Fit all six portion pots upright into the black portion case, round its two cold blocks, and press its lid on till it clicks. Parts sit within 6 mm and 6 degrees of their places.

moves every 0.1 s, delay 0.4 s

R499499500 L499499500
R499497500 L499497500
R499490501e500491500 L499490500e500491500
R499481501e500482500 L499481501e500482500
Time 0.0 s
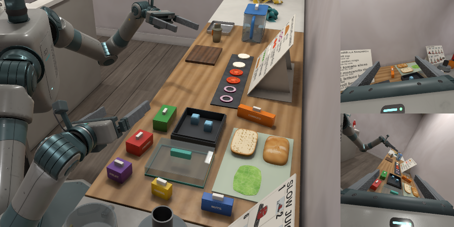C532 R469619453540514591588467467128e394679395 L517618601573507432434480428128e418676673

R498472501e501473499 L498472501e501474500
R498467500e503469497 L498467501e503470501
R498467500e503470497 L498468500e503471500
R499471500e502472499 L499471500e502472500
R499473501e500474500 L499473501e500474499
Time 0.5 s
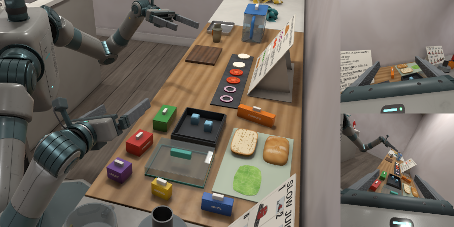C532 R470616453540514591588467467128e394676395 L517615600573507432434480428128e418674673

R499476501e499475501 L499475501e499475499
R499481501e497479503 L499480501e496479498
hold
hold
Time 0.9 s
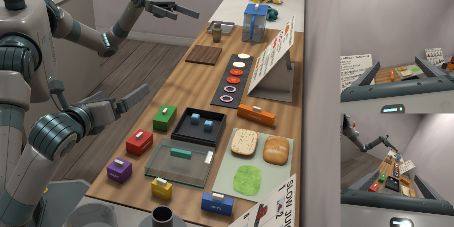C532 R469606452540514591588467467128e395666394 L517605600573507432434480428128e419664673

hold
hold
hold
hold
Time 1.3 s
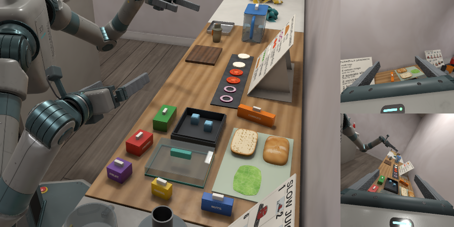C532 R469599453540514591588467467128e394659395 L517598601573507432434480428128e418656673

R501505499498501501500
R504513498496501503493
R510526496493503506500
R514536495490504509493
R517544493486506512500
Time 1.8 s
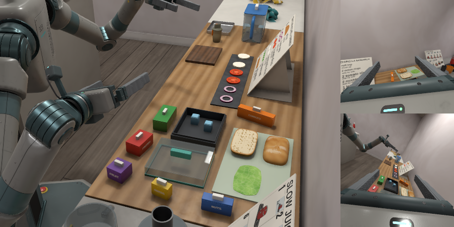C532 R470599453540514591588467467128e394659395 L517598601573507432434480428128e418656673

R518548492484507514493
R518549491482507515500
R517548491482507515494
R516547491482508515500
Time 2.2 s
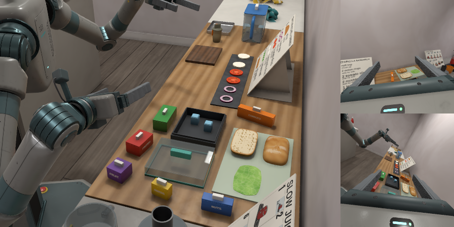C532 R473609451541525588589471466114e392657393 L517598601573507432434480428128e418656673

R515546491482508515494
R514545492482508515500
R513544494482507515493
R512545496482507515500
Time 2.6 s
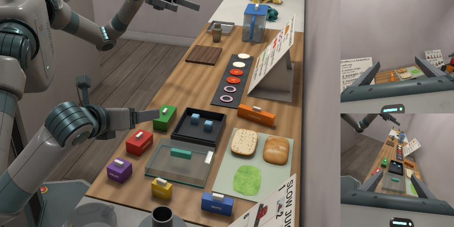C532 R479624449541545579591479465101e390651389 L517598601573507432434480428128e418656673

R511546497482507515493e516452480
R510547498482508515500e522445481
R510547500482508515494e528439482
R508542502485506512500e530442487
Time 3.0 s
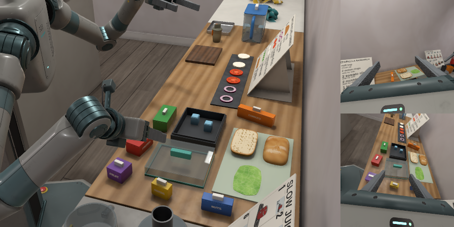C532 R484640446537567564591488461088e392641383 L517598600573507432434480428128e418656673

R505535502488505509500e528458494
R503529501491504507500e524486501
R502524502493504506500e523510507
R502521503494503505500
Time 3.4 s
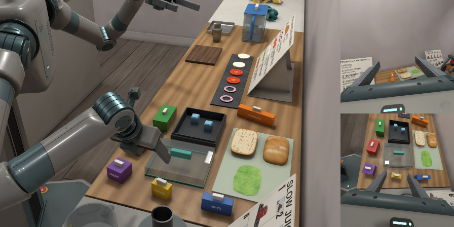C532 R489658446526587543589496454075e402618376 L517598600573507432434480427128e418656673

R502514504
hold
R500501502499500500500
hold
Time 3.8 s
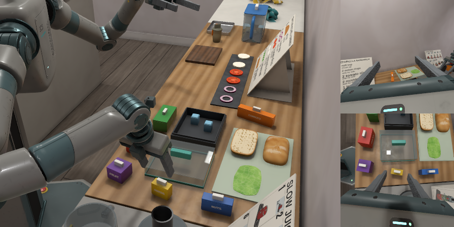C532 R490668446520592533587499451075e407615376 L517598601573507432434480428128e418656673

hold
hold
hold
R498499500
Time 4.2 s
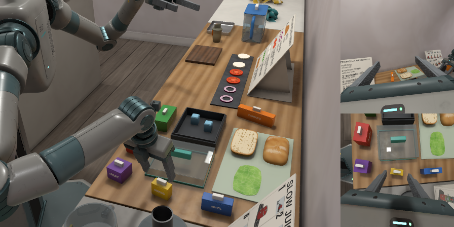C532 R491671447517594529586500450075e411620378 L517598600573507432434480428128e418656673

R497499500
hold
hold
R498498500
hold
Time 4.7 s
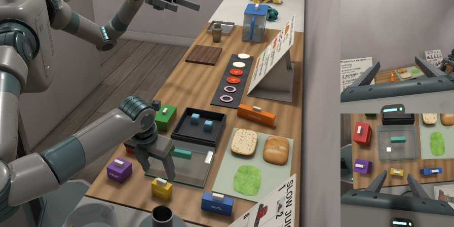C532 R491671447517594529586500450075e411620378 L517598601573507432434480428128e418656673

hold
R499499500
R499500501500500500492
R500504502
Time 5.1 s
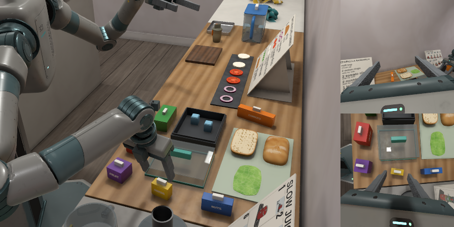C532 R491671447517594529586500450075e411619378 L517598601573507432434480428128e418656673

R501509504500500500486
R503516506
R504520507500500500497
R504520507
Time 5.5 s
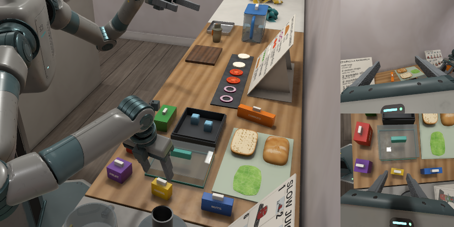C532 R491671447517594529586500450067e411619378 L517598601573507432434480428128e418656673

R503517506
R502513505
R501510504
R500506502
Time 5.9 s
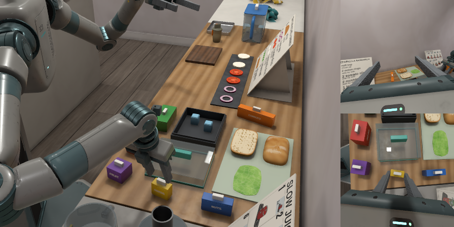C532 R492678449517594529586500450050e412625380 L517598601573507432434480428128e418656673

hold
hold
R499499500500501500460
R499499500500501500460
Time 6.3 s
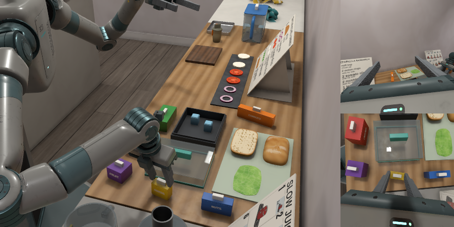C532 R493682450517594529586500450050e413628381 L517598601573507432434480428128e418656673

R499499501500500500462
hold
hold
R499499500
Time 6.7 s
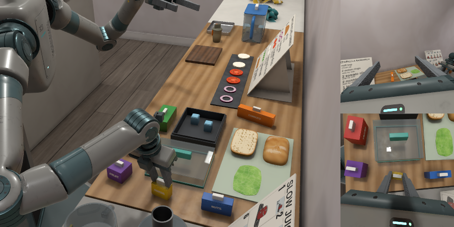C532 R493682450517594529586500449031e413629381 L517598601573507432434480428128e418656673

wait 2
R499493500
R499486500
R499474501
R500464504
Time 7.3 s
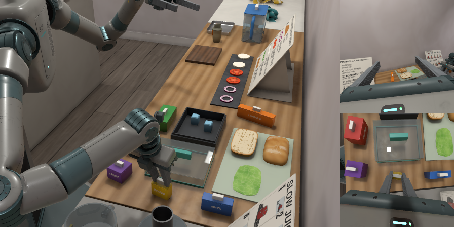C532 R493682451517594529586500450031e413629381 L517598601573507432434480428128e418656673

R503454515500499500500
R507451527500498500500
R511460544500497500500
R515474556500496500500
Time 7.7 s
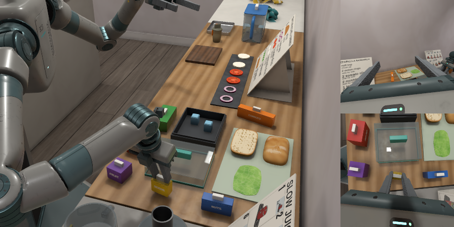C532 R493676451517594529586500450032e414626381 L517598600573507432434480428128e418656673

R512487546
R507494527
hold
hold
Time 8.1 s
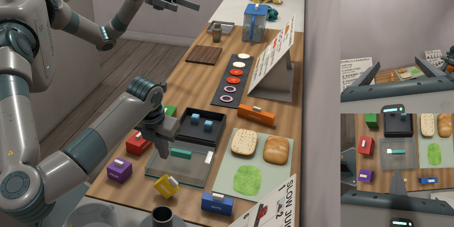C532 R496663460517594530587500451000e424629385 L517598600573507432434480427128e418656673

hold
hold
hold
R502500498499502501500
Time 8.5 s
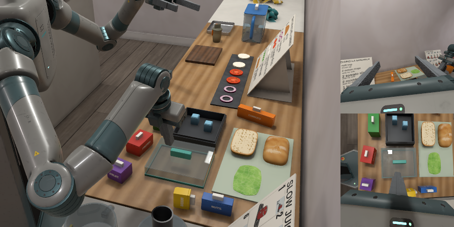C532 R499661470516594530588500453000e436634393 L517598601573507432434480428128e418656673

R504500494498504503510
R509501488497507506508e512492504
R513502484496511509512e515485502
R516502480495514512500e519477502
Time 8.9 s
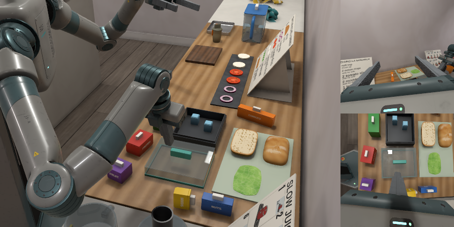C532 R499661470516594530588500453000e436634393 L517598601573507432434480428128e418656673

R517503479493516514506e522474503
R516503478493517515500e524472505
R515502479493518515505e524473506
R514502480492518515500e523474507
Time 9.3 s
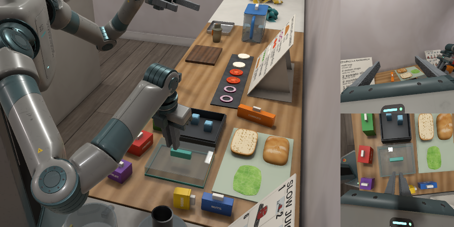C532 R502662466511596525584505445012e439632394 L517598601573507432434480428128e418656673

R514501481492518514506e523475509
R513501482492518514500e524474511
R513501482493518515505e523476512
R513501483493518515500e524476514
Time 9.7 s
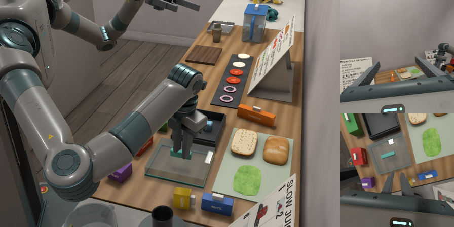C532 R508663459497599517569514429023e446623395 L517598601573507432434480428128e418656673

R513502482493518515505e524478516
R512502483492518514500e524476517
R512503483492518514506e525479520
R511503483492517515500e524480522
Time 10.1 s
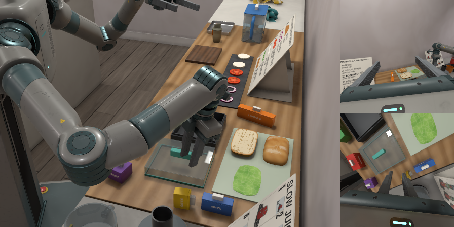C532 R513664452482598510550518415034e454614398 L517598601573507432434480428128e418656673

R511505483492517515506e525482525
R510507483492518515500e525482527
R508510483492518514507e526488529
R504514484492518514500e525492530
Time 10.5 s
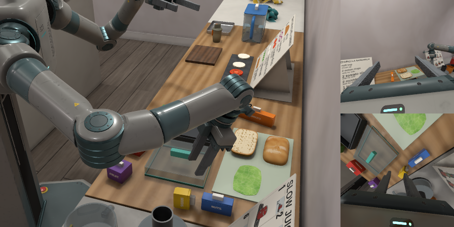C532 R517665446466594508527517405045e462607403 L517598601573507432434480427128e418656673

R499518486493517514505e524499531
R494520490493516513500e520506527
R490520495493514512500
R488517499494511509500
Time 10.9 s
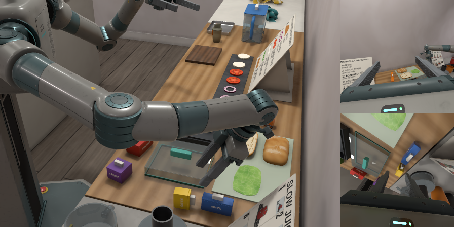C532 R521668441451587509504512401058e470601411 L517598601573507432434480427128e418656673

R489512501496507506500
R492505501498504503500
R495502501
hold
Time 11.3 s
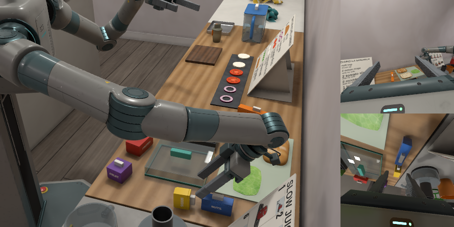C532 R519675437440579512484503401063e476602420 L517598601573507432434480428128e418656673

hold
hold
R495503501500500500495
R491508502500500500485
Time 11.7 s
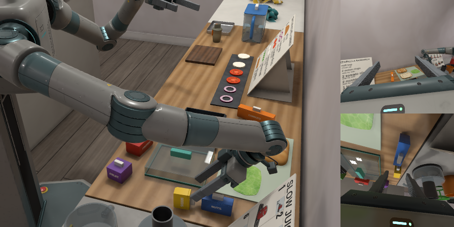C532 R517677438437577513479500402063e477604421 L517598601573507432434480428128e418656673

R485515503501501500500
R481519503
R481519503
R484515503
R488512503
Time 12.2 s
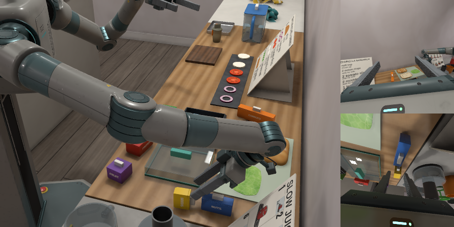C532 R516679438437577513479500402048e476605420 L517598601573507432434480428128e418656673

R491509503500500500497
R494506502
hold
hold
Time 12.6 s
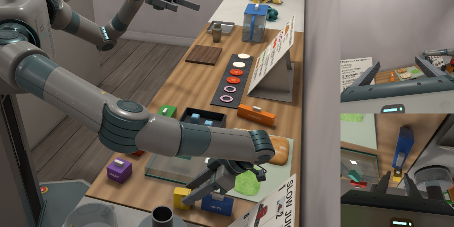C532 R510685439437577514478500402048e472607415 L517598601573507432434480428128e418656673

R498499500500500500460
R498499500500500500460
R498499500500500500490
R499499500500500500490
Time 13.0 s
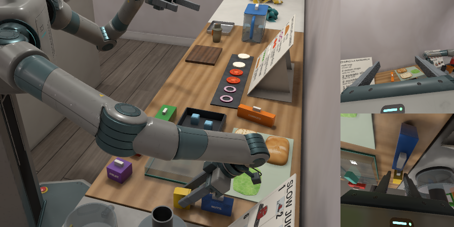C532 R508688440437576514478500402045e471608414 L517598601573507432434480428128e418656673

R499499500500500500490
hold
hold
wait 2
R499493500
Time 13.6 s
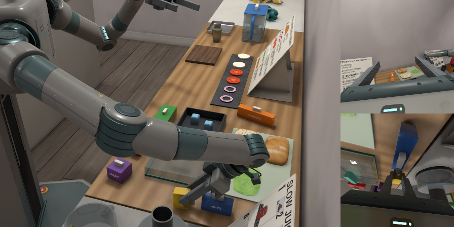C532 R508688439437576514478500402027e471608414 L517598601573507432434480428128e418656673

R499486500499500499500
R499474500
R499466501499501499500
R500463501498502495500
R500467500495503491500
R501475500493504486500
R502483500491506482500
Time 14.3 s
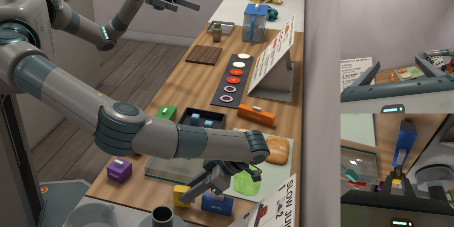C532 R508684439438577514478500402027e470606412 L517598601573507432434480428128e418656673

R501489500490506480500
R501491501490506479500
R500493502490506479500
R499494502490506479500
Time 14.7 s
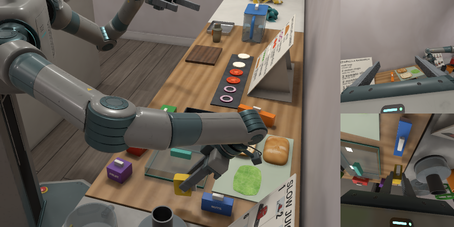C532 R509674439445583511475497403027e466599406 L517598601573507432434480428128e418656673

R498495502489507479500
R497497502489507479500e481492486
R497498503490506479500
R497498503490506479500
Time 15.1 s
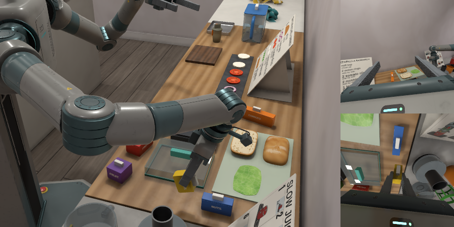C532 R509671439467594503467492406027e457594397 L517598601573507432434480428128e418656673

R497499503490506479500
R497499502489506479500
R497500502489506479500
R497500501489506479500
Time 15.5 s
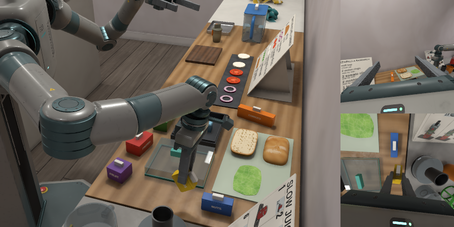C532 R509670440491599492458489410027e449591391 L517598601573507432434480428128e418656673

R496500501489506480500
R496501501489506480500
R497501502489506479500
R497502501489506479500
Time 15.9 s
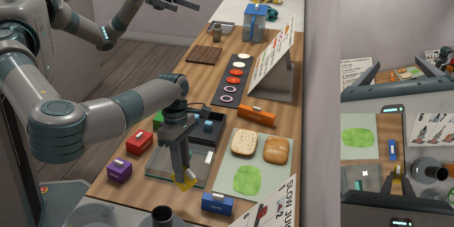C532 R508670440515597479449490415027e445592389 L517598601573507432434480428128e418656673

R497504501489506479500e519515515
R498506501489506479500e522517517
R498514500490505481500
R498522500492504485500
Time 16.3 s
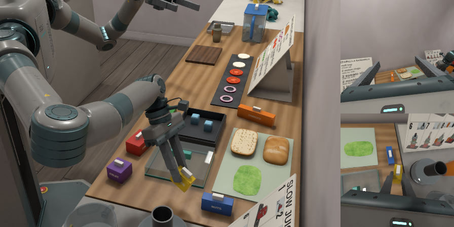C532 R507670441535587465441492420027e446595389 L517598601573507432434480428128e418656673

R498532500495503491500
R498536500
R498532500
R498524500
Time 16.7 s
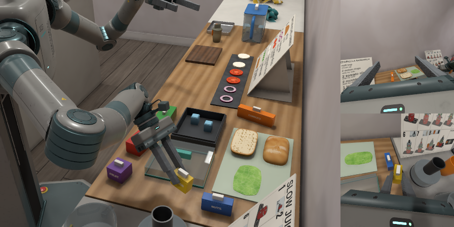C532 R507674441553569451433498425027e454603395 L517598601573507432434480428128e418656673

R499513500
R499505500e503501503
hold
hold
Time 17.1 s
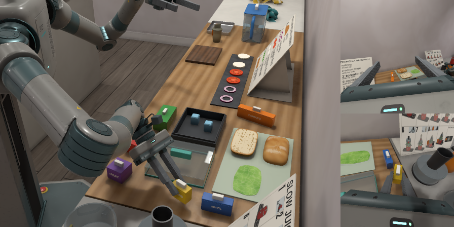C532 R507684441556564447432499427027e456609398 L517598601573507432434480428128e418656673

hold
R499499500500500499500
hold
hold
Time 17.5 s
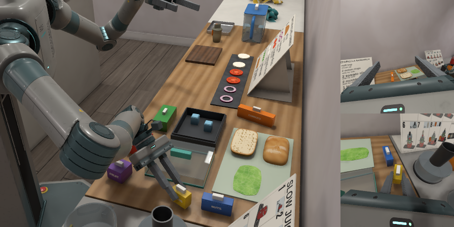C532 R507688441556564448432500427027e456611399 L517598601573507432434480428128e418656673

hold
R499500500
R499501500
R500503500
R499504500
R499504500
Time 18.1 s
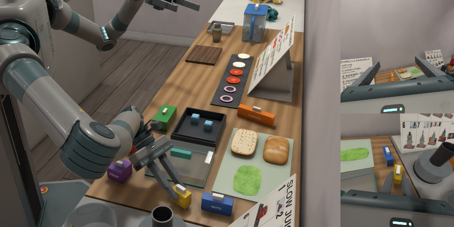C532 R507688441556564448432500427027e456611399 L517598601573507432434480428128e418656673

R499503500
R499503500
R499504500
R499499500
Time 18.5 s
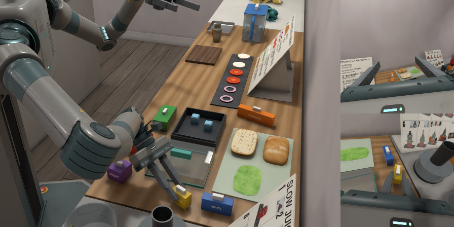C532 R507689441556564448432500427027e457611399 L517598601573507432434480428128e418656673

hold
hold
hold
hold
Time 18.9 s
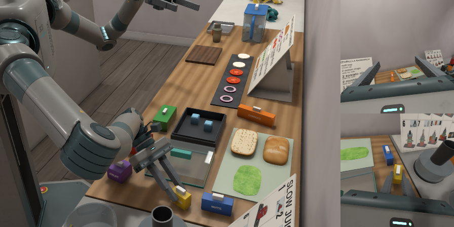C532 R507689441557564448432500427027e457612399 L517598601573507432434480428128e418656673

hold
R500499500500500500517
hold
hold
R499499500
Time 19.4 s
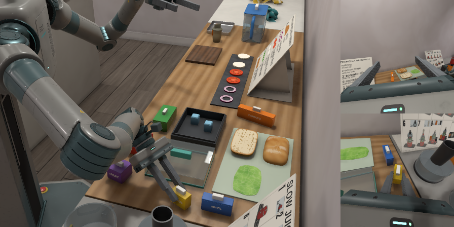C532 R507689441556564448432500427027e456612399 L517598601573507432434480428128e418656673

R499498500
R500493501
R502487503
R504479505
R505473507
R505466508
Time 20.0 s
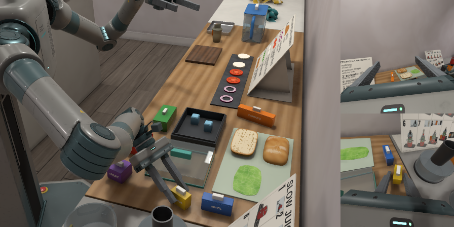C532 R507689441556564448432500427044e456611399 L517598601573507432434480428128e418656673

R503463509501500501500e505480500
R499463510505499505500
R496466509509499510504
R496471506512500514500
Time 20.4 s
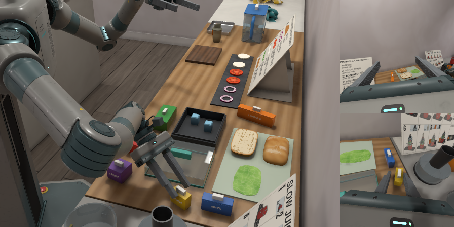C532 R508684442556564448432500427044e457609399 L517598601573507432434480428128e418656673

R498477502514500516503
R498487495515500517500
R497497491516500516500
R494507490515500515500
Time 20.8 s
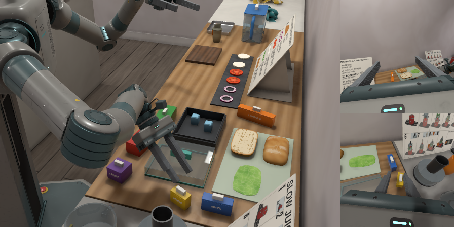C532 R509672445553569451432500426048e457602398 L517598601573507432434480428128e418656673

R491513492513500513500
R491514495509500509500
R493512497506500506503
hold
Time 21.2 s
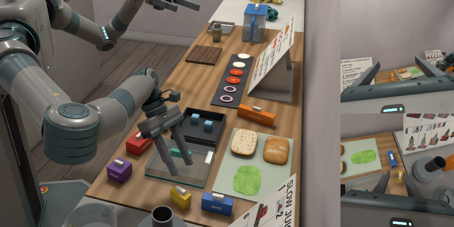C532 R508666445538585464432499426051e449595391 L517598601573507432434480428128e418656673

R498502499
R498500500
hold
hold
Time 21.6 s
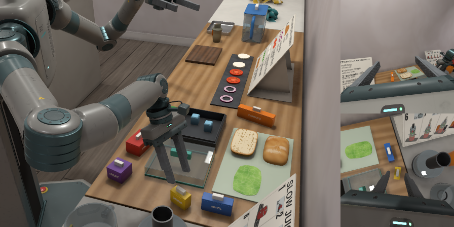C532 R505671442526593476432500426054e442595387 L517598601573507432434480428128e418656673

hold
hold
R500505499500500501488
R501512498500500501475
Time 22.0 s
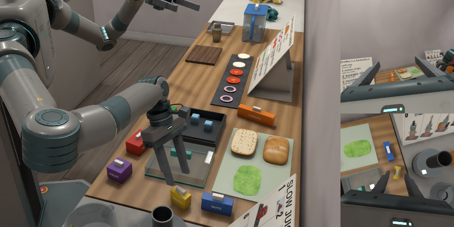C532 R505672442526594477432500426054e442596387 L517598601573507432434480428128e418656673

R503519496
R504522496
R504521495500501500500e504505503
R503517496
hold
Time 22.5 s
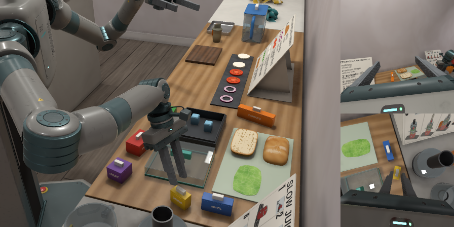C532 R505674442525594476432500426029e442596387 L517598601573507432434480428128e418656673

R500504499
hold
R499499500500500500471
hold
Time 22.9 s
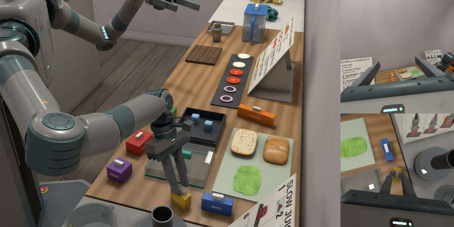C532 R507681440524594476432499427029e443598388 L517598601573507432434480428128e418656673

hold
hold
hold
hold
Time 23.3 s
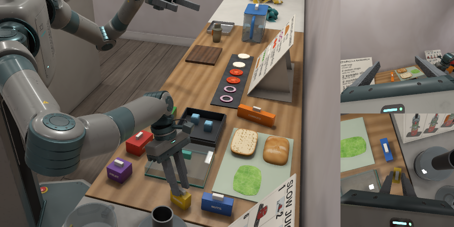C532 R507682440525594476432499427015e443598388 L517598601573507432434480428128e418656673

R499494501
R499487501
R499476501500499499500
R500467503
R501457511500497500500
R502452523500496500500e515483508
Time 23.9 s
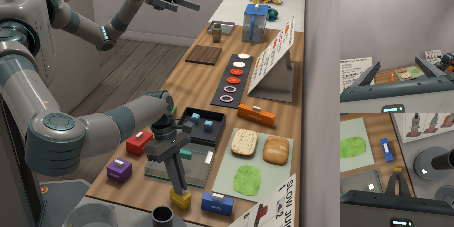C532 R507681440524594476432499427011e443598388 L517598601573507432434480428128e418656673

R504459540500495500500e529484520
R506471554500494500500e540487528
R508484563500494500500e549491538
R508492567500493500500
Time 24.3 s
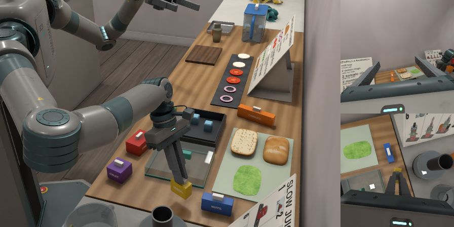C532 R508670442526594477433500425011e443595387 L517598600573507432434480428128e418656673

R508497568500493500500
R508499568500492500500
R508499568500492500500
R508498568501492500500e541498554
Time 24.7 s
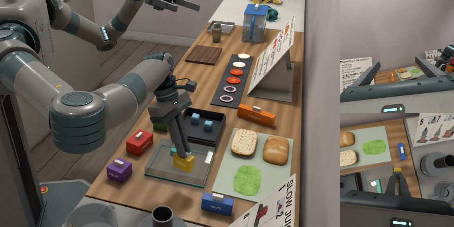C532 R510661460527594479439500421011e454591395 L517598601573507432434480428128e418656673

R508499568501492500500
R508499568501492499500
R508499568501492499500
R508499568501492499500
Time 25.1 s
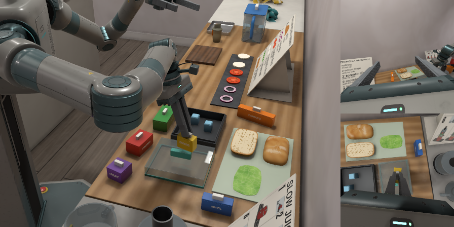C532 R513661483529594481446499416011e470590411 L517598601573507432434480428128e418656673

R508499567500493499500e525500559
R508499568500493499500e522499561
R508498568500493499500e519500563
R508499568501493500500e514501561
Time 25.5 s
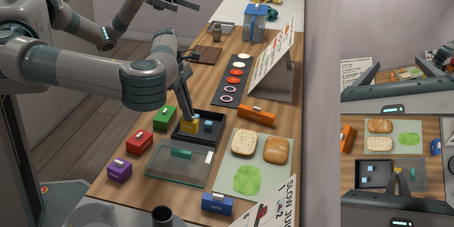C532 R516660506530594484454500411011e483590430 L517598601573507432434480428128e418656673

R508499567501494500500
R508501563501494499500
R506509551501495499500
R504519536
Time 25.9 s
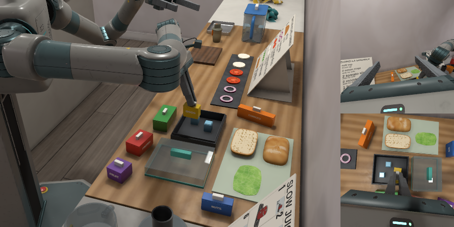C532 R520660529532594486461499408011e491590451 L517598601573507432434480428128e418656673

R501523519
R501520507
R500512501
hold
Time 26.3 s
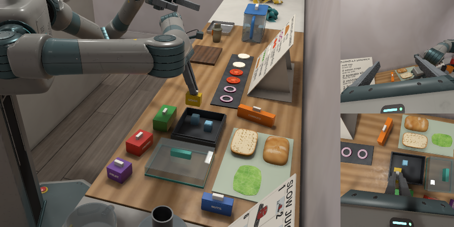C532 R522662550533594488467500406011e494591471 L517598601573507432434480428128e419657673

hold
hold
hold
hold
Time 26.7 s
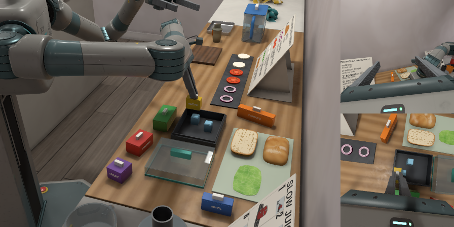C532 R523669553533594489468500405011e495596476 L517598601573507432434480428128e419657673

R499499498
R500499498
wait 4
R499501498
R499503498
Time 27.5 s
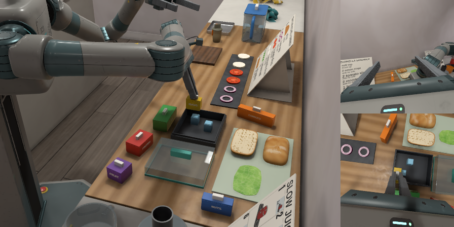C532 R523669553533594489468500405011e495596476 L517598601573507432434480428128e419657673

R499505498
R499506499
R499506499
R499506499
R499506499
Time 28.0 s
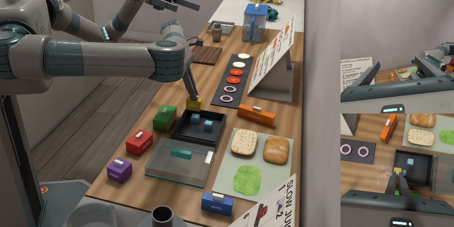C532 R523670553533594489468500405011e495596475 L517598601573507432434480428128e419657673

R499506499
R499506499
R499506499
R499506499
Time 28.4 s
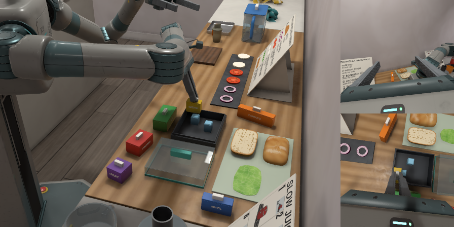C532 R523672553533594489468500405011e495598475 L517598601573507432434480428128e419657673

R499506499
R499506499
R499506499
R499507499
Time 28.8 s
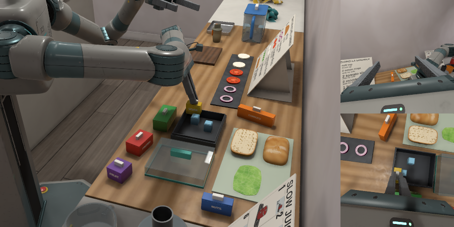C532 R523675553533594489468500405011e495599476 L517598601573507432434480428128e419657673

R499507499
R499506499
R499506499
R499506499500500500500
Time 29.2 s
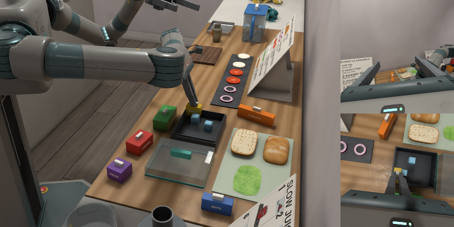C532 R523677553533594489468500405011e494601476 L517598601573507432434480428128e419657673

R499506499
hold
hold
hold
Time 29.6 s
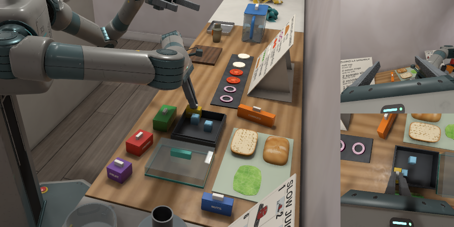C532 R523680553533594489468500405011e494602476 L517598601573507432434480428128e419657673

R499499499
hold
hold
hold
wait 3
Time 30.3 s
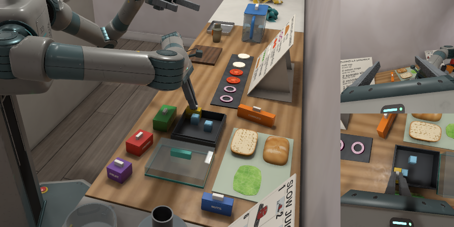C532 R523680553533594489468500405011e494603476 L517598601573507432434480428128e419657673

hold
R499499499500500500510
R499499499500500500509
hold
R499496499
R498492500500500500504
R495482500
R490471500500500500518
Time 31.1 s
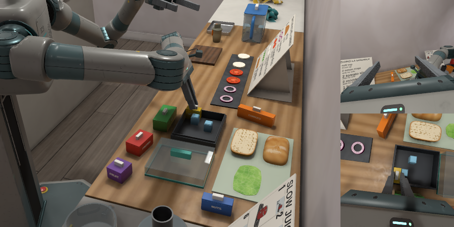C532 R523680553533594489468500405020e494603476 L517598601573507432434480428128e419657673

R477466498
R461468495500500500518
R448476492
R439487489500500501513
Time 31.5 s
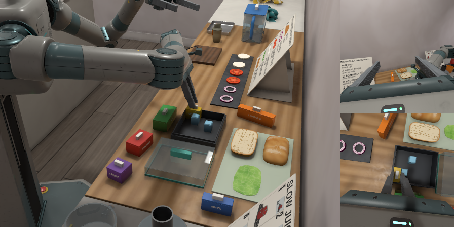C532 R522677553533594489468500405038e494602476 L517598601573507432434480428128e419657673

R440498488e500502498
R446507488e500507500
R460513489e500508501
R476516492e500510500
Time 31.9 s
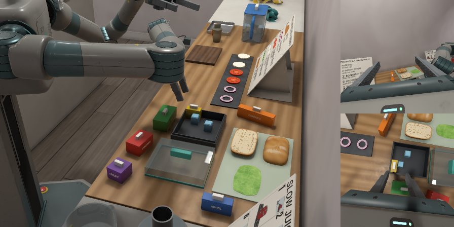C532 R510667552533594489468501405072e495596475 L517598601573507432434480428128e419657673

R489513495e500509499
R496507497
R498502498500501501500
hold
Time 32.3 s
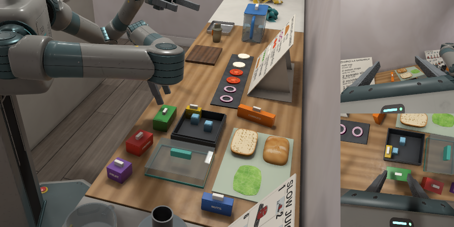C532 R493669548533594489468501405072e495598474 L517598601573507432434480428128e419657673

hold
hold
R502505499500500500489 Le496497498
R504512499500500500477
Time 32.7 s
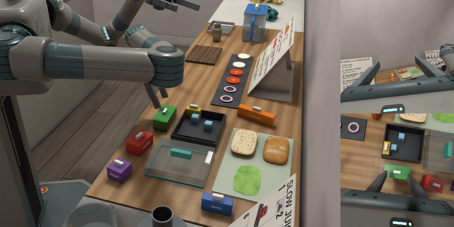C532 R491672547532594489467500405072e494600474 L517598601573507432434480428128e419657673

R506519498
R506523497500499499500
R507521497
R506517497
hold
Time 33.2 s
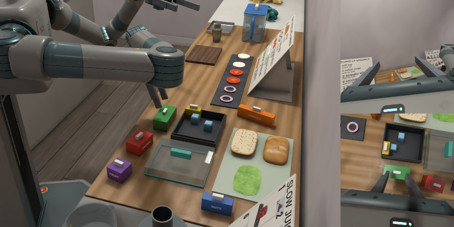C532 R492674548532594489467500406049e494600474 L517598601573507432434480428128e418656673

R501504498
hold
R499500499500500500460
R499499499500500500460
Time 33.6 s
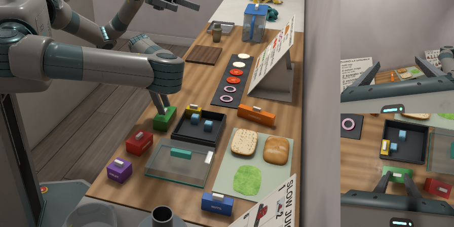C532 R495681547532594489468500405049e494605473 L517598601573507432434480428128e418656673

R499499499500500500460
R499499499500500500490
R499499499500500500490
R499499499500500500490
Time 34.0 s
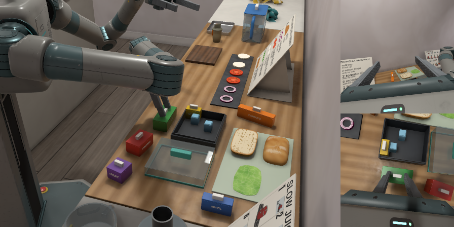C532 R495682547533594489468500405044e494606473 L517598601573507432434480428128e418656673

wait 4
R499493499
R499486499
R500473499
R502463498
R509453492e501469489
R519449484e500464478 Le502501499
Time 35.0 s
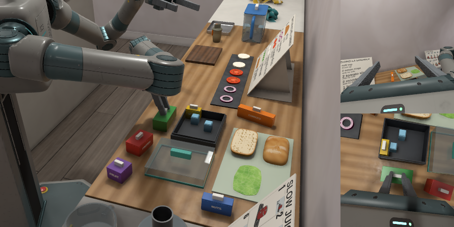C532 R495681546532594489468500405031e494605473 L517598601573507432434480428128e418656673

R532457473e498470466
R542471465e494480457 Le501501500
R550484460e492489455
R550495459501500500500e491496457 Le503502500
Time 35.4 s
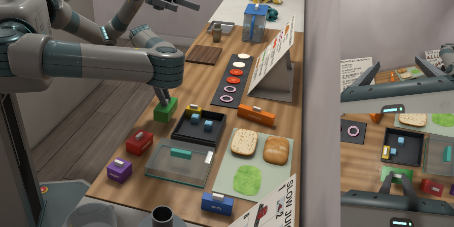C532 R497669545532594489468500405031e494599471 L517598601573507432434480428128e418656673

R543504465
R533510474
R518516484
R508516492
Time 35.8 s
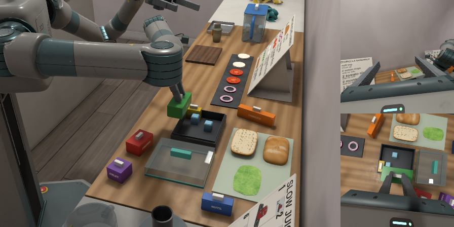C532 R513660532532594489468500405031e492590455 L517598601573507432434480428128e418657673

R502510497
hold
hold
hold
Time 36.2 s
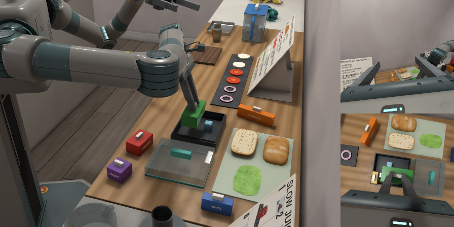C532 R522664526532594490468500405031e490592449 L517598601573507432434480428128e418656673

hold
hold
R498499500
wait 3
R499499500
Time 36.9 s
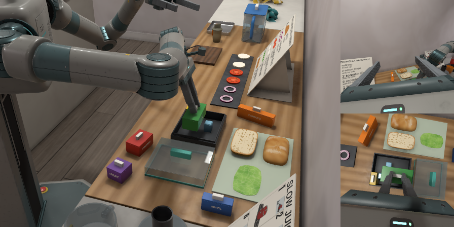C532 R522666525532594490468500405031e490594448 L517598601573507432434480428128e418656673

R499501500
R499503500499500500500
R499504500
R499505500
R499505500
R499505499
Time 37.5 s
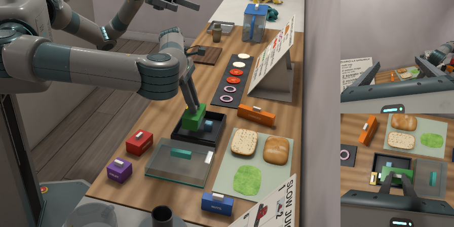C532 R522667526532594490468500405031e490594448 L517598601573507432434480428128e418656673

R499505499
R499505499
R499505499
R499505499
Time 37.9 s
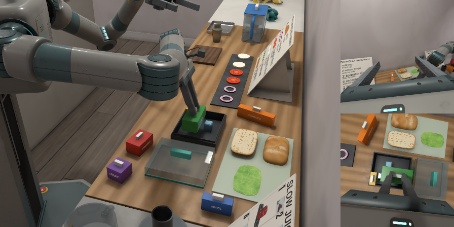C532 R522669526532594489468499405031e490595449 L517598601573507432434480428128e418656673

R499505499
R499506499
R499505499
R499505499
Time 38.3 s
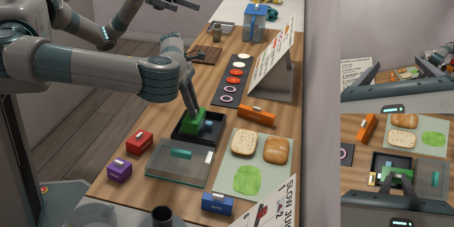C532 R522671526532594489468500405031e490597449 L517598601573507432434480428128e418656673

R499505499
R498506500
R499506500
R499505500
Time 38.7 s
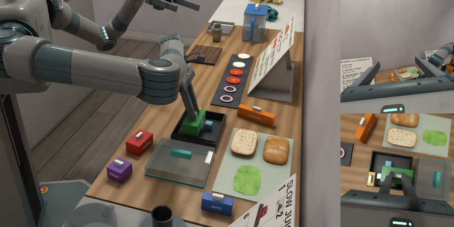C532 R522673526532594489468499405031e490598449 L517598601573507432434480428128e418656673

R499505499
R498505499
R498505499
R499505499
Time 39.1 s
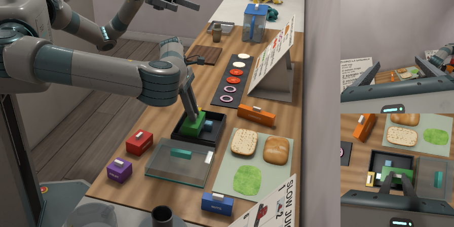C532 R522676526532594489468499405031e490599450 L517598601573507432434480428128e418656673

R499505499
R499505499
R499505499
R499505499
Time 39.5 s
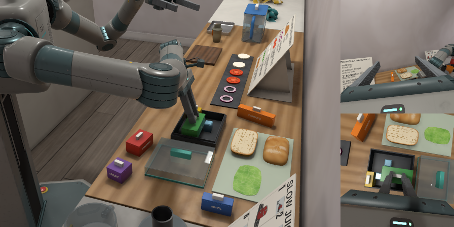C532 R522678526532594489468499405031e490601450 L517598601573507432434480428128e418656673

hold
hold
hold
R499501499500500500510
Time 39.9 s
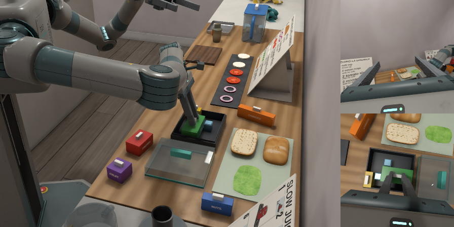C532 R522680526532594489468499405031e490602450 L517598601573507432434480428128e418656673

R499501499500500500508
hold
hold
R499497500e501495502
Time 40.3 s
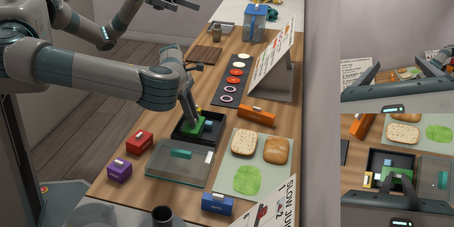C532 R522681526532594489468500405031e490603450 L517598601573507432434480428128e418656673

R498491500
R496480499
R494468495
R496463483500500500503
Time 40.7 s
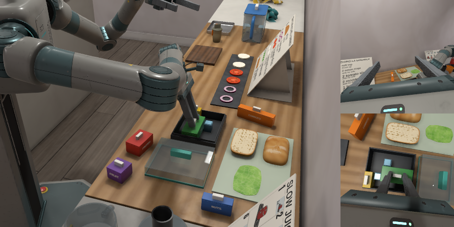C532 R522681526532594489468500405039e490603450 L517598601573507432434480428128e418656673

R497466466
R501476448
R503487437500500500500e477489443
R505494432500500499503
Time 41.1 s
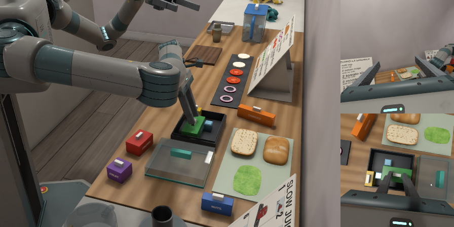C532 R521676526533594489468500405039e490599449 L517598601573507432434480428128e418656673

R505498431
R505499431
R505499431
R505499431499500500504e462498449
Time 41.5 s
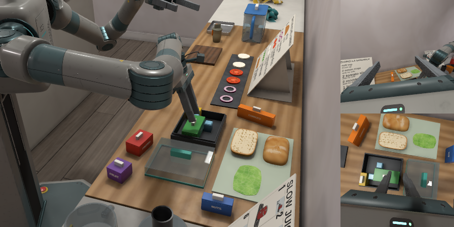C532 R521667512532594489468500405042e485594435 L517598601573507432434480428128e418656673

R505499430499500499500e460497453
R505499431e459498456
R505499431e458500459
R506499431500500499503e458501463
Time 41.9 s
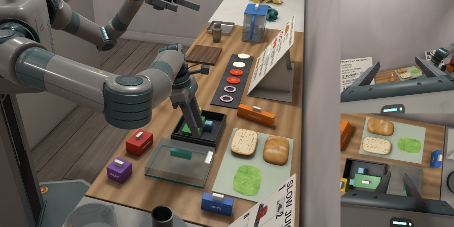C532 R523666488533594489468500405045e474593415 L517598601573507432434480428128e418656673

R506500432e459501467
R506503436e463501472
R507507442
R507511455
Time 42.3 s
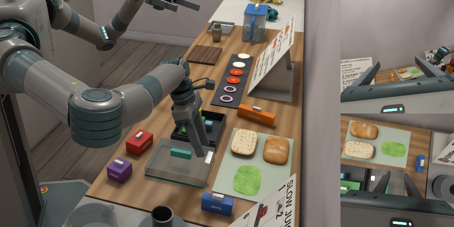C532 R525667465534593489468500405049e459592399 L517598601573507432434480428128e418656673

R507514471
R505512486499500499500
hold
R500502499
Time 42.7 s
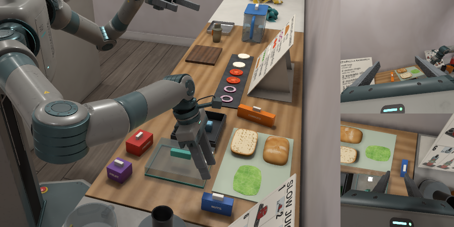C532 R527668443534593489469501405052e446593389 L517598601573507432434480428128e418656673

hold
hold
hold
hold
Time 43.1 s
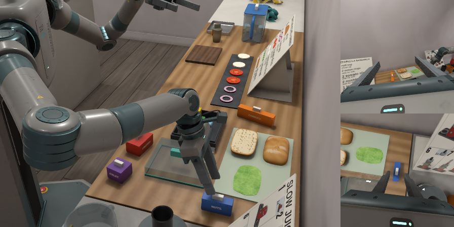C532 R530672435534593489468500405052e443594387 L517598601573507432434480428128e418656673

R500498502
hold
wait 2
R499499500
hold
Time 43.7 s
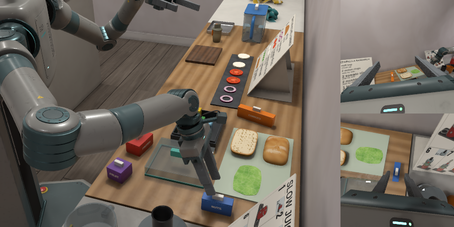C532 R530672435535593488468500405052e443594387 L517598601573507432434480428128e418656673

hold
R501505500500500500490
R504511499500499500478
R507518498
R508521498
R507520498
R506516499
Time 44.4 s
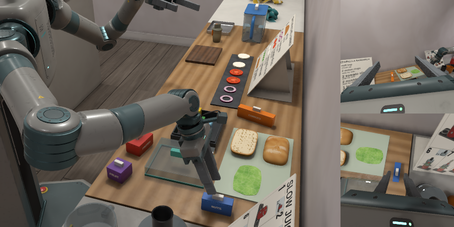C532 R530673435535593488468500405032e443594387 L517598601573507432434480428128e418656673

R503510499
hold
R499500500500500500500
R499499500500500500470
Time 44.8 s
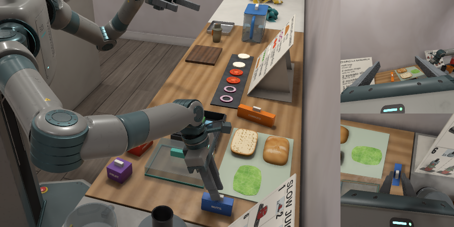C532 R533680434535593489469500405030e445597389 L517598601573507432434480428128e418656673

hold
hold
hold
hold
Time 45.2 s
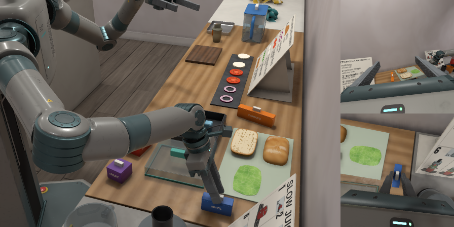C532 R534682434535593489469500405018e446598389 L517598601573507432434480428128e418656673

hold
R499493501
R499486501500499500500
R499472502500497500500
R500462504500493500500e497485497
R501452516500487500500
R503449529500481500500
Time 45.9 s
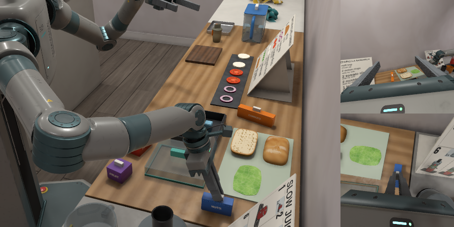C532 R534681434535593489469500405011e446598389 L517598601573507432434480428128e418656673

R505458545500478500500
R506473555500476500500
R506487560500476500500
R506494561500475500500e528497521
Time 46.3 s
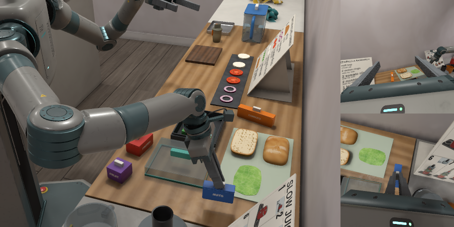C532 R534669437536593492479500402011e444594388 L517598600573507432434480428128e418656673

R506497559500475500500e528496523 Le499499500
R505498558501475500500e528497524
R505499557501475499500e526499523
R505499556501475499500
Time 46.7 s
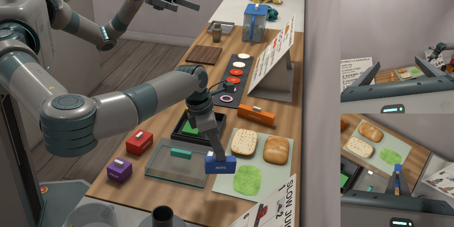C532 R536660455536593502506500400011e450591392 L517598601573507432434480428128e418656673

R505498555500476499500
R504499555500476500500
R504498556500476500500
R504499556501475500500
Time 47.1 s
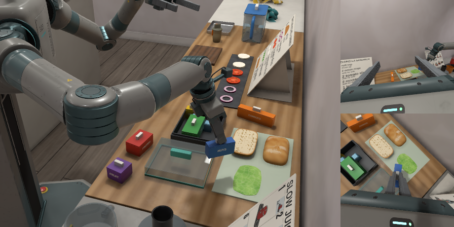C532 R539660474534593513535500406011e460590400 L517598601573507432434480428128e418656673

R504499557501475500500e527501536 Le501500500
R504498557501475500500 Le504503499
R504498560500476499500
R505498562500476499500
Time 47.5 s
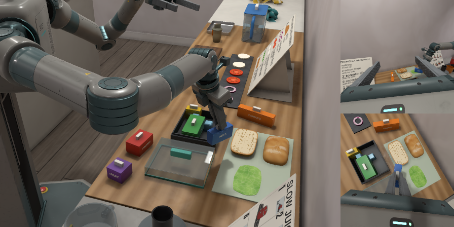C532 R541660496528593523563500423011e471590412 L517598601573507432434480428128e417656673

R505498565500476499500
R505499566501477500500
R504505557501481500500e522505550
R503511544501487499500e517508542
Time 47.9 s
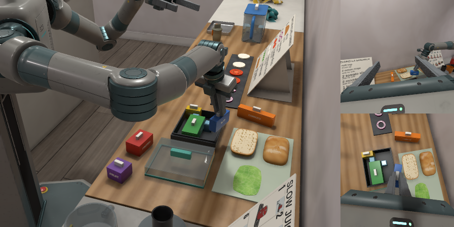C532 R543660513521593529581500441011e478591421 L517598601573507432434480428128e418656673

R501515526500493499500
R500516512
R499511502
hold
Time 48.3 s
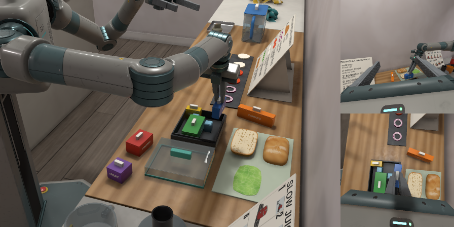C532 R545661534512593534593501464011e487592439 L517598601573507432434480428128e418656673

hold
hold
hold
hold
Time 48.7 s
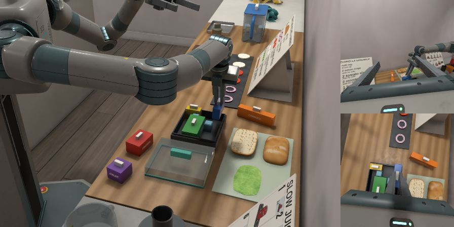C532 R545666539512593534595500468011e489595445 L517598601573507432434480428128e418656673

hold
R499499498
hold
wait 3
R500499498
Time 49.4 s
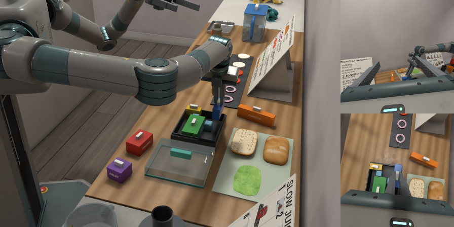C532 R545666539512593534595500468011e489595445 L517598601573507432434480428128e418656673

R501500497
R501501497
R500503498
R499504499
R499505499
R499505499
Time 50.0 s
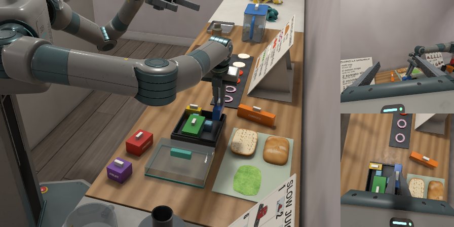C532 R545666538512593534595500468011e489595445 L517598601573507432434480428128e418656673

R499506499
R499506499
R499506499
R499505499
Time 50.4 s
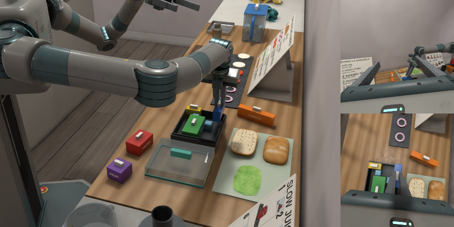C532 R545668538512593534595500468011e489596445 L517598601573507432434480428128e418656673

R499505499
R499505500
R499506500
R499506500
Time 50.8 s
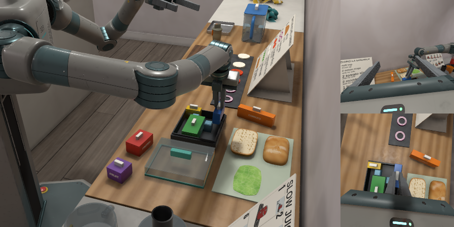C532 R545670538512593534595500468011e489598445 L517598601573507432434480428128e418656673

R499506499
R499505499
R499505499
R499505499
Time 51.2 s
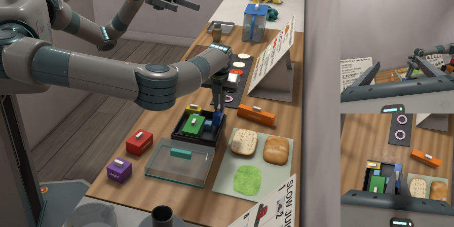C532 R545672538512593534595500468011e489599445 L517598601573507432434480428128e418656673

R499506500
R499506500
R499506500
R499505499
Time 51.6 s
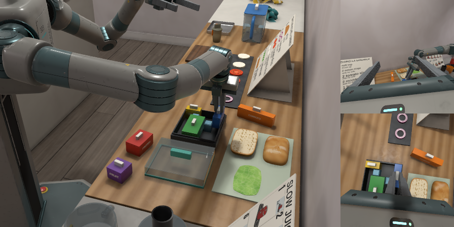C532 R546675538512593534595500468011e489600445 L517598601573507432434480428128e418656673

R499505499
R499505499
R499506499
R499506499
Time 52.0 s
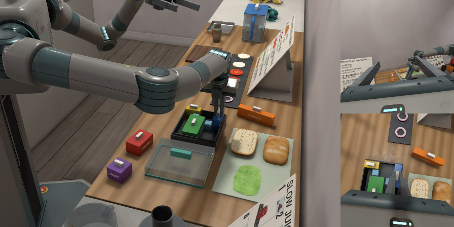C532 R546677538512593534595500467011e489602445 L517598601573507432434480428128e418656673

R499506499
hold
hold
R499501500500499500510
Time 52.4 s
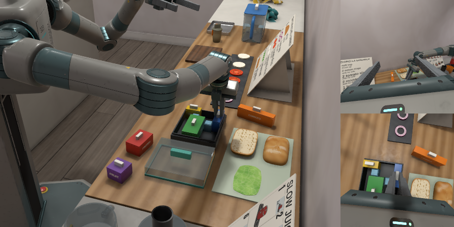C532 R546679538512593534595500468011e489603445 L517598601573507432434480428128e418656673

R499501500500499500509
hold
R499499499
R499498499 L499499499
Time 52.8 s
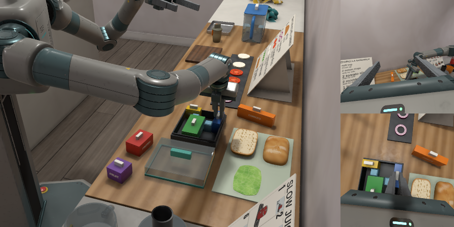C532 R546680538512593534595500468011e489604446 L517598601573507432434480428128e418656673

R498493498 L503502496501500501500
R498486497 L508508492502500502493
R498474492501502499500 L518516484504500503500
R497466486501504499507 L526525478506500505490
R497460472501509499500 L535533471509500507500
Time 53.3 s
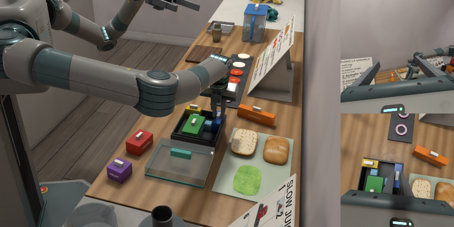C532 R546681538511593534595500468020e489604446 L517598601573507432434480428128e418656673

R498459459501512500506 L540538467512499509491
R498465446501515500500e481478456 L543541465513499511500
R499472438501517500505 L544543465514499512492
R498478434501519499500 L544544465515499513500
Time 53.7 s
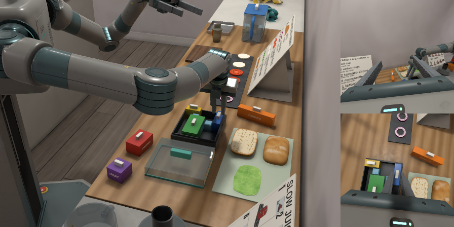C532 R545673535513593535594499466027e487598440 L524604596572514432435481427113e425656669

R499480433501520499506 L544544466516499513491
R499480433501520499500 L543543467516499514500
R499480433501520499506 L543543467517499514491
R499480433501520499500 L542544468517498514500
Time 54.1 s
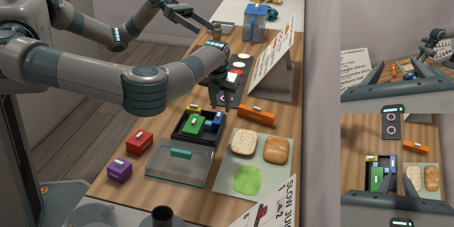C532 R545662520519592533588499452038e482593428 L537616586570530435437484424096e436653662

R499480433501520499506e468493464 L541545469516498513492
R499479433501519500500e468491467 L540547471516499513500e538477448
R498480435501518500504e467492469 L539549472515499512491
R498482440501516500500e470494474 L537552474515499512500
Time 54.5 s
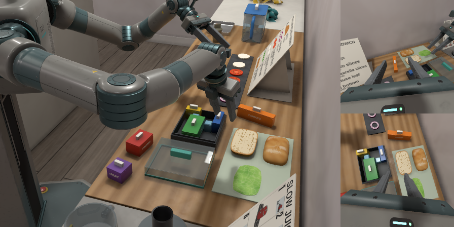C532 R545656497528592529574499433050e471590412 L552632574564551443439488421078e451647650

R498484447501513499500 L534552476514499511494
R499486460500509499500 L530549479512499509500
R498490473500506500500 L525545483510499507500
R499494486 L518536488507499505500
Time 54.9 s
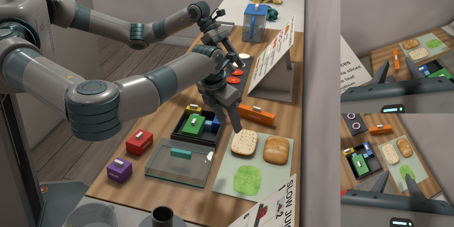C532 R545649474535591524557500418060e459587399 L566648563555570454441494419061e464639634

L512525493504499503500
R499498499 L506513497502499502500
hold
hold
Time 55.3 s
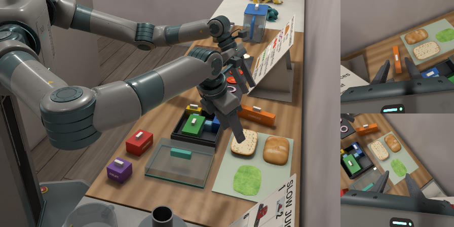C532 R545645459538590520546500411060e451586393 L577665555546582466442498419055e473632616

hold
hold
hold
hold
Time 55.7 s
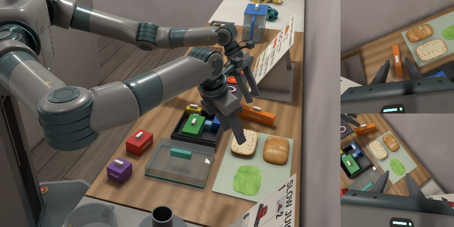C532 R545644457538590519545501411060e450586392 L581672553543585469443499418055e475629609

R498498503 L498498501
L497498502
hold
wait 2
R499499501 L501503499500500499493
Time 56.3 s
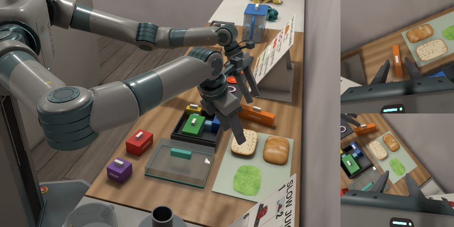C532 R544644457538591519545501411060e450586392 L581672553543585470443500418055e475629609

L503507498500500499478
L506513496
L508517496500499500497
L508518495
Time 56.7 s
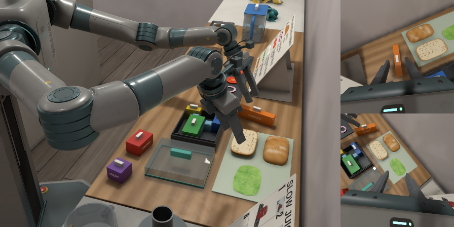C532 R544644457538590519545500411060e450586393 L581672553543585470443500418055e475629609

L507516495
L505512497
L504509497
L502505499
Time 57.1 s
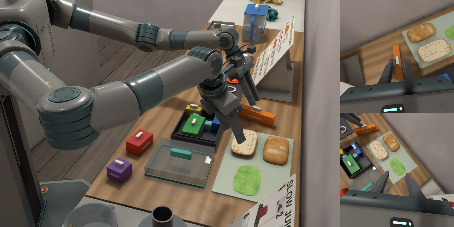C532 R544644457538590519545500411060e450586393 L583677552543585470443500418030e475629606

hold
hold
L498499500500500499470
hold
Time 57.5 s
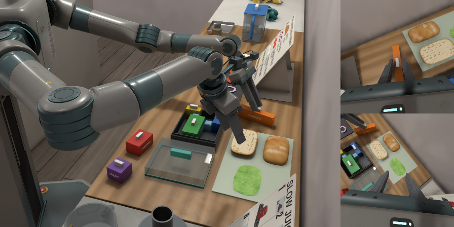C532 R544644457538591519545500411060e450586393 L585682550544585470443500418030e476628601

hold
L498499501
hold
hold
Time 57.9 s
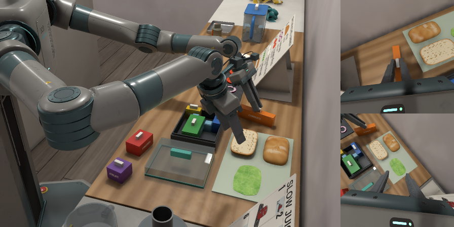C532 R544644457538590519545500411060e450586393 L586682550544585470443500418011e476628601

L498493501
L498486501
L497472500500504500500
L495461499500508500500
L486452497500515500500
L476451494500520500500
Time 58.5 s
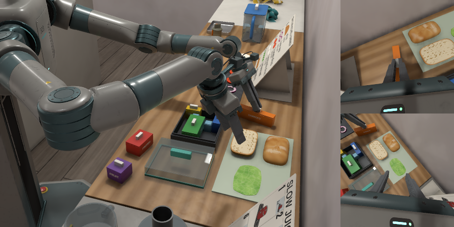C532 R544644457538591519545501411060e450586393 L586681550544585470444500417011e476628601

L464459490499523500500
L455471488499524501500e496505517
L450483487499525501500
L448492487500525501500
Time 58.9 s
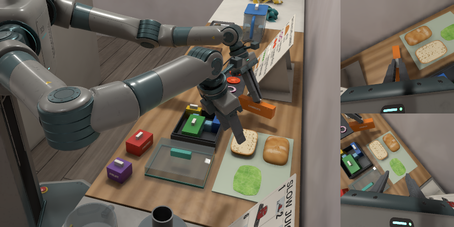C532 R544644457538590519545501411060e450586393 L584669549541585466435501424011e477624603

L448497487500526501500
L448499488500526501500
L449499488499526501500
L449499488499525501500
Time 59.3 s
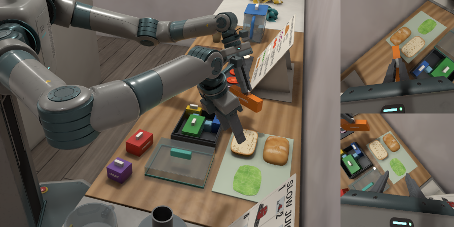C532 R544644458538591519545501411060e450586393 L569660545530585456417501445011e476625611

L448500488499525501500
L447499488500525501500
L446499488500526500500e495511501
L444499488500526501500e495512498
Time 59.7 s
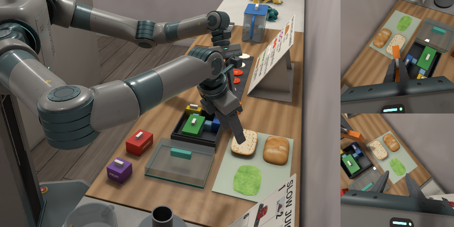C532 R544644457538591519545501411060e450586392 L553659541516585449404501471011e473629617

L441500487500526501500
L440500487500524501500
L445506489500521501500
L454511491499516501500
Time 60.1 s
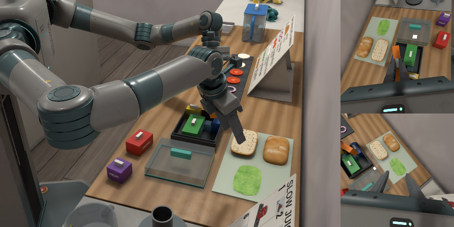C532 R544644457538591519545501411060e450586392 L535659537501585447400501500011e471633620

L470515494499510501500
L484517497
L494512500
hold
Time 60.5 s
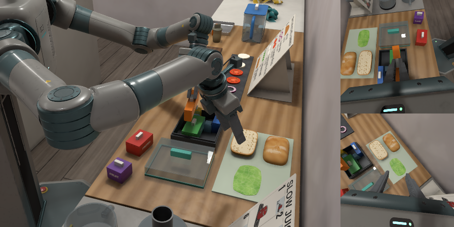C532 R544644457538591519545501411060e450586393 L517660533487585449403500526011e469637620

hold
hold
hold
L499500500
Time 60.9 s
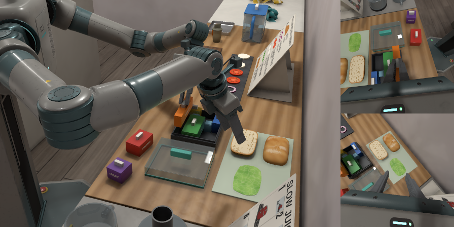C532 R544644457538591519545501411060e451586393 L511665532483585450405500532011e467642621

L498502500
L498504499
L498505500
L498505500
L499505501
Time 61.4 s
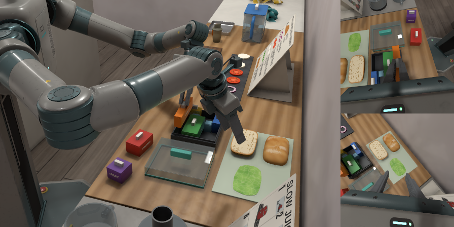C532 R544644457538591519545501411060e451586393 L511666532483585450405500532011e467642621

L499505501
L499505501
L499506501
L499506501
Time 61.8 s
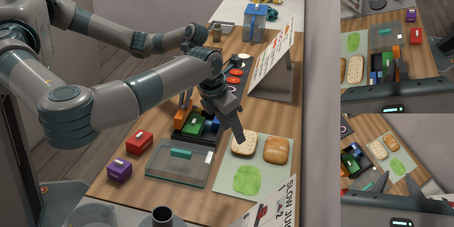C532 R544644457538591519545501411060e451586393 L511668531483585449405500532011e466643621

L499506501
L498505501
L498505501
L498505501
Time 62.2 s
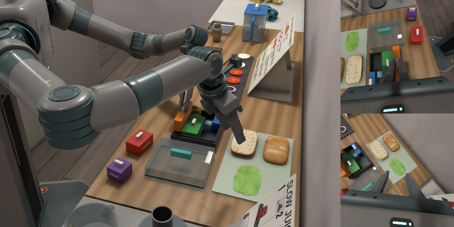C532 R544644457538591519545501411060e451586393 L511670531483585450405500532011e466644621

L499505500
L499505500
L499505500
L499505501
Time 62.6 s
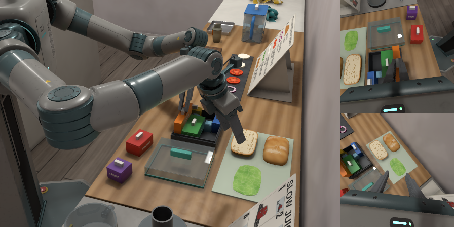C532 R544644457538591519545501411060e451586393 L511673532483585450405500532011e465645621

L499506501
L499506501
L499506501
L499505501
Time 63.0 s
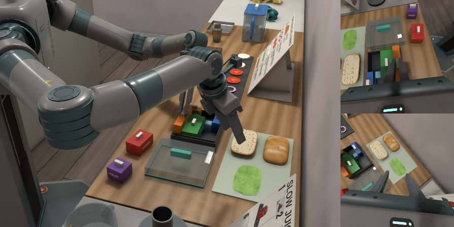C532 R544644457538591519545501411060e451586393 L511675531483585450405500532011e465646621

L499505501
L499505501
L499506501e498505496
L499506501
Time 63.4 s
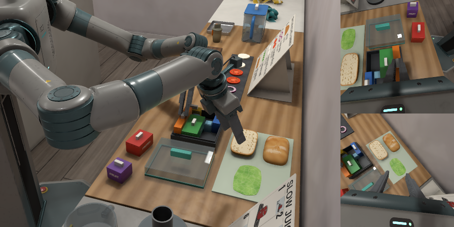C532 R544644457538591519545501411060e451586393 L511677531483585450405500532011e464647621

hold
L499501501
hold
L499500501
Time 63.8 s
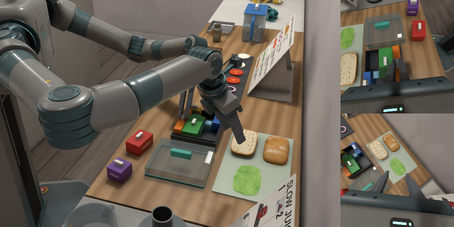C532 R544644457538591519545501411060e451586393 L511679532483585450405500532011e463648621

hold
hold
L499500501500500500510
L499500501500500500509
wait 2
L499495501
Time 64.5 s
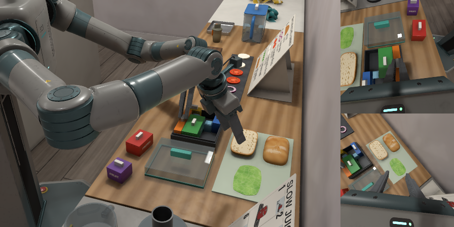C532 R544644457538590519545500411060e451586393 L511680531483585449405500532011e463649620

L499490503
L499479504
L498468505501500499500
L490463496502501499509
L478467481503503499500
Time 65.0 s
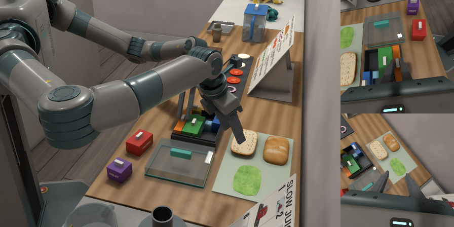C532 R544644457538591519545501411060e451586393 L511680532483585450405500532020e463649620

L466476464503504499507
L459487454503505499500
L456494450503505498508
L455499449504506498500
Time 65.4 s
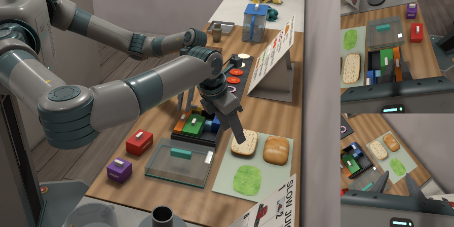C532 R544644458538591519545500411060e451586393 L511672532483585450405500532029e465645622

L454500449504506498508
L454500448504506498500
L455500448504506498508e507490458
L455500449504506498500e509483459
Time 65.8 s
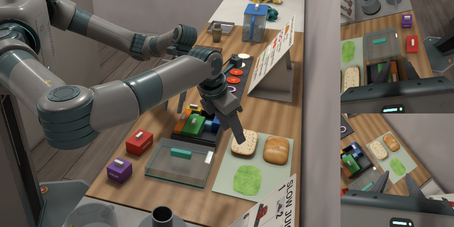C532 R544644457538591519545501411060e450586393 L498666519482587455407500537044e468644613

L455500449504505498507
L455500449504505498500
L457503451503504499506e499489452
L462508456503504499500e496492455
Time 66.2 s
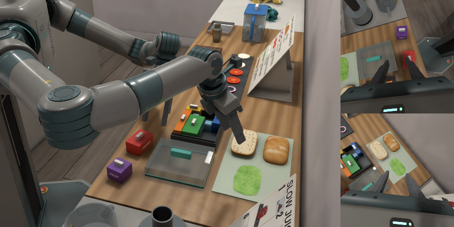C532 R544644457538591519545501411060e451586393 L481666499482590461410501544060e470641596

L470512465502503499500e495496466
L479514477e494503477
L488512488
L495507495
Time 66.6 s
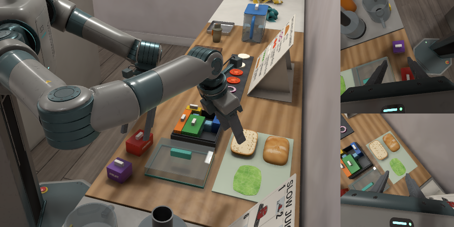C532 R544644457538591519545500411060e451586393 L468667483482592466413500549073e471638583

hold
hold
hold
L497504498500501500489
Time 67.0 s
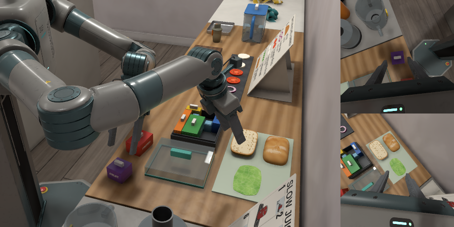C532 R544644457538591519545501411060e451586393 L460672473481593469414500551073e469637574

L495511496500501500477
L493517494500502500500
L492520493
L493519493
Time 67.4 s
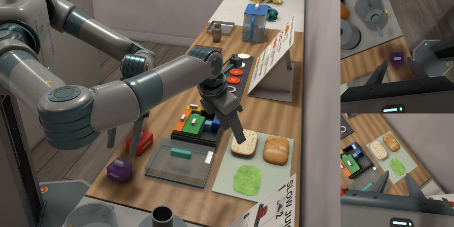C532 R544644457538590519545500411060e451586393 L460672473481593469414500551073e469638574

L495517495
L497510497
hold
hold
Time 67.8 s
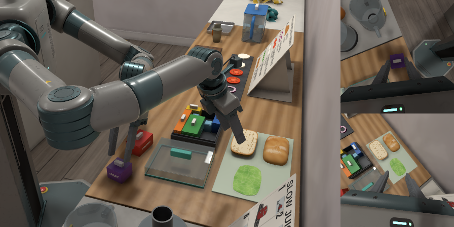C532 R544644457538591519545500411060e451586393 L458678470481593469415500553050e467640573

L499499501500500500460
L499499501500500500460
L499499501500500500469
hold
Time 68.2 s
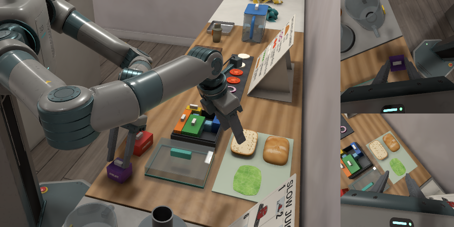C532 R544644457538591519545500411060e451586393 L457682469481593469415500553050e466642572

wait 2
L499493501
L499486501
L500474501500497500500
L501465502500493500500e505487497
L508455508500487500500e512476505
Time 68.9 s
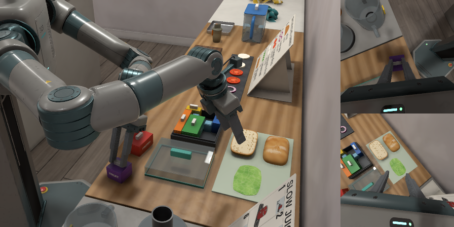C532 R544644457538591519545501411060e451586393 L457682469480593469415500553031e466642572

L515452515500482500500e518468515
L526458525500478500500
L532470532500477500500
L536483535500476500500
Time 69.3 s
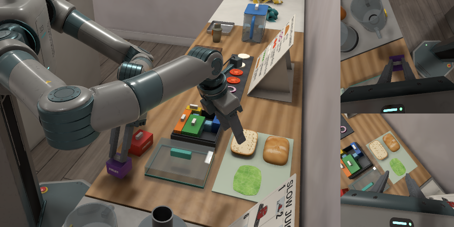C532 R544644457538590519545501411060e451585393 L458674470482593468413500548031e468638571

L537492536500476500500
L537497536500476500500
L536499535500477499500
L535499535500477499500
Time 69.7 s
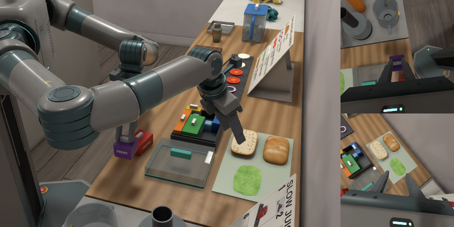C532 R544644457538590519545501411060e451586393 L465662476489593465404500529031e473630578

L535499534500476499500
L534498534500476500500
L534499533500476500500e498505523
L533499534500476500500
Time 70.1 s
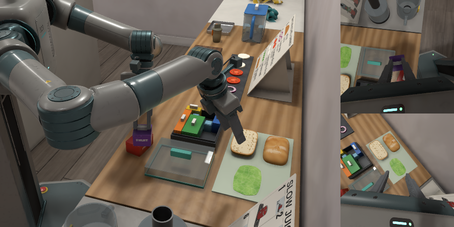C532 R544644457538590519545501411060e451586393 L478660488499593463400500501031e475630590

L533499534500476500500
L533499534500476500500
L534499534500476499500
L534499535500476499500
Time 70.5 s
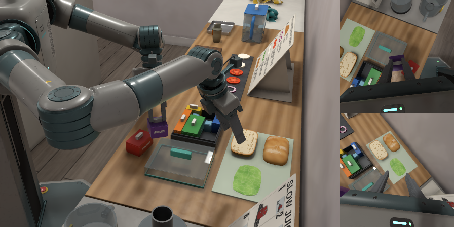C532 R544644457538590519545501411060e451586393 L490660499510593465404500473031e475631600

L535499536500476499500
L535498537500477500500
L536498538500477500500
L537498540500476500500
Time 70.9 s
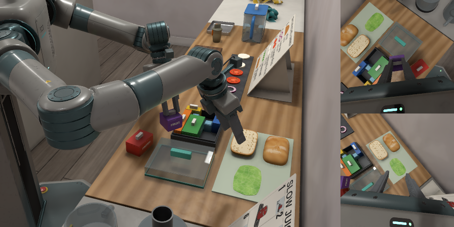C532 R544644457538590519545501411060e451586393 L502660510519593469415499447031e474632607

L539499542500476499500
L541499544500476499500
L541500544500478499500
L536504539500481500500e498500509
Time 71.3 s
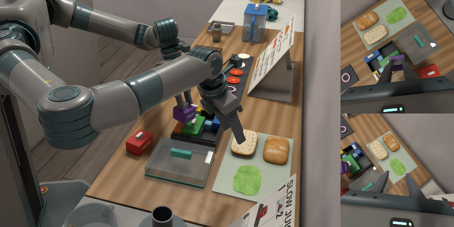C532 R544644457538590519545500411060e451586393 L514660522527593475433499426031e473631613

L527510530500486499500
L516515518
L507516509
L501511503
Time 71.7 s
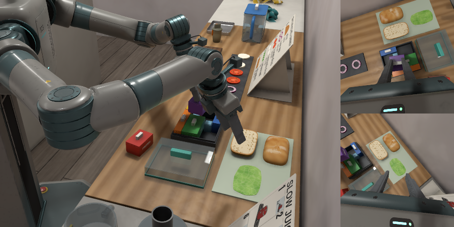C532 R544644457538590519545500411060e451586393 L528660536533593483456499410031e473629619

L499505501500500500500
hold
hold
hold
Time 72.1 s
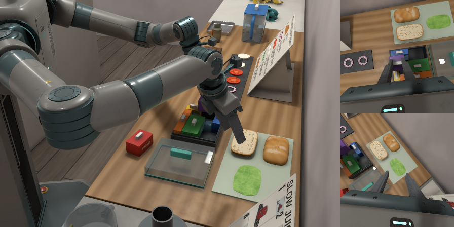C532 R544644457538591519545500411060e450586393 L536665544535593488467500405031e472631621

hold
L501499501
L502500501
L502502501
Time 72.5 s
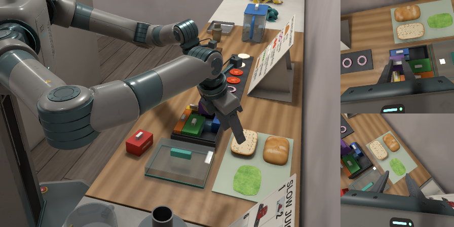C532 R544644457538591519545501411060e450586393 L536666544535593488467500405031e471632621

L500503501
L499505501
L499505501
L499506501
L499506501
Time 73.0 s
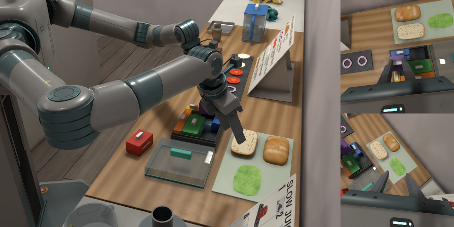C532 R544644457538591519545501411060e451586393 L537667544535593488467500405031e472632621

L499506501
L499506501
L498506501
L498506501
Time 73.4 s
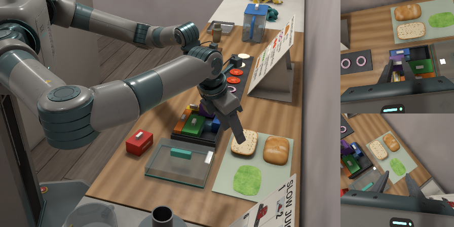C532 R544644457538591519545501411060e451586393 L537669544535593488467500406031e471633621

L498506501
L499506500
L499506500
L499506500
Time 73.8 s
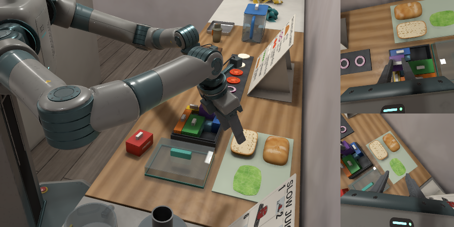C532 R544644457538591519545501411060e451586393 L537672544535593488467500405031e471634621

L499506501
L499506501
L499506502
L499506501
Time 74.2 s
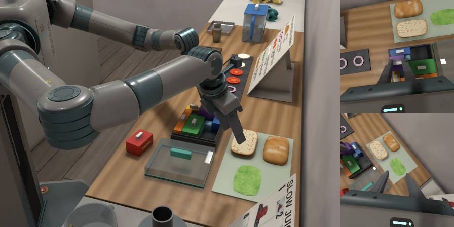C532 R544644457538591519545501411060e451586393 L537674544535593488467500405031e470636621

L499506501
L499506500
L499505500500500500500
L499505501
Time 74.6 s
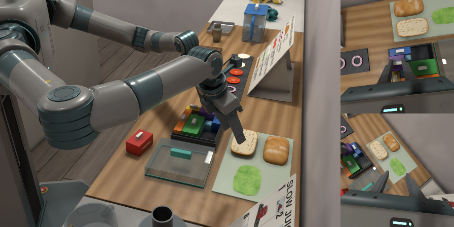C532 R544644457538591519545501411060e451586393 L537677544535593488467500405031e469637621

L498505501
L498505501
hold
hold
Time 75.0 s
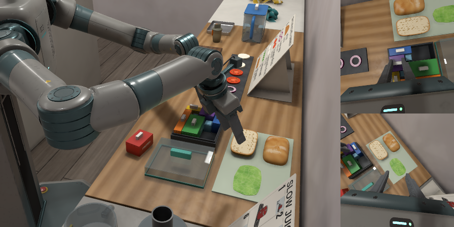C532 R544644457538591519545501411060e451586393 L537679544535593488467500405031e469638621

hold
L499500501500500500510
L499500501500500500509
hold
hold
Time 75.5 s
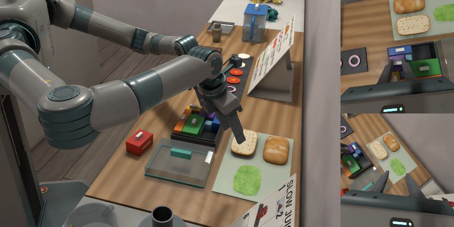C532 R544644457538590519545500411060e451586393 L537680544535593488467500405031e468639621

L498496501
L497490501
L495481501
L491471500
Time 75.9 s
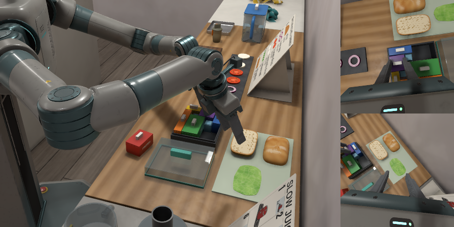C532 R544644457538591519545501411060e451586393 L537681544535593488467500405040e468639621

L481466495500501500505
L467467488501503500500
L454475480501504500510e504492496
L446485474500505500500e504493496
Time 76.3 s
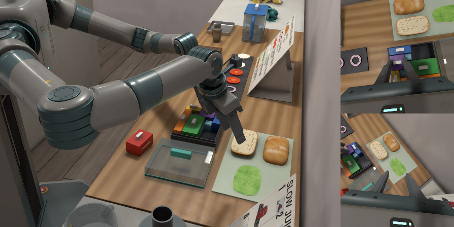C532 R544644457538591519545501411060e451586393 L536677544535593488467500405040e469638622

L442494471500505501505e505490496
L440498470500505501500e507487494
L440499469500505501505e509484490
L439500469500506501500e511479487
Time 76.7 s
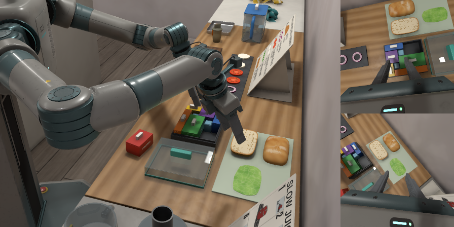C532 R544644457538591519545501411060e451586393 L525667540535593487464500407050e470635622

L439501469500506501505e510482482
L439500469500506501500e511478478
L439500469500505501505e510482471
L440500470500505502500e511477468
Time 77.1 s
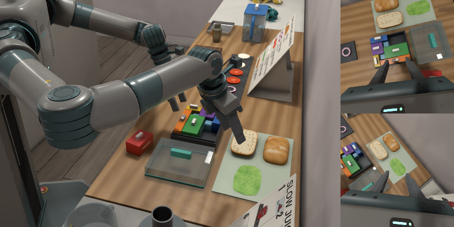C532 R544644457538591519545501411060e451586393 L506666530534593485459501409060e472631620

L444504471500505502503e508486465
L452508473500504501500e504496465
L464513478500503501500
L479514485
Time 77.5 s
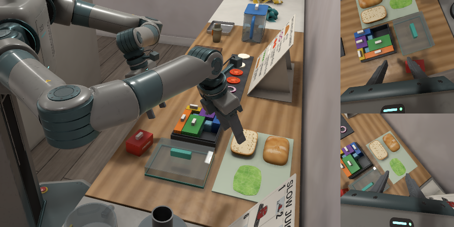C532 R544644457538591519545501411060e451585393 L486666519533593483454501411070e476624613

L491512492
L497508497500501500500
hold
hold
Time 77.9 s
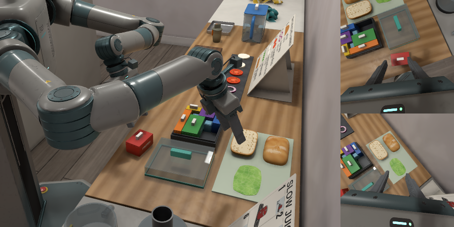C532 R544644457538590519545501411060e451586393 L471669510532593482450501414073e478621601

hold
L501505499500500500489
L503511498500499501477
L506518497
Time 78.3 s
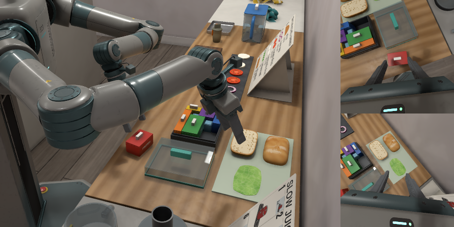C532 R544644458538591519545500411060e451586393 L469672509531593482449501414073e477623599

L506521496
L506520496499500500500
L505516497
L503510499
hold
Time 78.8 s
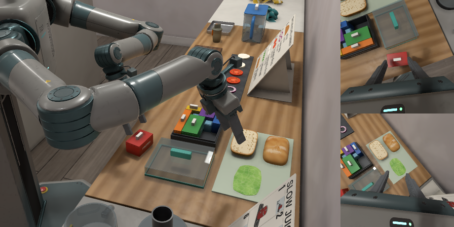C532 R544644457538591519545500411060e451586393 L471677508530594482449500414068e476626599

hold
L499499501500500499460
L499499501500500500460
L499499501500500500460
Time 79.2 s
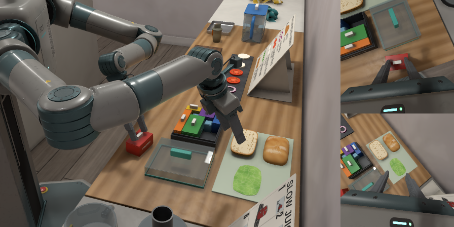C532 R544644457538591519545501411060e451586393 L473682506530594482449500414050e475629599

L499499500500500500490
L499499501500500500490
L499499501500500500490
L499499501
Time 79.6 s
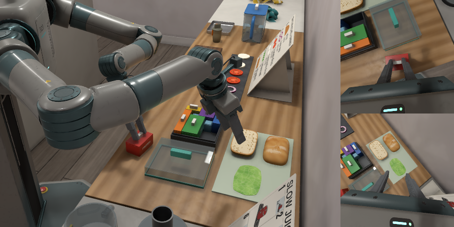C532 R544644457538590519545501411060e451586393 L473682506531593482449500414031e475629599

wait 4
L499493501
L499485501
L500472500500499499500
L503461501500498499500
L514452503500497500500
L529449506500496500500
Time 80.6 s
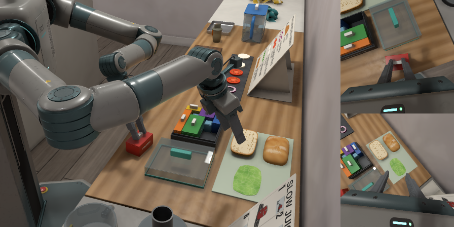C532 R544644457538591519545501411060e451586393 L473682506530594482449500414031e475629599

L547460509500495500500
L559474512500494499500
L566488514500493499500
L570494514499493499500
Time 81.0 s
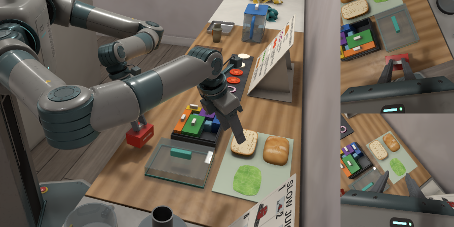C532 R544644457538590519545501411060e451586393 L474671507531593482451500413031e477622598

L570497514499493499500
L570498514499494499500
L570498514500494498500
L568499514500494498500
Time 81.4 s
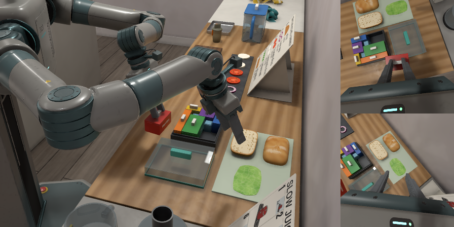C532 R544644457538590519545500411060e451586393 L492661510532594485457500410031e479614603

L559504512
L546510509500497499500
L528515506
L512516503500499499500
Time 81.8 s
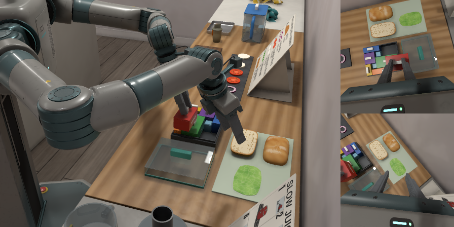C532 R544644457538591519545500411060e451586393 L517660514533594487464500407031e480611605

L502512501
hold
hold
L499499501
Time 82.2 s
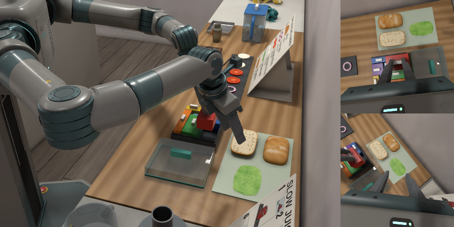C532 R544644457538591519545500411060e451586393 L534663517533594489468500405031e480611603

hold
hold
L499499500
L499501500
L499504500
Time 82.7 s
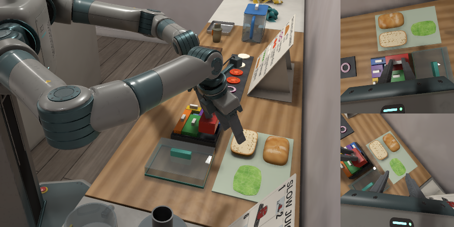C532 R544644457538590519545501411060e451586393 L535667517534593489468500405031e480613603

L499505500
L499505500
L499505501
L499505501
L499506501
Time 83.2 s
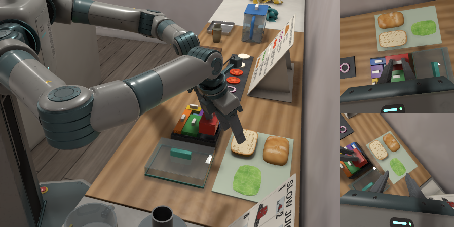C532 R544644457538591519545501411060e451586393 L535668517534593489468500405031e480613603

L499506501
L498505501
L498505501
L498505501
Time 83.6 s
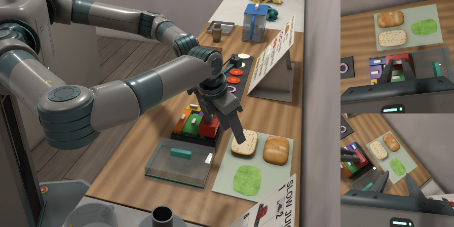C532 R544644457538591519545501411060e451586393 L535670517534593489468500405031e479614603

L499505501
L499505501
L499505501
L499505500
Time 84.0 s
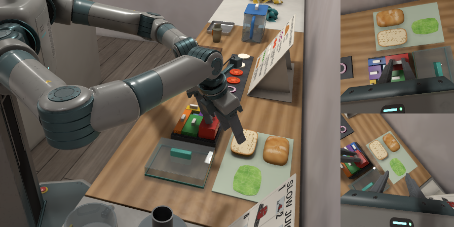C532 R544644457538591519545501411060e451586393 L535672517534593489468500405031e479616603

L499505501
L498505501
L498505501
L499505501
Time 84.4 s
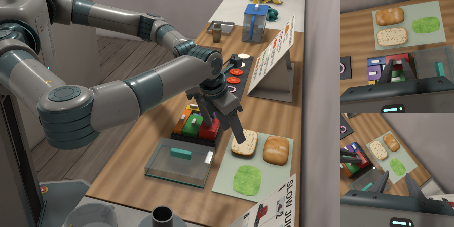C532 R544644457538591519545501411060e451586393 L535675517534593489468500405031e479617603

L499505501
L499505501
L499505500
L499505501
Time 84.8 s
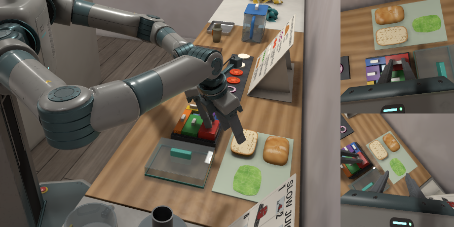C532 R544644457538591519545501411060e451586393 L535677517534593489468500405031e478618603

L499506500
L498506501
L498504501
L498503501
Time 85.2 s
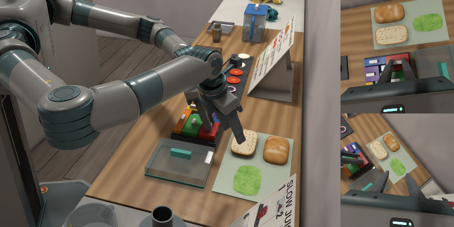C532 R544644457538591519545501411060e451586393 L535680517534593489468500405031e478620603

L498503501500501500500
hold
L499499501500500500500
hold
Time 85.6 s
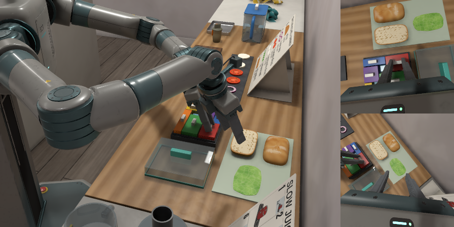C532 R544644458538590519545500411060e451586393 L535681517534593488468500405031e478621603

hold
hold
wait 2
L499499501500500500510
L499499501500500500508
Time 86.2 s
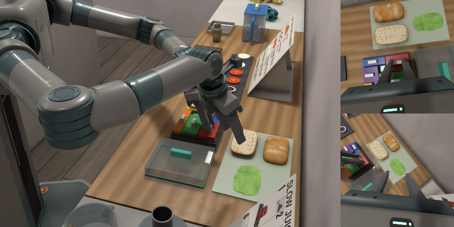C532 R544644457538591519545501411060e451586393 L535681517534593488468500405031e478621603

hold
hold
L498496501
L497491501
L495483501500502500500
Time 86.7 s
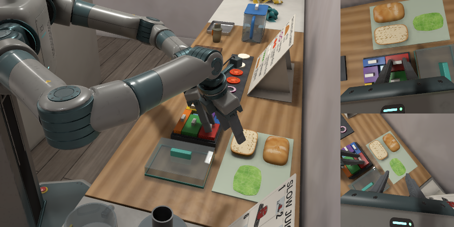C532 R544644457538591519545501411060e451586393 L535681517534593488468500405039e478621603

L494477500500505500500
L492473498500510499508
L490473495500515499500
L487477491500519500516
L486481487500522500500
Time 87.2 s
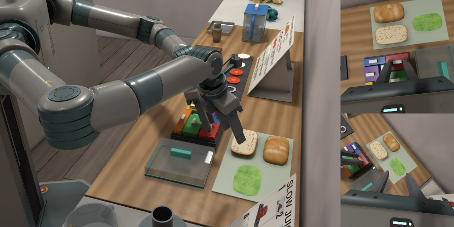C532 R544644457538591519545501411060e451586393 L535679517534593488468500405039e478620603

L485486485500523500506
L485490483499523500500
L485494483499523500507
L485496483499523500500
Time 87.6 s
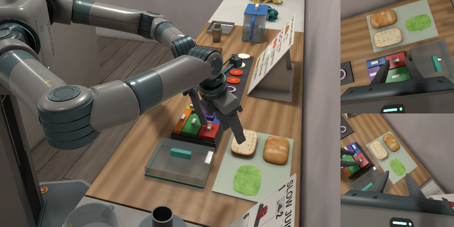C532 R544644457538590519545501411060e451586393 L532670515533593483454500411055e479615606

L485498483500523500506
L485498483500523500500
L485499483500523500506
L485499484499523500500
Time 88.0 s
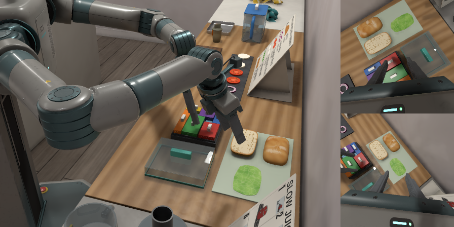C532 R544644457538590519545501411060e451586393 L527667510527593475432500427068e479613606

L485499485499523500506
L486499485500523500500
L486500484500523500507
L485501483500523500500
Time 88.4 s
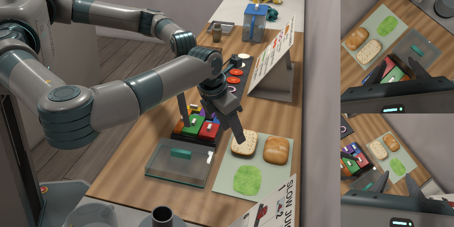C532 R544644457538591519545500411060e451586393 L523666504519593469415500448080e480613604

L485502484499523500506
L485503484499523500500
L485505484499523500508
L485508484500523499500
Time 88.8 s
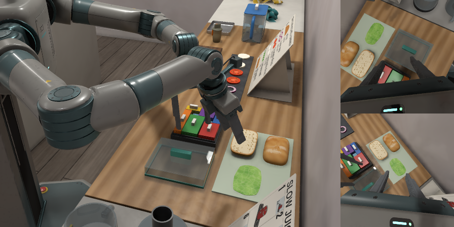C532 R544644458538591519545500411060e451586393 L518666498510593465404500473093e480613601

L486511484500522499505
L488512486500520500500
L491512489500516500500
L493510493500512500500
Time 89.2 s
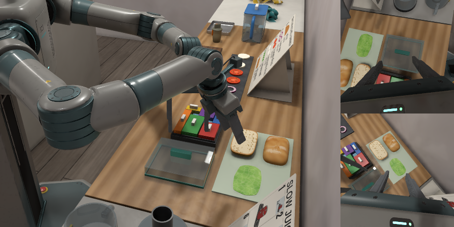C532 R544644457538591519545500411060e451586393 L513668492498593463400500504107e479614594

L495507496500508499500
L497504499
hold
hold
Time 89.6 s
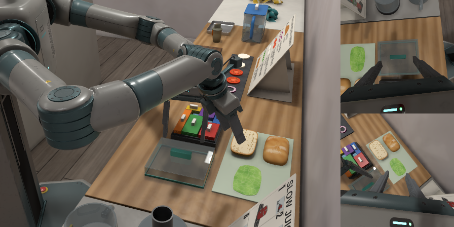C532 R544644457538591519545500411060e451586393 L509672487491593464403500524112e479615589

hold
L499502499500500500493
L498507497500500501479
L497514494
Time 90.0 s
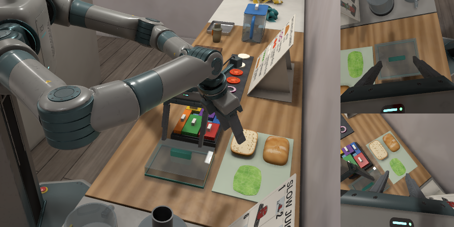C532 R544644457538591519545500411060e451586393 L509674486489593465405501531112e478616586

L496519492500500501497
L496519492
L497516493
L497513495
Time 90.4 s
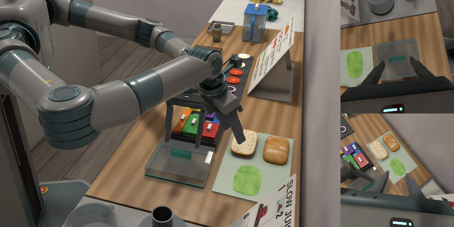C532 R544644457538590519545500411060e451586393 L509676485488593465405500531091e478617586

L497510496
L498506498
hold
hold
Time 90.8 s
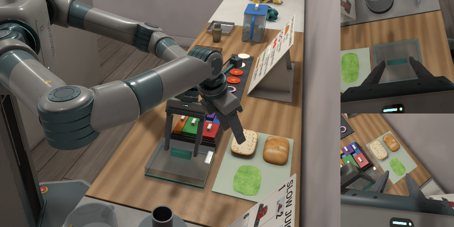C532 R544644457538591519545501411060e451586393 L508683482487593465405499531088e477621582

L498499501499500500460
L498499501499500500460
L498500501500500500460
L499500501500500500490
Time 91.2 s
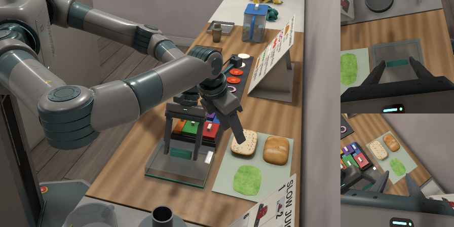C532 R544644457538591519545500411060e451586393 L507685482488593465405499531088e476622581

L499499501500500500490
L499500501500500500490
hold
hold
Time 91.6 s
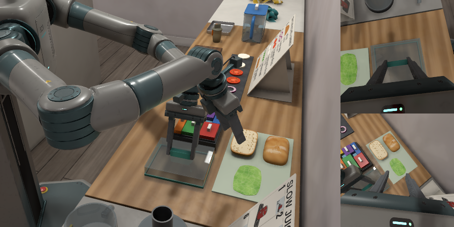C532 R544644457538590519545500411060e451586393 L507685482488593464405500531069e476622582

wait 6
L499495501
L499489501
L499476501
L499465501500498500500
L500459502500492500500
L502459505500486500500
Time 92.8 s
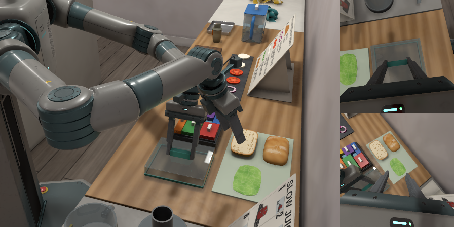C532 R544644457538591519545501411060e451586393 L507684482488593464405499531069e476621582

L505464511500480500500
L507470516500478500500
L508477521499477500500
L509483524499477500500
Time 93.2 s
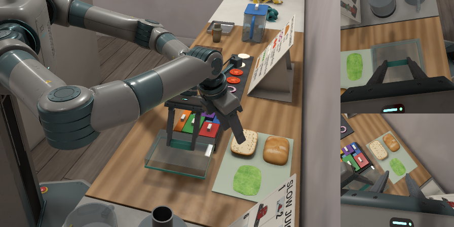C532 R544644457538590519545501411060e451586393 L508674482490593464404500526069e478617583

L510489526500477500500
L510494526500477500500e500502522
L510497526500477500500
L510498526500477500500
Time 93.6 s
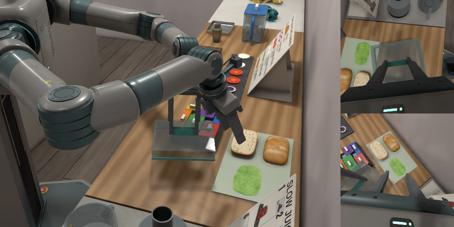C532 R544644457538590519545501411060e451586393 L511664488501593462400500497069e480611593

L510498527500478500500
L510499527500478500500
L510499527500477500500
L510499527500477500500
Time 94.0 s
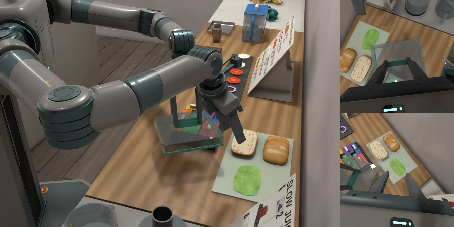C532 R544644457538591519545501411060e451585393 L514663496510593464404500474069e480611599

L509499527500477500500
L510498527500477500500
L509498528501477500500
L510498529501477500500
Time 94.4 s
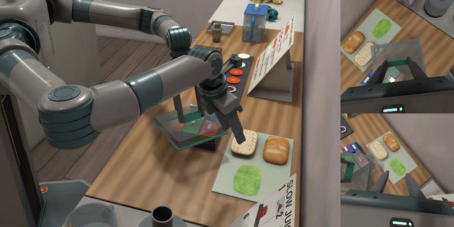C532 R544644457538591519545501411060e451585393 L518663504519593467414500449069e480611606

L510499530500477500500
L510499531500477500500
L511499533500477500500
L511500534500478499500
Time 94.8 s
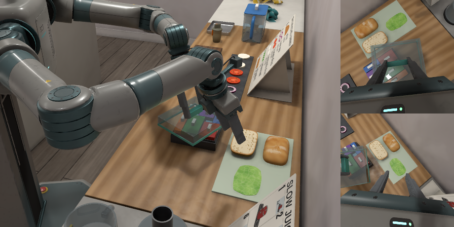C532 R544644457538591519545501411060e451586393 L522662514527593474431500427069e479611611

L509507529500482500500
L507514523500486500500
L503517514501492500500
L501516507
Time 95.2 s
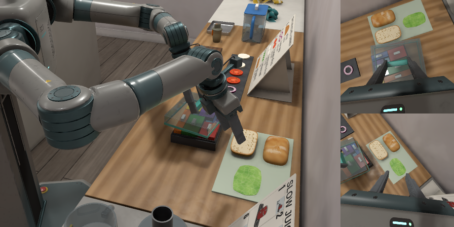C532 R544644457538591519545501411060e451586393 L526663524533593482453500412069e479611616

L499511503
hold
hold
hold
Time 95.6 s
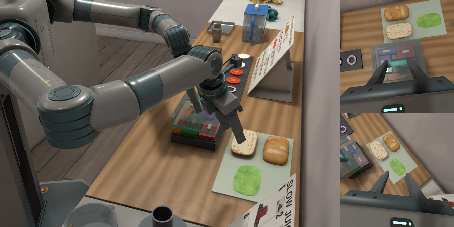C532 R544644458538591519545500411060e451586393 L528667531535593488468500405069e478613619

hold
hold
L499497501
hold
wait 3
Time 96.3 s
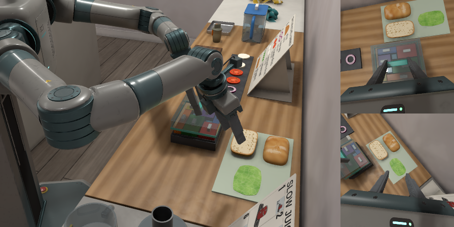C532 R544644457538591519545501411060e451586393 L528670531535593489468501405069e477615619

L499499500499500499500
L500501500
L500504500498500499500
L500505500
L499506501
L498506501
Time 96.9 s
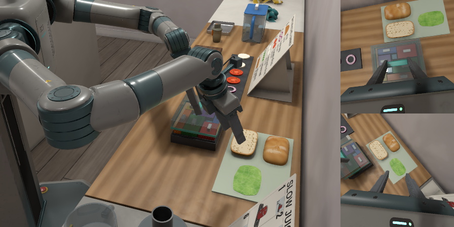C532 R544644457538591519545501411060e451586393 L528669531536593488468500405069e477615619

L498506501
L499506501
L499506501
L499506500
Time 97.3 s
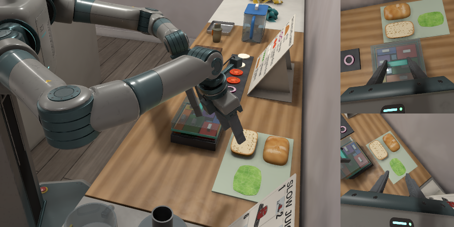C532 R544644457538591519545501411060e451586393 L529671531536592487468499405069e477616620

L499505500
L499506500
L499505501
L499507501
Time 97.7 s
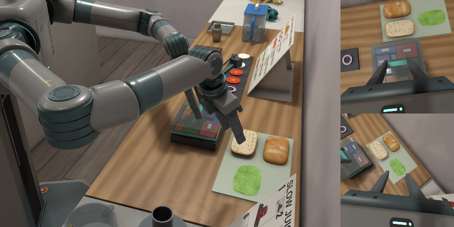C532 R544644457538591519545501411060e451586393 L529674531536592487468499405069e476618620

L499509501
L499511501
L499511501
hold
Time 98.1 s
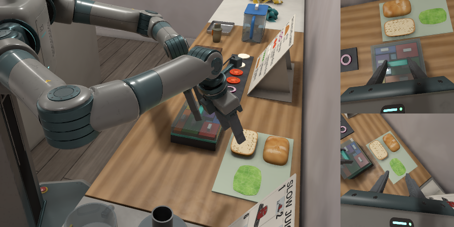C532 R544644457538590519545500411060e451585393 L529676531536592487468500405069e476619620

L499509501
L499507501
L499505501
L499502501
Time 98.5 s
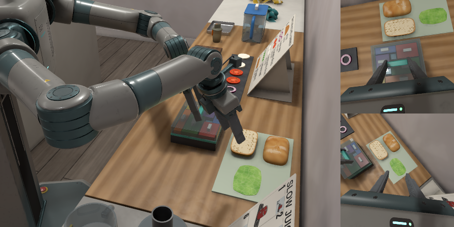C532 R544644458538590519545500411060e451586393 L529676531536592487468500405069e476619620

L499500501
L499498501
L499496501
hold
hold
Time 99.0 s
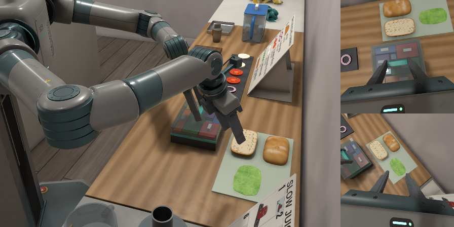C532 R544644457538591519545501411060e451586393 L529676531536592487468500405069e476619620

L499496501500500500517
hold
hold
hold
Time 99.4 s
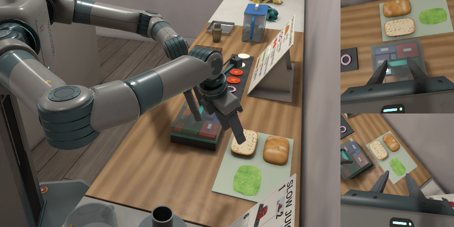C532 R544644457538591519545501411060e451586393 L529676531536592487468500405069e476619620

L499498500
L499492500
L499482501500500500503
L498470504
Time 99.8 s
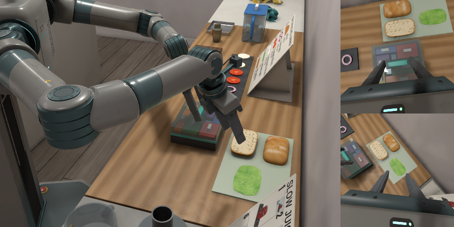C532 R544644457538590519545500411060e451585393 L529675531536592487468500405086e476619620

L496460510500500500512
L492453521
L488451533500500500510
L485455545
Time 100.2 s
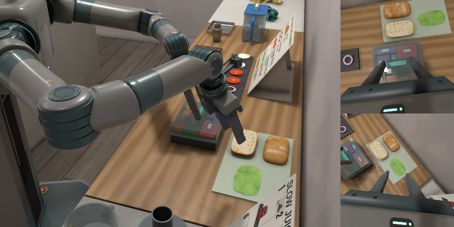C532 R544644457538591519545501411060e451586393 L529672531536592487468500405089e477617620

L482460553500500501510
L481464556
L481466555500500501507
L483469551
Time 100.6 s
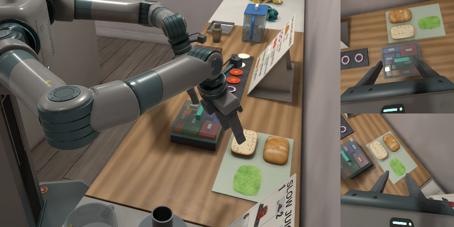C532 R544644457538590520545501411060e451586393 L526657538537592487468500405108e477610625

L486473543e483485536
L489480532e487487526
L492487521
L495493512
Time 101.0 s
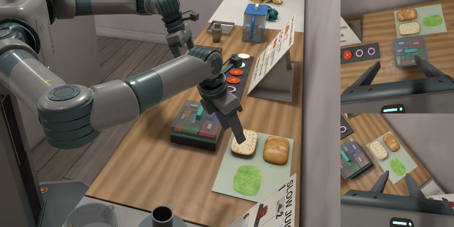C532 R544644458538590519545501411060e451586393 L521644556536592487468499405125e472603642

L497497506500500500500
hold
hold
hold
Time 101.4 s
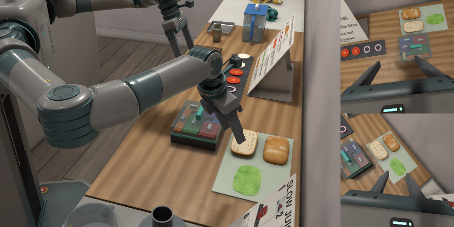C532 R544644457538591519545501411060e450586392 L517638567536592487468499405125e467598652

hold
hold
hold
hold
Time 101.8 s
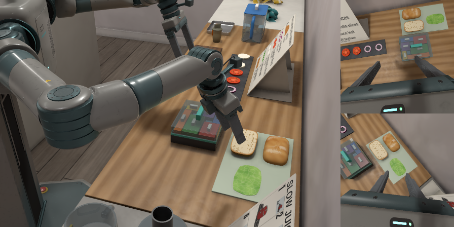C532 R544644457538591519545501411060e450586393 L517637568536592487468499405125e466598654

hold
hold
hold
hold
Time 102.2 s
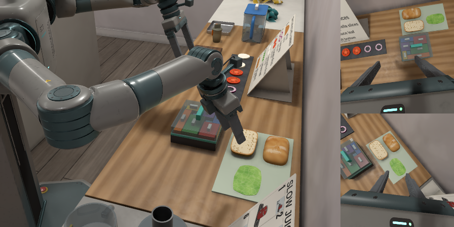C532 R544644457538591519545501411060e450586393 L517637568536592487468499405125e466598654

hold
hold
hold
hold
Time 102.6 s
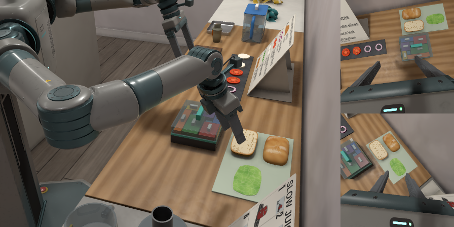C532 R544644457538591519545501411060e450586393 L517637568536592487468499405125e466598654

done
